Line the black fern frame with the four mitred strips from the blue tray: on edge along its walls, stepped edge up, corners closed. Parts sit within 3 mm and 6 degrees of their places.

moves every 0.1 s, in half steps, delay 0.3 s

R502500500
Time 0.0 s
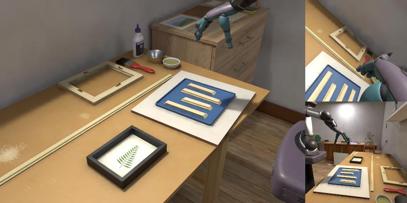C533 R552595481500600500416500554096t515488623i521606624m504606625r487607622l472604602e618520394

hold
Ri501500500r500489501l500498501
Ri502500500m501500500r500458494l502476507
Ri502500500m502500500r502437467l506446496
Rm502500500r503450447l507439468
Rr502477457l505462455
Rl501489465
Rl500500486
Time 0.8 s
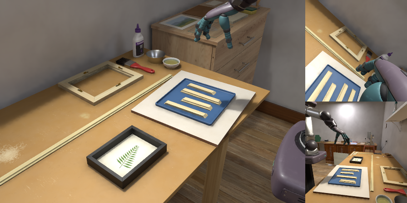C533 R552595481500600500416500554096t515488623i523605624m505606625r488562613l474577609e618520394

Rt500501500i501499500m500499500r500501495l500501493
R501504504t500512501i500485501m500488500
R503516510500502500500i500485501
R503536525500508500500t500514501i500487500m500488500
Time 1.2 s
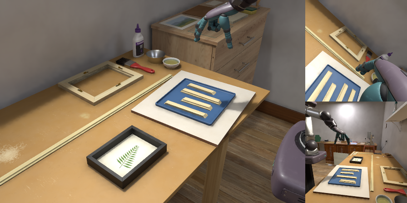C533 R552595481500600500416500554096t515488623i523606624m506606625r490539571l478538563e618520394

R505560541498518498500t500512500i500489500m500488500
R505574555496532498500t500513500i500488500m500488500
R504582563497544496500t500513500i500488500m500488500
R504580563497552496500t500512500i500488500m500488500
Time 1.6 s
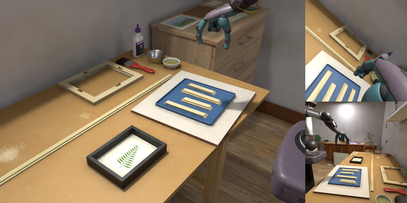C533 R553597482500600500417500555077t515500624i523590625m506594625r490540566l478539559e617520395

R505578559495558493500t500510500i500488500m500488500
R505572557495560495500t500509500i500489500m500488500
R505568555495564495500t500509500i500495500m500489500
R505564553495564495500t500505500i500496500m500495500
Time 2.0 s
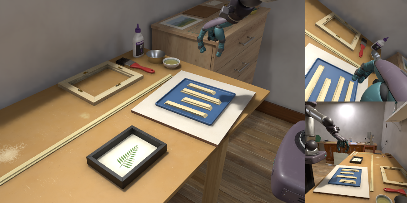C533 R553609492502600497430503571046t515516624i523575625m506579625r490540566l478539559e610521403

R504562551494566497500t500504500m500497500
R506562549492566497500t500502499m500498499
R506560549492566499500t501510497i499494498m500494498r500500498l501500499
R506560547492566499500t500504499i500498499m500498499r500500499l501500500
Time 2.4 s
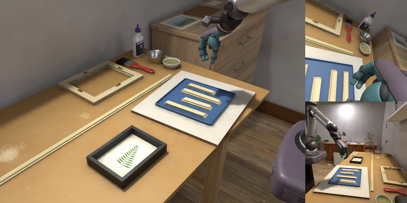C533 R554620500503600493457508590024t515526625i523566625m506565626r490540566l478539559e600523411

R506560545492566499500t500508498i500496499m500497499r500500498l500500499
R507562543492566499500t501510497i500496499m500496498r500500497l500500497
R507564543492566501500t500495501i500503501m500502501r500500501l500500501
R507566541492566503500t499492503m500504502
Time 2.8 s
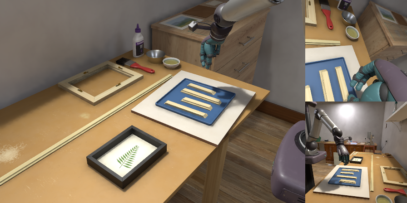C533 R555630508501599487492513599013t516533623i523560624m506561624r490540565l479539559e585529417

R507570539492564503500t499491503r500500502l500500502
R506572535494558503500r500500501
R506574531494552503500
R505566523496538501500
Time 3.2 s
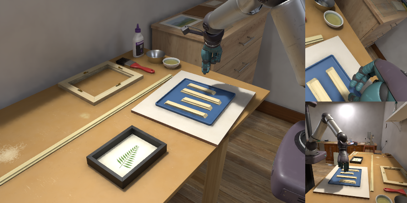C533 R555640515495598483527518595014t515532623i523562625m506562625r490540565l479539559e570538423

R504552513498524502500
R503534506
hold
hold
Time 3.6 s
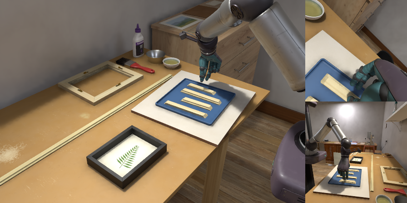C533 R556650519489598482551522583019t515530624i523563625m506564625r490540566l478539559e561549430

hold
hold
hold
hold
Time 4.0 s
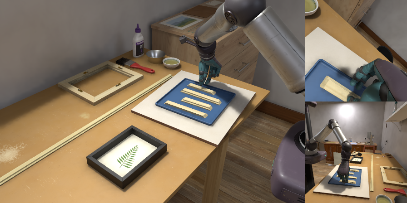C533 R556656521487597482557522579019t515530624i523563625m506564625r490540566l478539559e559552432

R502498498
hold
R502496498
hold
R502498498
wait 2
R498510498
R499520496
R497524496
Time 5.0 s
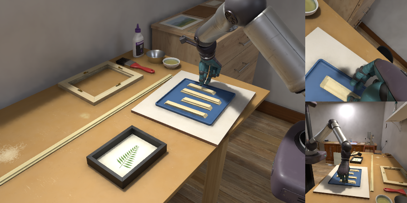C533 R556656521487597482557522579019t515530624i523563625m506564625r490540566l478539559e559552432

R499520496502500498500
R497512494509500493500
R497508492515500490500t500498500i500502500m500502500
R493506489518500488500m500504500
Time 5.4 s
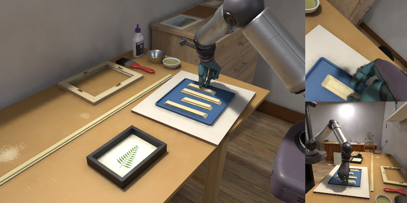C533 R555659520487597482557522579019t515530624i523563625m506564625r490540566l478539559e558553432

R493506489518500488500
R495504489513500490500
R496504487511500493500
R495504489507500495500
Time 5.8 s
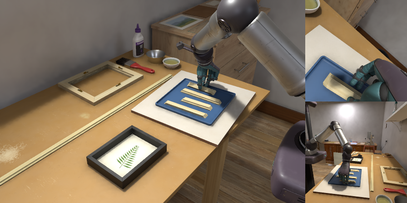C533 R555660519492599489558514580022t515528624i523565625m506565625r490540566l478539559e554555429

R497502490i501496500m500496500
R497502492
R497502492i500495500m500496500
R497500492504500497500i500495500m500496500
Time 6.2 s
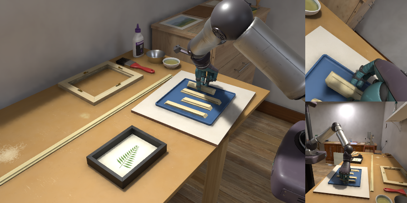C533 R554660518496600495558507581024t515527624i523566625m506567625r490540566l478539559e550558424

R497500492507500495500i500495500m500496500
R497498494509500495500i500495500m500495500
R499498496507500495500i500495500m500495500
R500498498504500497500i500495500m500495500
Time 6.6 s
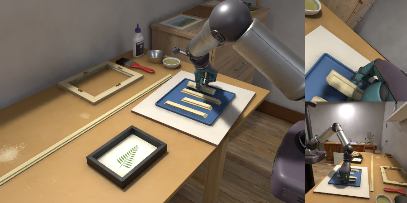C533 R553660517497600496558505581018t515527624i524560625m506561625r490540566l478539559e549558422

R502496498t500503500i500504500m500506500
R502490498i500509500
R502484498
R502484500
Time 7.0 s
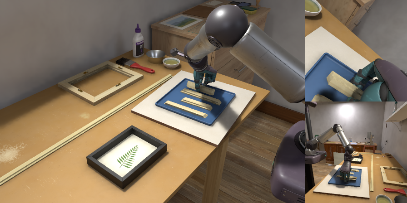C533 R553660517500600500558500581012t515528624i524554626m506555625r490540566l478539559e546560419

hold
hold
Rt500505500i499494500m500495500
hold
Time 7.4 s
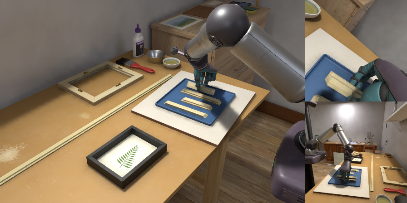C533 R553658516500600500559500581018t515530624i524563626m506563625r490540566l478539559e546559418

Rt500505500i500494500m500495500
Rt500505500i500494500m500495500
Rt500505500i500494500m500495500
Rt500501499i500498499m500499499
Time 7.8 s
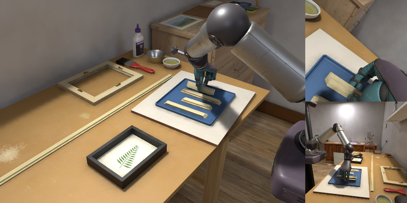C533 R553658517500600500559500581009t515534624i523558626m506559625r490540566l478539559e547559418

Rt501506498i499497498m500499499r500500499
Rt501511496i499496498m500497498r500500497l501500497
hold
R502494498r500500497
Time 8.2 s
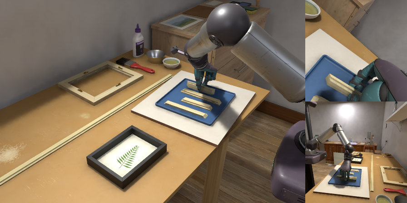C533 R553658517500600500559500581006t515534625i524555626m506556626r490540566l478539559e547559418

R502486498i499495498r500500497l501501498
R502470498l501501498
R502458500r500500497l500501498
R502462500
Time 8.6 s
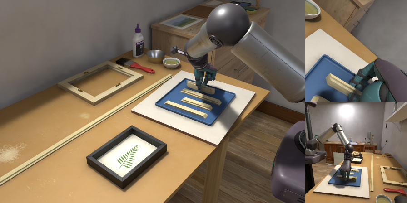C533 R553658517500600500559500581005t515536624i524556626m506557625r490540563l479539556e547559418

Rr500501497l500500498
hold
Rm500496498r500501498l500501498
hold
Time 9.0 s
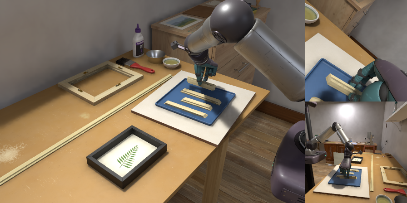C533 R553652516500600500559500581005t515536624i524555626m506557625r490540560l479540554e548556416

Rr500501498
R499492496
R494478487
R478464465502502498500r499502499l500501499
R456454430504504497500
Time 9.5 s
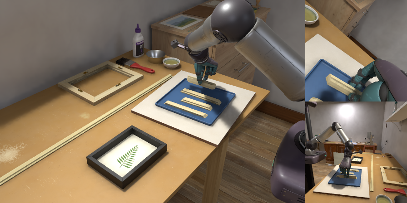C533 R553652516500600500559500581005t515536624i524555626m507557625r490541557l478541552e549556416

R434456399505504495500
R419460379507506493500
R414470370507506493500
R414480368505506491500t502508497
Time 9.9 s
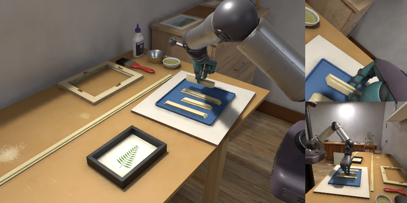C533 R550648512501600501559499581005t515536624i524555626m507557625r490543556l478542551e549554411

R414488366505506491500
R414492368505506491500
R412496366505506493500e494536406
R412500368505506493500e495540415
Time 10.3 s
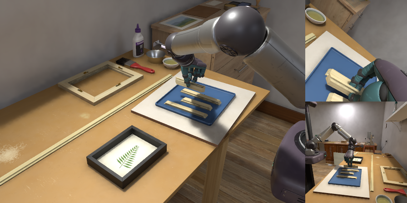C533 R536642493505600504561494579005t515536624i524555626m507557625r490543556l478542551e547554392

R412504368505506493500
R412510368505506493500
R414516368505506493500
R414522368505506493500
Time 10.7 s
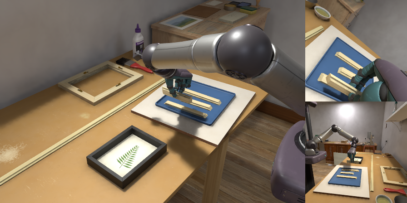C533 R524641475509599507563489577005t515536624i524555626m507557625r490543556l478542551e546559377

R419530375505506493500
R428538388503506492500
R445542412503504494500
R465542443
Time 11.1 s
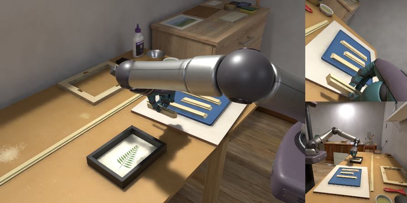C533 R508643452514598510565483574005t515536624i524555626m507557625r490543556l478542551e545567367

R482532469
hold
hold
hold
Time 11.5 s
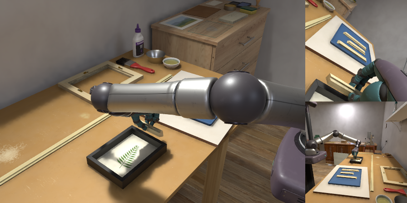C533 R497650437518598512567479571005t515536624i524555626m507557625r490543556l478542551e542576363

hold
hold
hold
hold
R504498502
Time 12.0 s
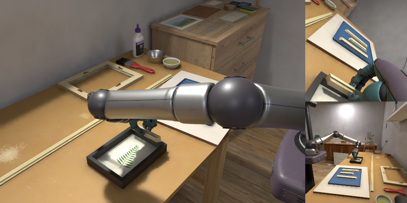C533 R496652435518598512567479572005t515536624i524555626m507557625r490543556l478542551e541577363

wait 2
R504502502498498498500
R504506502497498496500
R504510502495498493500
R502510502
R501508506
R499506506
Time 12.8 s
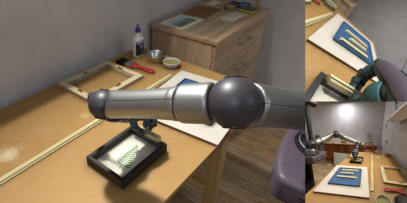C533 R496652435519598512566479572005t515536624i524555626m507557625r490543556l478542551e541577364

R501504504503500504500
R504506502505500509500
R506506499509500511500
R506506499509500511500
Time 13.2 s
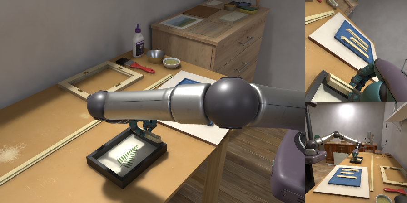C533 R496654436521597510565478573005t515536624i524555626m507557625r490543556l478542551e540579365

R504504499
hold
R504500501502500502500
hold
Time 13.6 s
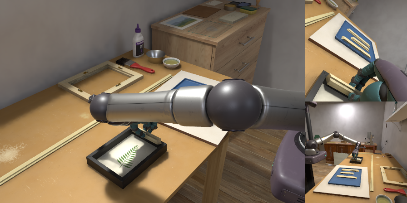C533 R496655436517598513566479572005t515536624i524555625m507557625r490543556l478542551e541579363

hold
R502500500
Rt501504499i499498499m500498499
R502498500t500501500i500500501m500499500
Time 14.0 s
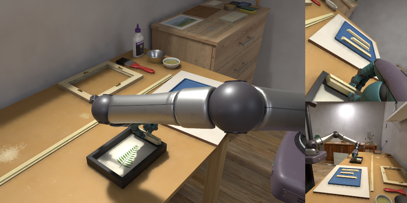C533 R496656436515598515567479572005t515536624i524555625m507557625r490543556l478542551e542578362

R502492500t500498500i500502500m500502500
R502480500t500496500i500504500m500504500
R502466500t500492500i501512500m500508500r500499502l500499501
R504452501i500509499r501496504l501498505
R507452505493498507500t500497500i500505499r500499505l500499503
R513462512479496520500r500499503l501498505
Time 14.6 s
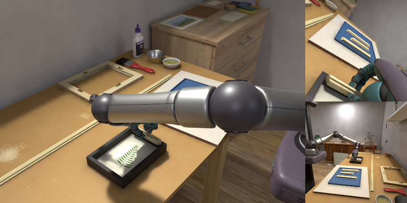C533 R496654436515598515567479572011t515533624i524559626m507560625r490543556l478542551e542578362

R516478520466494530500r500501504l500500503
R519492523457494537500r500500504l500500502
R521504525455494539500l500500502
R521512525455492541500r500500502
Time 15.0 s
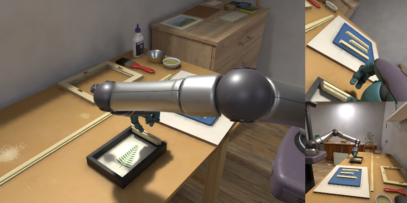C533 R497648436509599510567486573022t515528624i524566625m507566625r490541561l478540556e544572362

R518514520461494533500r500500502
R510510513475496523500l501500501
R505504505r500499501
hold
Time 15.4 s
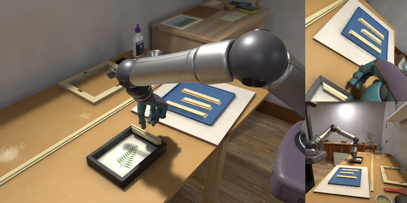C533 R499648439491599489564514575022t515528624i524566625m507566625r490541564l478540558e550558370

Rl500499501
hold
R504500501
R504508501
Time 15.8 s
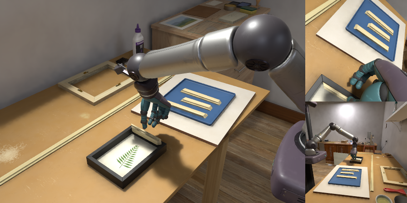C533 R499650440482596478561529574022t515529624i524566625m507566625r490540566l479540559e552552375

R504516501
R504520501
R504518501
R504516501
R504514501
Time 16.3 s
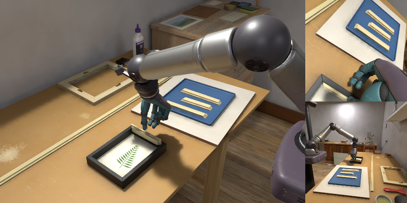C533 R499651440482596478561529574022t515529624i524566625m507566625r490540566l478539560e552552375

R502514500
R502516500
R502522498t500500501
R502524498t501501501
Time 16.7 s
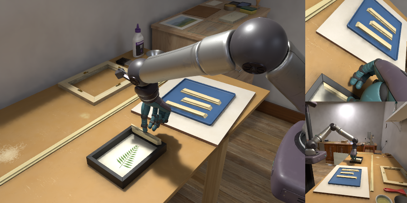C533 R499654440481596478561529574022t515528624i524566625m507566625r490540566l478539560e551554375

R502522498
hold
R504512499t502504500
hold
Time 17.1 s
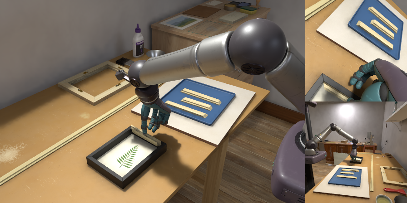C533 R499655440481596478561529574025t514526625i524566625m507566625r490540566l478539560e550554375

Rt502505500
Rt502506499
hold
Rt502506499
R504512501t502506499
R504516502t502506499
R503522504t502507499
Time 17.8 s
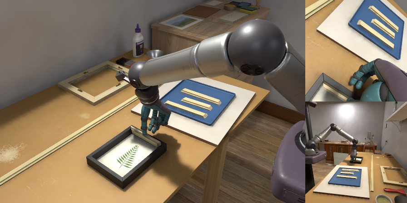C533 R499656440481596477560530574024t514526625i524566625m507566625r490540566l478539560e550555376

R505524505
R506526503
R506526503t502506499
R506522501
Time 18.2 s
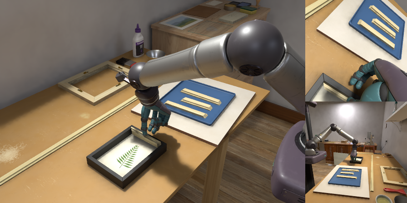C533 R499657440481596477561530574023t515528624i524566625m507566625r490540566l478539560e549555376

R504518501
Rt503504500
hold
hold
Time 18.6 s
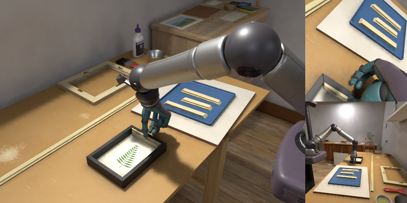C533 R500659441481595477560530574021t514529624i524566625m507566625r490540566l478539560e549556376

R504498499t503503500e499508490
R506478501
R513444512
R525410527502498498500
R547402556502494498500t499499500
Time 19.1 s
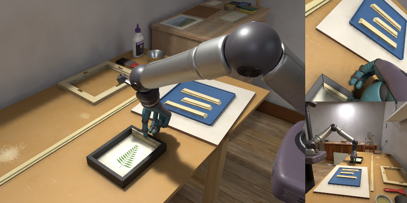C533 R500659441481595477561530574022t515529624i524566625m507566625r490540566l478539560e549556376

R567418579504492497500t498497500
R582446601505492495500
R589470610505492495500
R592488615506492497500
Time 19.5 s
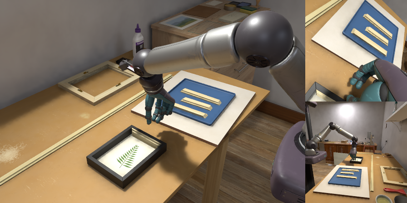C533 R503648444482596478560529575020t517531624i524566625m507566625r490540566l478539560e553551376

R595504613506490497500
R595520613506490497500
R589534608506492497500
R577552594504492497500
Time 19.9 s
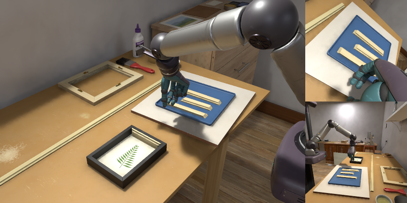C533 R518642463485597480557525578022t515528624i524566625m507566625r490540566l478539560e557545383

R561564574504494497500
R542562548
R525552525
R513532510
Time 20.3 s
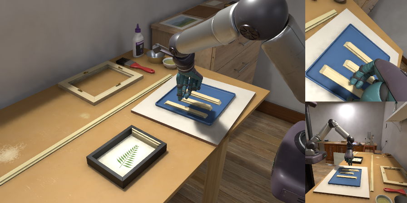C533 R531648479488598482553522582022t515528624i524566625m507566625r490540566l478539560e556545393

hold
hold
hold
hold
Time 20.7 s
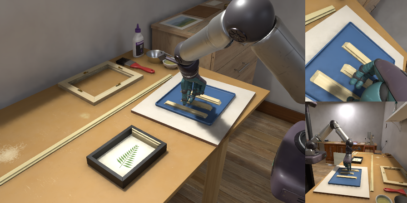C533 R535655483489598483552520583022t515528624i524566625m507566625r490540566l478539560e552549399

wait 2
R500510500
R500522500
R500526498502500500500
R500520498
R499512494508500497500
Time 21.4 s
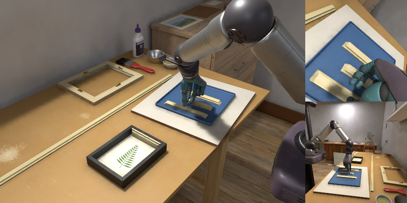C533 R535656483489598483553520583022t515528624i524566625m507566625r490540566l478539560e552549399

R497508492513500494500
R495506489515500492500
R496504487515500490500i499500501
R496504487513500492500
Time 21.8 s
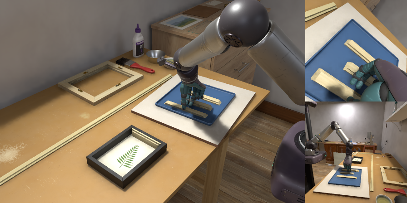C533 R535660483490598484553519583022t515528624i524566625m507566625r490540566l478539560e550551399

R496504487511500493500t500499501
R497504490
R497504492t500499500i500493499m500495500
R499504492
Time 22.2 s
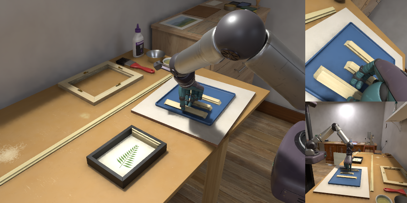C533 R534660481495600493553509584023t515528624i523566626m507566625r490540566l478539560e547555392

R497502492500500498500i500494500m500495500
R497500492504500497500i500496500m500495500
R497500492507500495500i500496500m500495500
R499498494509500495500i500495500m500495500
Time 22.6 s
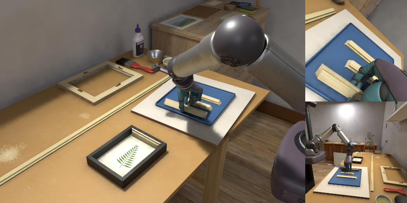C533 R533660480496600495553506584020t515527624i523561625m507562625r490540566l478539560e546557389

R501498496509500495500i500495500m500495500
Ri500495500m500495500
R502496498i500496500
R502490500t500501500i501500500m500501500
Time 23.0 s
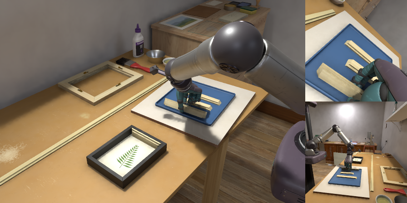C533 R532660479499600499553502585013t515527624i524556626m507555625r490540566l478539560e545559385

R502484500t500502500i500507500m500507500
Rt500503500i500514501m500511500
R504490501i500510500
hold
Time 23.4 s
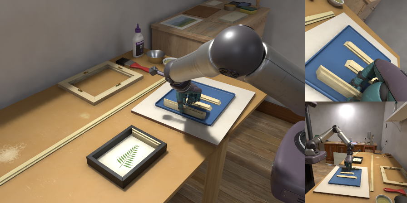C533 R532660479500600501553499585010t515527624i524552626m507553625r490540566l478539560e544560383

Rt500506500i500492499m499495500
Ri500494500m499495500
Rt500505500i500494500m500494500
Rt500504500i500494500m500495500
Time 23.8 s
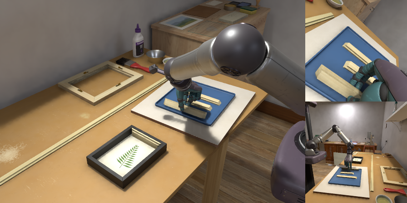C533 R532658479500600501553499585018t515530624i524563626m507562625r490540566l478539560e545559383

Rt500499500i500494500m500494500
Rt500502499i499498499m500499499
Rt501508497i499498498m500498498r500500499l501500499
Rt501512496i499498498m500498498r500500497l501500497
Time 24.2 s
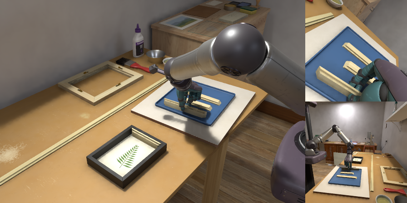C533 R532658479500600501553499585006t515534625i525555626m506556626r490540566l478539560e545559383

R502498500t501511497
R502494500t501509498r500500497l501500497
R502486500r500500497l501501497
R502470500i499495499
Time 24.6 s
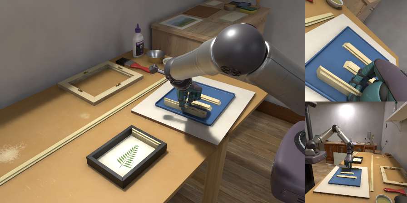C533 R532658479500600501553499585005t515535624i524555625m506555625r490540564l479539558e545559383

R502458500r500500497l500500498
R502462500r500500497l500500498
hold
hold
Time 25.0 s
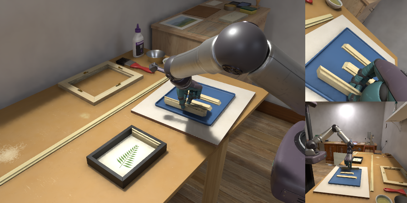C533 R532656479500600501553499585005t515535624i524555626m507556625r490540561l479540555e546558383

Rr500501498l500501498
hold
hold
R497484496500496500500r499501499l500501499
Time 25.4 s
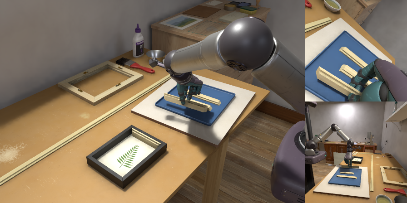C533 R532652479500600501553500585005t515535624i524555626m507556625r490540558l479540553e547556382

R485470488500490500500
R458456464502472498500
R433450441504452497500r500502500
R411456420508436497500
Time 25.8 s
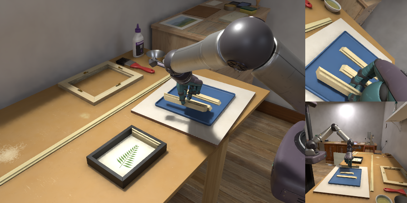C533 R532651479500600501553499585005t515535624i524555626m507556625r490541556l478541551e548556382

R400464411510428497500
R397476406510426499500
R393484406508424499500
R393492406508424499500
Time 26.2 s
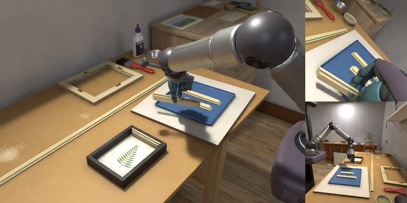C533 R521644470501600503530496595005t515535624i524555626m507556625r490543556l478541551e553551375

R393498406510424501500
R395502406510424503500
R395508406510424503500
R397514406509424505500
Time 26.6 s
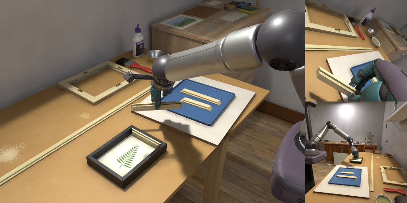C533 R504642456500600509489491599005t515535624i524555626m507556625r490543556l478541551e560548367

R399524408507426505500
R408534416507432507500
R422542430505442507500
R446544451503460504500
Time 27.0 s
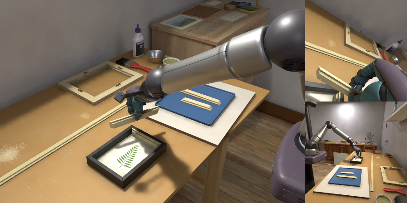C533 R486643441494599513450486585005t515535624i524555626m507556625r490543556l478541551e562547365

R467538472501476504500
R486526486500488502500
hold
hold
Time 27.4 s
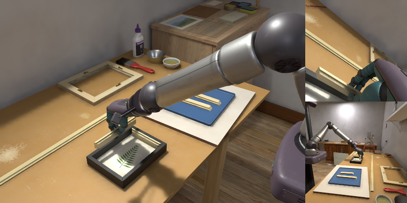C533 R473649431488598514427482566005t515535624i524555626m507556625r490543556l478541551e559549367

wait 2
R502502500502500498500
R502504500502500496500
R500508500503500494500
R500508500503500494500
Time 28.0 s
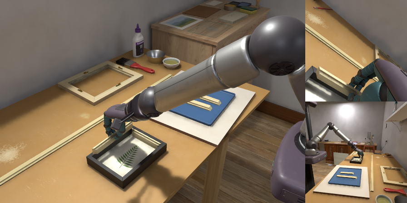C533 R472652429487598513425482564005t515535624i524555626m507556625r490543556l478541551e557550368

R498508500
R496506498500500500500
R498506498498500504500
R500506500495500505500
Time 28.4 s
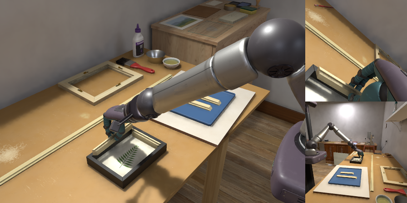C533 R472653429489598514425482563005t515535624i524555626m507556625r490543556l478541551e556551367

R504506502493500507500
R504506502491500507500
R504504502
hold
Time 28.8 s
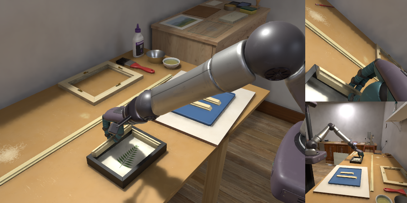C533 R471655429489598514425482563005t515535624i524555626m507556625r490543556l478541551e555552367

hold
hold
R504498501t501506498i499497498
R504494501t500502500i500499500m500499500
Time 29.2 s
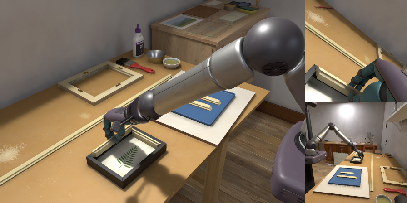C533 R471655429486598510425483564005t515535624i524555626m507556625r490543556l478541551e555552369

R504486501t500499500i500501500m500501500
R502474500t500497500i500503500m500503500
R502458500t500495500i500505500m500505500
R502450502498500498500t500492500i500511500m500509500r500499502l500500503
R495458507490500487500t500496500i500508500m500507500r500498506l500499503
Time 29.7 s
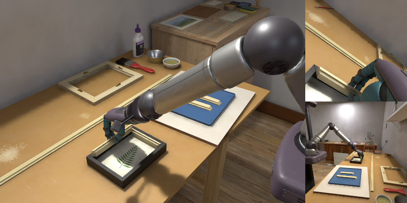C533 R471655429486598510425483564007t515534625i524556626m507557626r490543556l478541551e556551370

R488472513479498473500r500499505l501498506
R482486518471498462500i499500500r500499502l500499503
R480492518467496458500r500500502
R480502516465496455500r500500502l500500502
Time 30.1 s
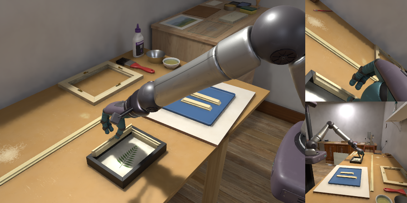C533 R471649429487599509425485564022t515528624i524565626m507565626r490542559l478541553e559546373

R482510514467494458500r500500503
R489512511474496468500
R495506507r500500502l500500502
hold
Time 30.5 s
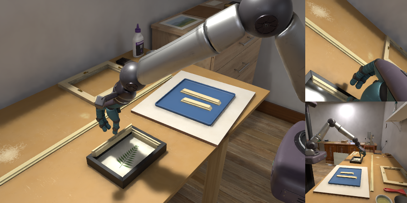C533 R469648431509599493424512564022t515528624i523565626m507566626r490541563l478540556e557544395

Rr500499501l501500501
Rr500499501
hold
hold
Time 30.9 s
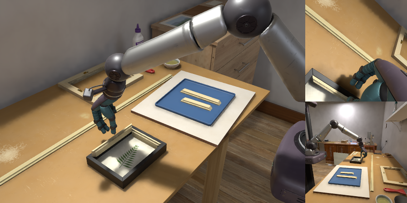C533 R468650432522596482426529560022t515528624i523565626m507566626r490541565l478540559e553548404

R502508500
R502516502
R502522502
R502520502
R502518500
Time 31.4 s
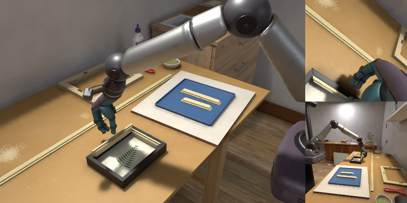C533 R467650432523596482426529560022t515528624i523565626m507566626r490540566l479540559e552549404

R504514499
R504514499
R504518499
R504524501
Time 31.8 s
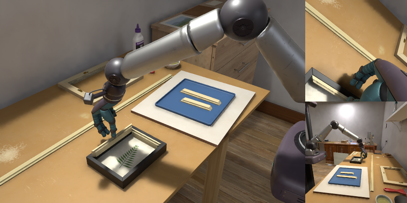C533 R467653432523596482426529560022t515528624i523565626m507566626r490540566l479540559e551550404

R504528501t501501500
R504528501
R504528501t502502500
R504528501t502503500
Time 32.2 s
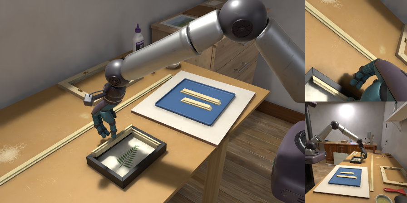C533 R467655432522596481426529560023t514527624i523565626m507566626r490540566l479540559e550551405

R504528501
R504528501
R504526501t502503500
R504522501t502503500
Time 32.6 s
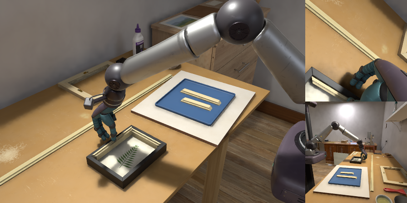C533 R467657433523596481426529560024t514527624i523565626m507566626r490540566l479540559e549552405

R506520499t502504500
hold
Rt502506500
Rt503506500
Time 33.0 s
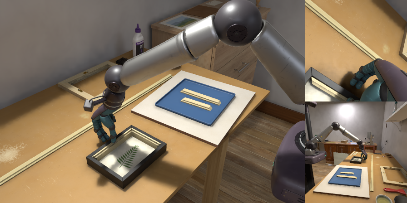C533 R466659433522596481425529560024t514526624i523565626m507566626r490540566l479540559e548554405

hold
Rt503507500
hold
R506510499t503507499i500501499
R506492499
R517464508502494500500
R535428525502482502500
R564408550503466504500t501502499
R591414574501450504500t499497500
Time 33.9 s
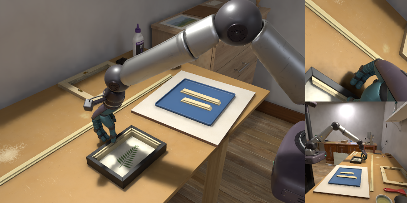C533 R467659433523595481426530560022t515529625i523566625m507566626r490540566l479540559e548553405

R611438591501438504500t498495501
R620458600501430504500
R626472603501426504500
R626480605501426504500
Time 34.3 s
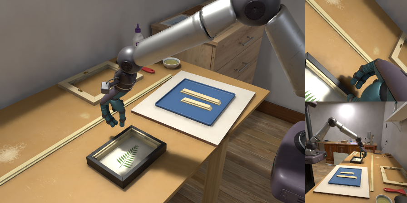C533 R474648439524596486417528549019t517532624i523566625m507566626r490540566l479540559e558544410

R628488605501426504500
R628492607501426504500
R630498607499426504500
R630502607499426504500
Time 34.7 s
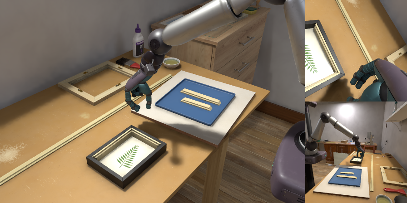C533 R496642457526597497404526510023t515528625i523566625m507566626r490540566l479540559e575537427

R630508607498426504500
R630512607498426504500
R630520605498426504500
R628530605498426504500
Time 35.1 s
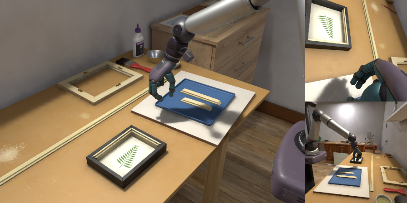C533 R516642473523597508407524471023t515528625i523566625m507566626r490540566l479540559e591537441

R619542598498432504500
R606552586498440502500
R582556565498454502500
R553552541500470500500
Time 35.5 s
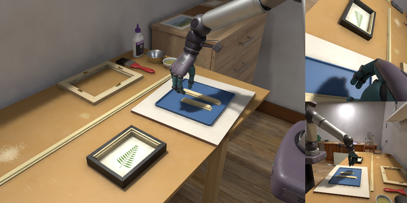C533 R536645490516598514426522437023t515528625i523566625m507566626r490540566l479540559e603542453

R527540522500484500500
hold
hold
R502502498
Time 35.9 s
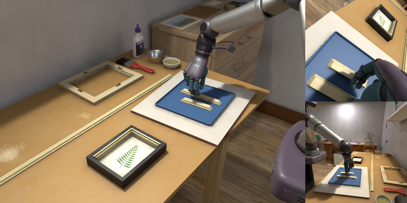C533 R549654501511598517443520420023t515528625i523566625m507566626r490540566l479540559e608551463

hold
hold
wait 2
R499498496
hold
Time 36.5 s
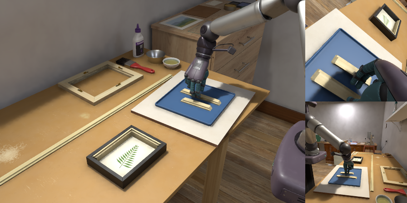C533 R549656501511598517444520419023t515528625i523566625m507566626r490540566l479540559e609553464

hold
R501500496
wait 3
R502510498500498500500
R502518498
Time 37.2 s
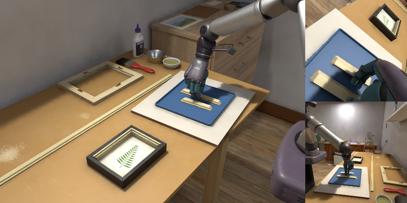C533 R549656501511598517444520420023t515528625i523566625m507566626r490540566l479540559e608553464

R502522500
R502518500498500502500
R505512505493500505500e500516512
R507506507487500508500
R509504509485500510500
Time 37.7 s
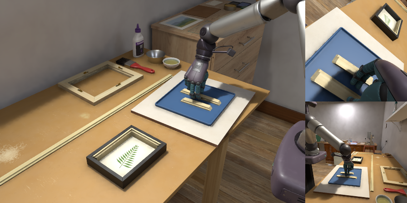C533 R549658501511598517445520419023t515528625i523566625m507566626r490540566l479540559e608554465

R509504511485500510500
R509504509487500508500
R509506509489500507500
R507504507t500500499
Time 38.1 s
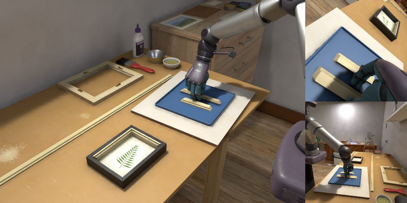C533 R550660502508599512444514418023t515528625i523566625m507566626r490540566l479540559e609557467

R507502507t500502500i500497501m500494500
R507502507
R507500507t500501500i500496500m500495500
R507500507496500501500i500493500m500494500
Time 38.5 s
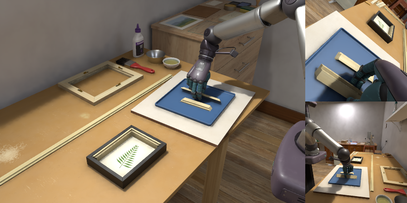C533 R551660503504600506444507418024t515527625i523566625m507566625r490540566l479540559e611560470

R507500507493500505500t500499500m500494500
R505498505491500507500i500494500m500494500
Ri500493500m500494500
R502498500496500503500i500493500
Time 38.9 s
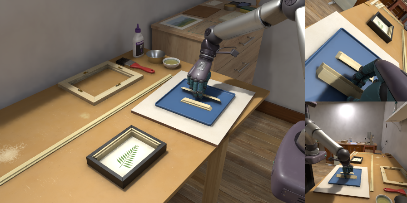C533 R551660504503600505444506417018t515529625i523563626m507560626r490540566l479540559e611561470

R500496498t500502500i500503500m500510500
R500490498i500512500m500512499
R500484498
R500484498i500506499
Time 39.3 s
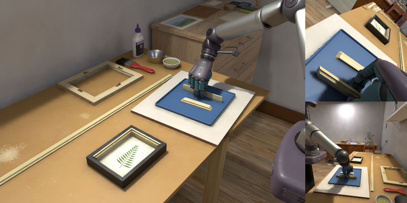C533 R552660505500600500444500417010t515528625i524554626m507551626r490540566l479540559e613563472

Ri500500499
hold
Rt500507500i500495500m500496500
hold
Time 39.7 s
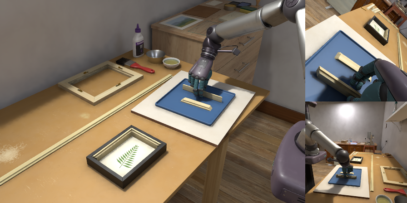C533 R552659505500600500444500417019t515530625i524565626m507563625r490540566l479540559e613563471

Rt500506500i500495500m500495500
Rt500506500i500495500m500495500
Rt500504500i500495500m500495500
Rt500503499i500499500m499500500
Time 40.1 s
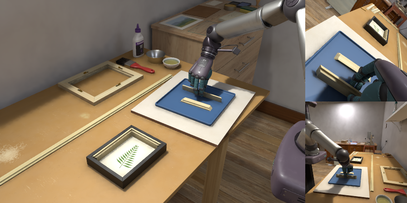C533 R552658505500600500444500417011t515534625i524560626m507560625r490540566l479540559e613563471

Rt501508497i499498499m499499499r500500499
Rt501512496i499496498m499497498r500500497l500500497
R502498498t501510497
R502492498i499494498m500495498r500500497
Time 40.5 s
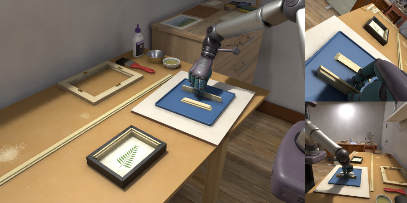C533 R552658505500600500444500417006t515536626i524557626m507557626r490540566l479540559e613563471

R502484498r500500497l501500498
R500468498l501501498
R500458498t501510497r500500497l501501498
R500462498r500500497l500500498
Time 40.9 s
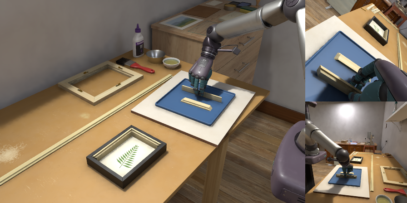C533 R552658505500600500444500417005t515538625i524557626m506558625r490540563l479540557e613563471

hold
Rr500501497l500500498
hold
hold
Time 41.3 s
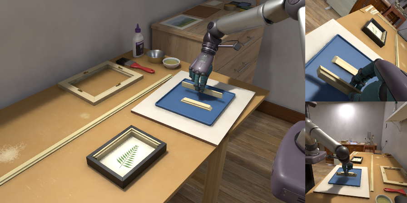C533 R552653505500600500444500417005t515537625i524557626m506558625r490540560l479540554e614560470

R495484489500496500500r499501499l500501499
R489472474500490500500
R467458441498476502500
R449454409498460504500r500502499
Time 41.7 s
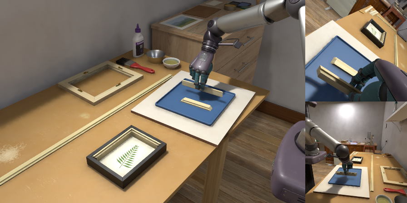C533 R552652505500600500444500417005t515537625i524557626m506558625r490541557l479540552e614560469

R432458383496448503500
R426466370496444503500
R422476365494442503500
R421482363494442501500
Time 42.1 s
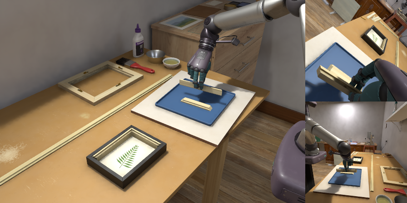C533 R548647498499600499452499412005t515537625i524557626m506558625r490542556l478541551e612556467

R421488363494440501500
R421490363492440501500
R423496363492440501500
R421498363492440501500
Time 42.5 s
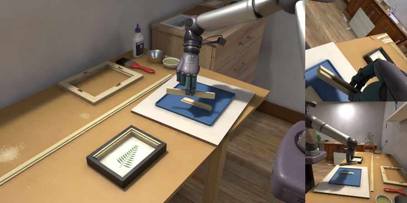C533 R536642478498600496482496402005t515537625i524557626m506558625r490543556l478541551e603554464

R420502365492440501500
R421504363492440501500
R420508365494440499500
R421512363494442499500
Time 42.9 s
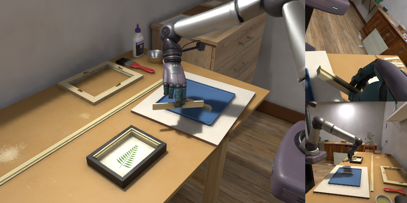C533 R524641459500600492511492401005t515537625i524557626m506558625r490543556l478541551e590556462

R420518365494442497500
R422524365494442497500
R429534378494446497500
R441540394496454498500
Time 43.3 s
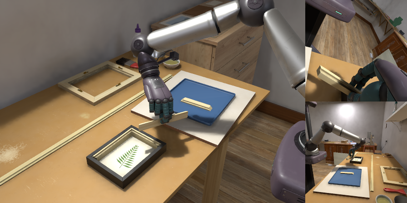C533 R509643436503599488546488412005t515537625i524557626m506558625r490543556l478541551e573562457

R459542424496468499500
R476536453498480500500
R491524479
hold
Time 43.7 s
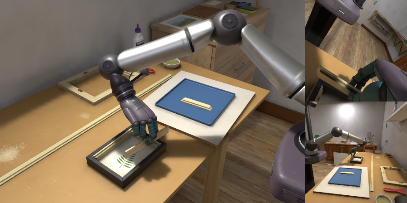C533 R497647416509599487570485430005t515537625i524557626m506558625r490543556l478541551e553573446

hold
R502500500
hold
hold
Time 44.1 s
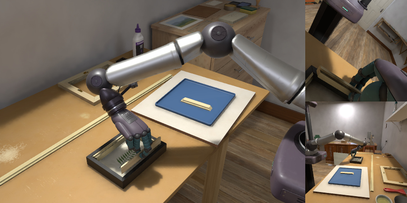C533 R494652410511599487575484436005t515537625i524557626m506558625r490543556l478541551e548578442

hold
hold
R504498502
R503498504
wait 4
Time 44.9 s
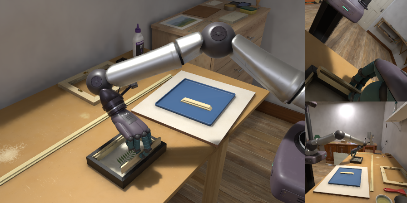C533 R494653410510599487575484436005t515537625i524557626m506558625r490543556l478541551e548578442

R502500502498500502500
R501504504494500503500
R501508504
R503508504494500503500
R508508503
R510506503500500500500
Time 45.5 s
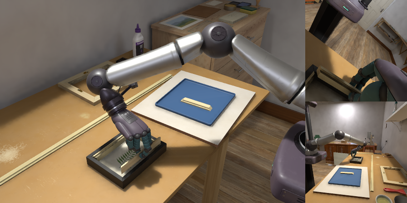C533 R494653410510599486576484437005t515537625i524557626m506558625r490543556l478541551e548578442

R508506503502500498500
R504506501506500497500
R502506498509500495500
R502506498509500493500
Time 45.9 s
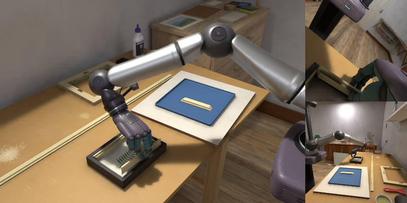C533 R494654411509598484576483437005t515537625i524557626m506558625r490543556l478541551e548579443

R502504498
hold
hold
hold
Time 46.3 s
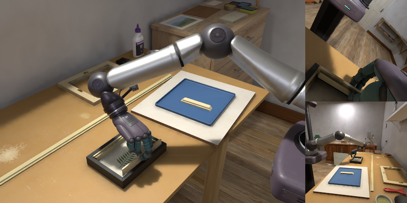C533 R494655411511599487575483436005t515537625i524557626m506558625r490543556l478541551e547579442

R502500500t500505499i499497499m500497499
R502496500t500499500i500499500m500499500
R502486500t500498500i500502500m500502500
R502474500t500496500i500504500m500504500
R502458500t500491499i500509499m500509499r500499502l500499502
R504450501502500502500i500507500m500507500r500497503l500499504
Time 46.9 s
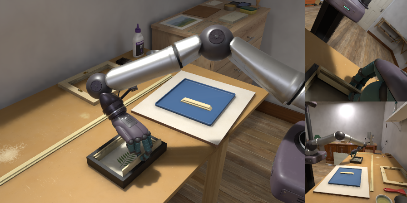C533 R494656411513599489575483436006t514537625i524557626m506558625r490543556l478541551e546580441

R511456495510498513500t501495500i500504500m500503500r500499505l500499503
R520470488521498527500r500499503l501499505
R524484485531496538500r500500502
R528496483535496543500t500501500r500500502l501499504
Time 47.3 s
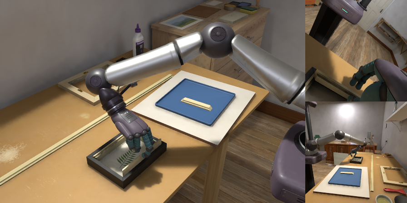C533 R494652411513599489575483436018t514531625i524563625m506564625r490542557l478541552e547577441

R528508483535496545500r500500502l500500502
R526516483533496542500r500500502
R520514488524498531500r500500502l500500501
Rr500500502
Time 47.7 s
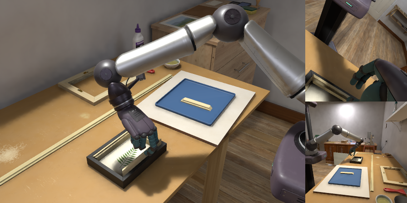C533 R496647410499600500577501436023t515527625i524565625m506565625r490541561l479539558e555563440

Rr500500502
hold
R504498501
hold
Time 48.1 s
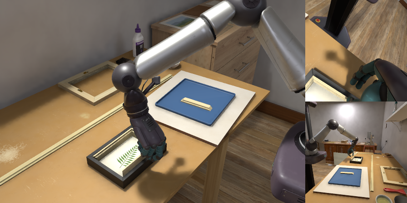C533 R499649408478596518575529440022t515528625i524565625m506565625r490541564l478539560e562553437

R504502501
R504510501
R504516501
R504520501
R502518500
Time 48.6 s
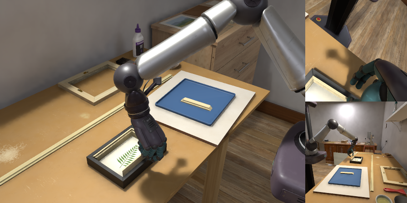C533 R499650408477596518575530440022t515528625i524565625m506565625r490541565l478539560e562553437

R502516500
R502514500
R502514500
R504518501
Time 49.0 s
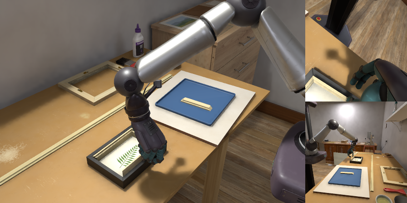C533 R499653408477596518575530440022t515528625i524565625m506565625r490541565l478539560e561554437

R504522501
R504528502
R502528502t500503500
R504528501
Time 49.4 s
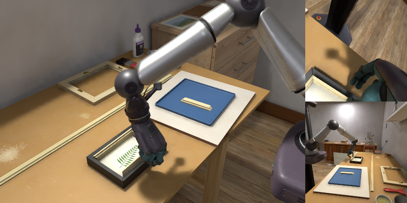C533 R499654407476595519575530441023t515527625i524565625m506565625r490541565l478539560e560554437

R504528501
R504530501t501504499
R504530501t501505499
R504526501
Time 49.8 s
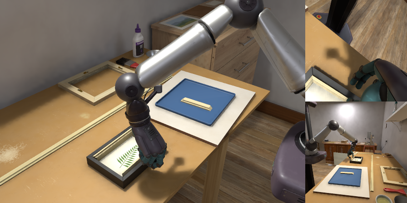C533 R499656407476595519574531441024t515526625i524565625m506565625r490541565l478539560e560555437

Rt501505500
Rt500505500
R504516501t500506500
R504516501
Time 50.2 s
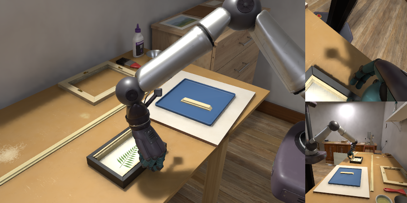C533 R499659407476595519574531441024t515527624i524565625m506565625r490541565l478539560e559556438

Rt500507499
hold
Rt500508499
R504514501t500506500m500501500
R504498501t500507500
R505476505
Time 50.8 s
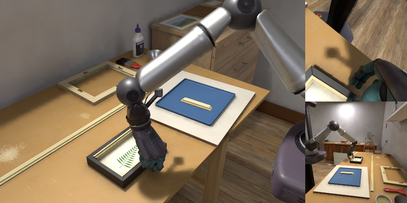C533 R499659407475595519574531441023t515527624i524565625m506565625r490541565l478539560e559556438

R515442522497510496500t501507499
R528412548497524496500
R548408583496544498500t500498500r500499501
R561426611496558498500t500495500
R570450628496566498500
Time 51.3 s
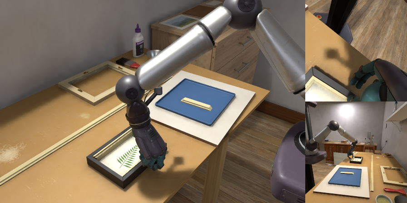C533 R499657408477595519574530440019t515532624i524565625m506566625r490541565l478539560e560555438

R573468636496570498500t500497500
R577480641496572498500
R577488643496574498500
R579494643494574497500
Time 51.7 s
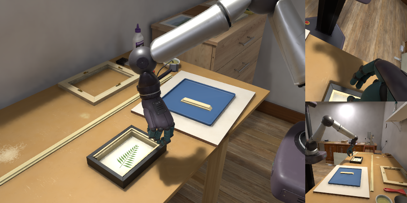C533 R506645420482596522559528424021t515530624i524565625m506566625r490540566l479539560e575546442

R577500643494574499500
R577508643496574499500
R577516643496574499500
R575524643496574499500
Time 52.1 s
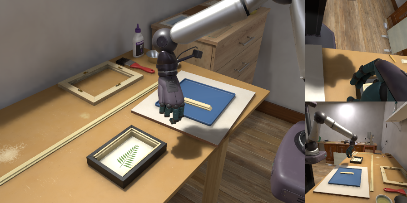C533 R520641445494597524521525406022t515528624i524565625m506566625r490540566l479539560e589541446

R575536641496572501500
R567548625496564501500
R557558604498552502500
R540558570500536500500
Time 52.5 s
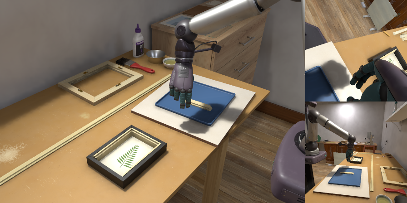C533 R532643467504597522482522404022t515528624i524565625m506566625r490540566l479539560e600542451

R523550539500522500500
R510532517
hold
R502504500
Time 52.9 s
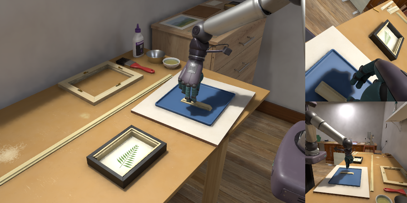C533 R542650484509598518455520413022t515528624i524565625m506566625r490540566l479539560e605546458

hold
hold
hold
hold
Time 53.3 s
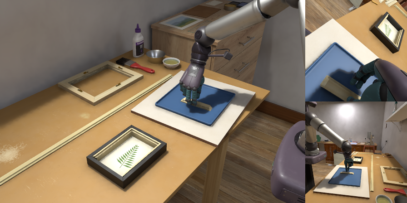C533 R544656488511598517449520416023t515528624i524565625m506566625r490540566l479539560e605548460

R501498496
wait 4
R500512498
R500522498
R502526498
R502520500498500502500
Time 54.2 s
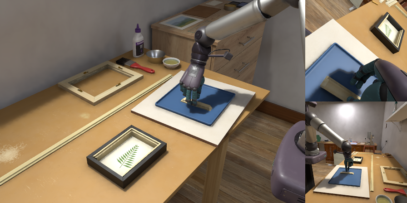C533 R544656487511598517449520416023t515528624i524565625m506566625r490540566l479539560e605548460

R503512504493500505500
R507506509489500509500
R509504511485500510500
R509506511485500510500
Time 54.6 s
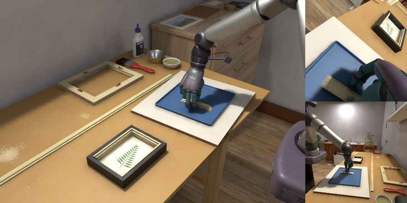C533 R544659487511598517449520416023t515528624i524565625m506566625r490540566l479539560e605550461

R509506509487500508500
R509504509489500507500
R509504509
R507504507t500499500i500495500m500495500
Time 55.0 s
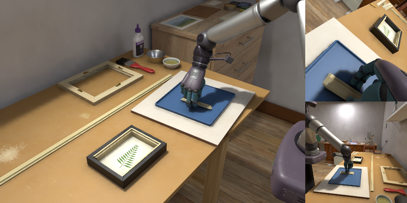C533 R544660488506599510448512415023t515528624i524565625m506566625r490540566l479539560e608553464

R507502507
R507502507498500500500i500495500m500495500
R507500507496500501500i500495500m500495500
R507500507493500505500i500495500m500495500
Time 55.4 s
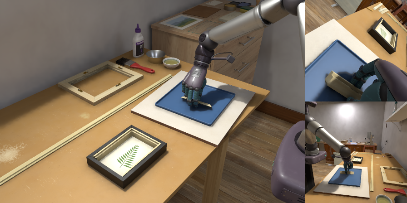C533 R545660490503600506448506415023t515527624i524565625m506565625r490540566l479539560e609556466

R505498505491500505500i500494500m500495500
R504498502493500505500i500494500m500495500
R502498500i500494500m500495500
R502496498498500502500t500503500i500504500m500508500
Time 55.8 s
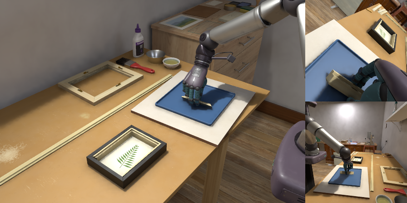C533 R546660491502600504448504415016t515527624i524558626m506558625r490540566l479539560e610557467

R502490498i500512500
R502484498
R500484500i500506499
hold
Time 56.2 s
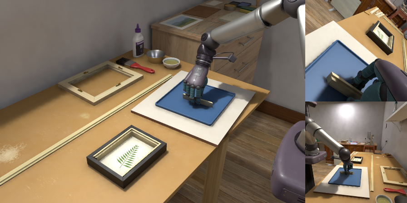C533 R546660491500600501448500415011t515527624i524553626m506555625r490540566l479539560e611558468

Ri500499500
Rt500505500i500496500m500495500
Rt500504500
Rt500504500i500495500m500495500
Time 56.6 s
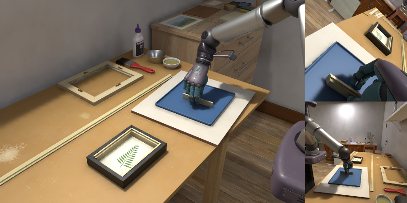C533 R546658491500600500448500415018t515530624i524563625m506563625r490540566l479539560e612558468

Rt500503500i500496500m500494500
Rt500503500i500496500m500495500
Rt500504500i500495500m500494499
Rt500499500i500495500m500500499
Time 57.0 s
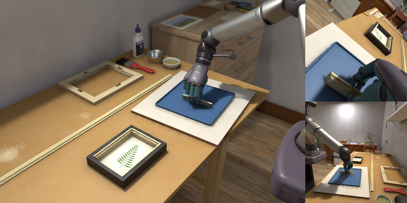C533 R546658491500600500448500415011t515533624i524560625m506559625r490540566l479539560e611557468

Rt500503499i499499500m500498499
Rt501509497i499499498m499496498r500501498l500500498
Rt501512496i499499498m499495498r500500497l501500497
Rt501510497i499497498r500500497
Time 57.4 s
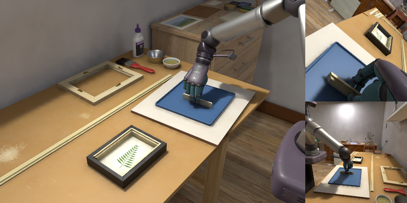C533 R546658491500600500448500415006t515534625i524556626m507555626r490540566l479539560e611557468

R502492498i499496499m500495498r500500497l501501497
R502486498r500500497
R502470498r500500497l500500498
R501458496r500500497l500500498
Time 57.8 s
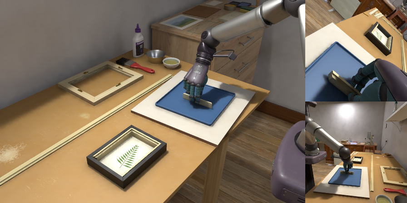C533 R546658491500600500448500415005t515535624i524556625m506555625r490540564l479539557e611558468

R500462498
R500476498r500501497l500501498
hold
hold
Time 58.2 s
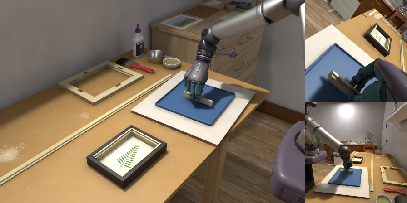C533 R546656491500600500448500415005t515535624i523556625m506554625r490540561l479540555e612556467

Rt500508498r499501499l500501498
hold
R497490494
R492478485r500501499
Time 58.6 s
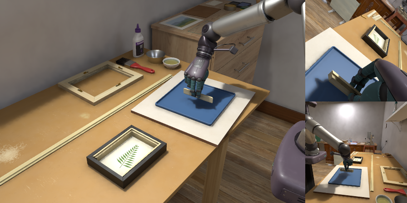C533 R546652491500600500448500415005t515535624i523556625m506554625r490541558l479541552e612554466

R473464462500500502500
R444456430
R420456401498502504500
R404462383
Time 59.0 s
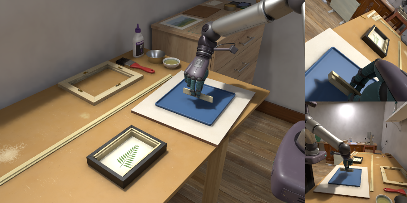C533 R546651491500600500448500415005t515535624i523556625m506554625r490542557l478542551e612554465

R399470374498502504500
R397480374498502504500
R395484372497502506500
R395490372
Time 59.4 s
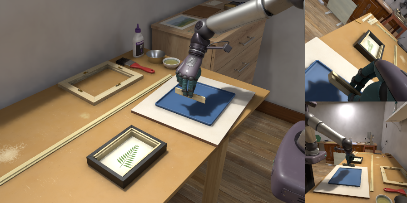C533 R535644479498600500447499415005t515535624i523556625m506554625r490542556l478542551e609549460

R395492372499502506500
R397496372499502506500
R397498372497502506500
R397502372497502506500
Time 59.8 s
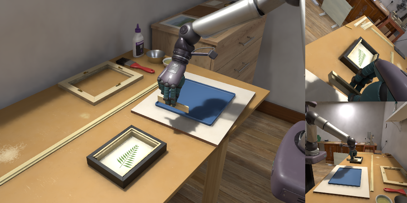C533 R518642459497600498447497415005t515535624i523556625m506554625r490542556l478542551e601546456

R395506374497502506500
R397510374
R397514374499500506500
R397520374499502506500
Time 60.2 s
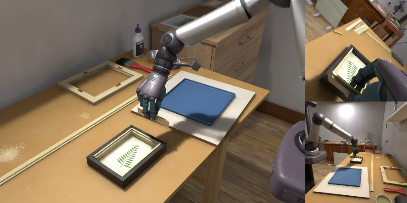C533 R501642439494600498446495416005t515535624i523556625m506554625r490542556l478542551e590546453

R402526381497502506500t499509498m500496499r500501500
R413534392497502506500
R432540415
R457540444
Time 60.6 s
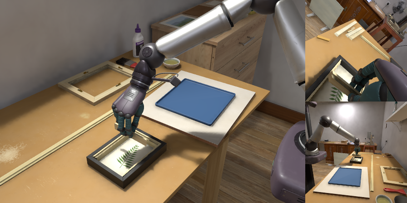C533 R483644420492600497446493416005t515535624i523556625m506554625r490542556l478542551e576550448

R478530469
R492518487
hold
R502502498500500502500
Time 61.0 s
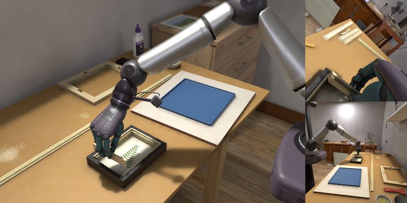C533 R471650405490599496445491417005t514535625i523556625m507555626r490543556l478542551e563556443

R502498500e497496496
Re499496496
hold
Rt500509497i500497499m499494497
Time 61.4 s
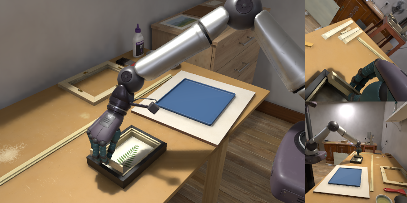C533 R469652403490599496445491417005t514535625i523556625m507555626r490543556l478542551e562558443

hold
R504498501502504502500
R504498502504506502500
R504498502505510505500
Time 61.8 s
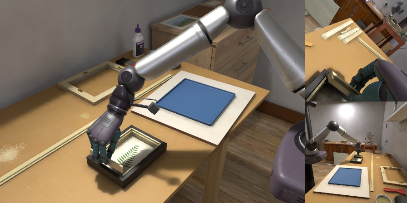C533 R469652403489599496445491417005t514535625i524556625m507555626r490543556l478542551e561557442

R504498502507510505500
R504502501507508507500
R506506499507504509500
R504508499507502509500
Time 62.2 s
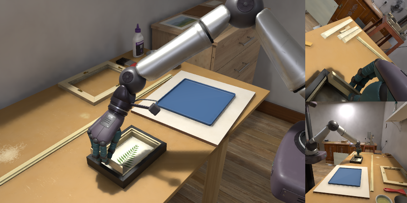C533 R469652403488599498443491418005t514535624i524556625m506555626r490543556l478542551e562556442

R506508499505500507500
R504506497
R507506495500500500500
R505506495497500496500
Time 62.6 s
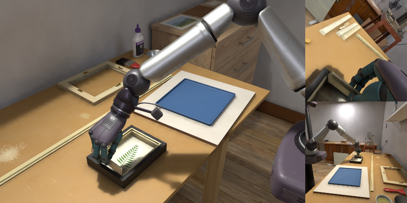C533 R469653404484599502441492420005t514535624i524556625m506555626r490543556l478542551e563554441

R502506498493500491500
R500506502491500489500
R500508502491500489500
hold
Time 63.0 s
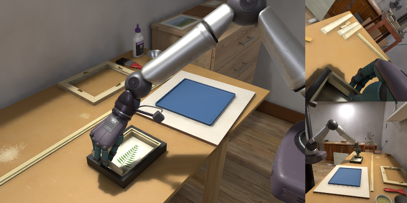C533 R470654403483599503441493420005t514535624i524556625m506555626r490543556l478542551e563555441

hold
R502502502
Rt501509497m500495498
hold
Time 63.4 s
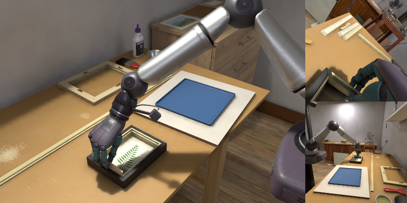C533 R470656403489599499440492420005t514535624i524556625m506554626r490543556l478542551e561557441

hold
R502500500t500505499i500499500m499497499
R502496500t499500500i499500500m499500500
R502486500t500498500i500502500m500502500
R502474500t500496500i500504500m500504500
R502458500t500492500i500509500m500511499r500499502l500499501
R502450500500500498500t500494500r500500504l500498505
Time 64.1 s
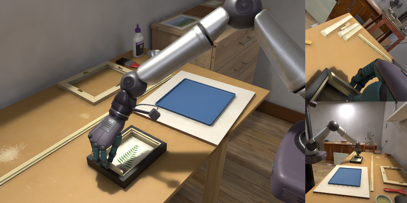C533 R470656403490599498440492420007t514534625i524556625m506555626r490543556l478542551e561557441

R499458496509502489500t501497500m500506499r500499504l500499504
R491470489519502480500t501500500m500501500l501498504
R488486480526504471500r500497504l501499504
R485496478530504468500t500501500r500498504l501499504
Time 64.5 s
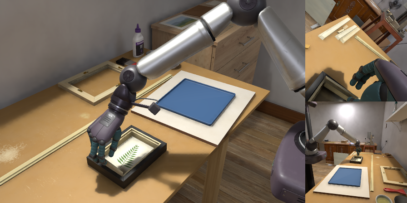C533 R469650403490599499440493420023t514527624i524565625m506566625r490542559l478540554e562554440

R486508480533504466500r500499505l500501503
R486514482530504470500r500500502l500500501
R492514487523504477500r500500502l500500501
hold
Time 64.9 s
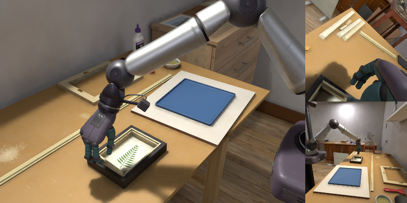C533 R468648401505599511439512421022t515528624i524565625m506566625r490540564l479539558e558551428

hold
hold
hold
hold
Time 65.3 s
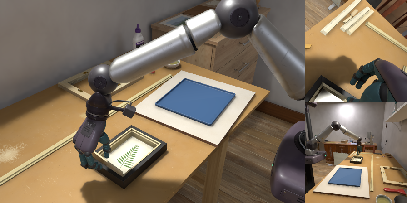C533 R467650399518596523440529425022t515528624i524565625m506566625r490540566l479539560e551554417

hold
hold
R504498502
hold
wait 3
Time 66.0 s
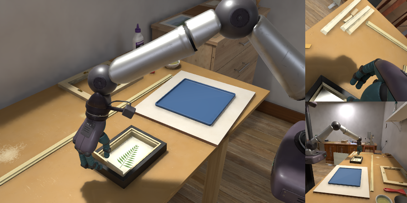C533 R467650399518596523440529425022t515528624i524565625m506566625r490540566l479539560e550554416

R502506498
R502514498
R502520498
R502518498
R502516500
R502514500
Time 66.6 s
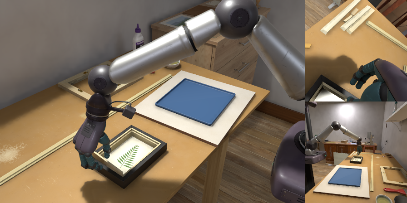C533 R467651399518596523440529425022t515528624i524565625m506566625r490540566l479539560e550554417

R504514502
R504516502
R504518502
R504522502
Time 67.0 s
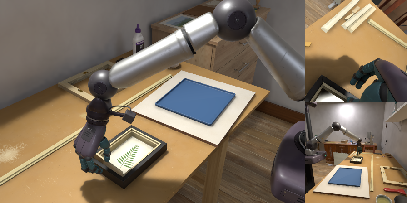C533 R467654399518596523440529425022t515528624i524565625m506566625r490540566l479539560e549555417

R502522502
R504528502
R504528502
R504518501
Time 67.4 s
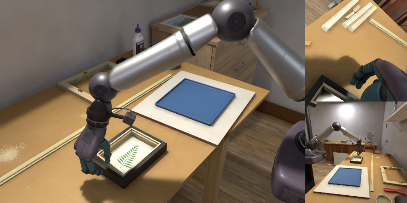C533 R467655399518596523440529425023t516527624i524565625m506566625r490540566l479539560e549556417

R504518501
R504522501
Rt500502500
hold
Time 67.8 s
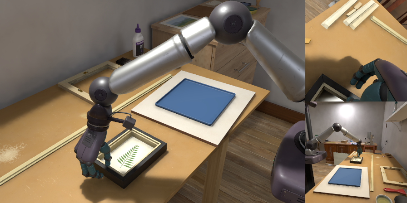C533 R466658399518596523440530425023t515528624i524565625m506566625r490540566l479539560e548558417

hold
Rt500504500
Rt500505500
hold
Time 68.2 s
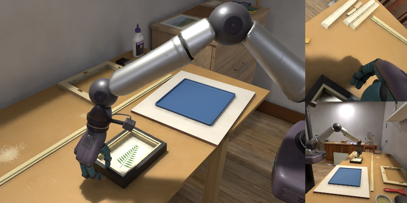C533 R466659399518595524440530425025t515526625i524565625m506566625r490540566l479539560e547558417

Rt500506499
R505518505t500507499
R505512505
R505500505t500507499
R506480503
R506454503t500507499
R510422501t500492500i500512500m500512500
R518394500t500484501i500514500m500514500
R534380498t500484501
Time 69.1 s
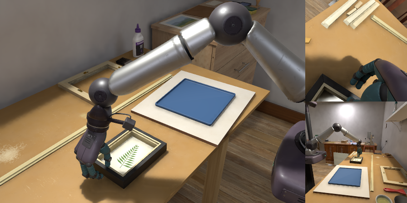C533 R467659399519595524441530425022t515529624i524565625m506566625r490540566l479539560e547558417

R549376498t500491500
R565384498
R575398497
R575420495
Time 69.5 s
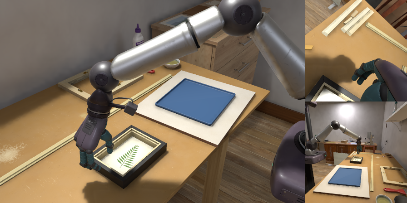C533 R468645399518596523440529425045t515518625i524578625m506578626r490540566l479539560e553551416

R563444496
R544464500
R526482499
hold
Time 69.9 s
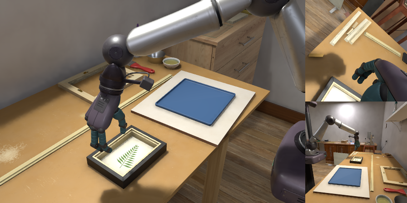C533 R479628398518596523440529425049t515515624i524579625m506579626r490540566l479539560e566539415

hold
hold
hold
hold
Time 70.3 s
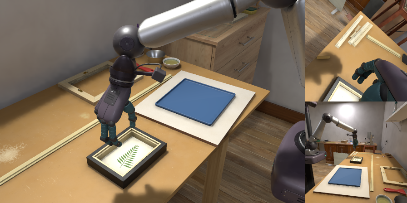C533 R484624398518596523440529425049t515515624i524579625m506579626r490540566l479539560e571535415

hold
hold
hold
hold
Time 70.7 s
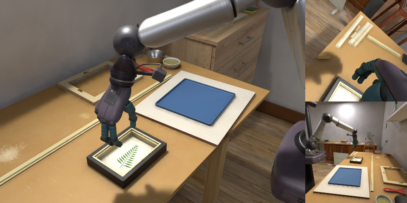C533 R484624398518596523440529425049t515515624i524579625m506579626r490540566l479539560e571535414

hold
hold
hold
hold
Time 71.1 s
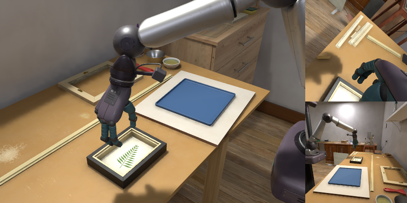C533 R484624398518596523440529425049t515515624i524579625m506579626r490540566l479539560e571535415

done
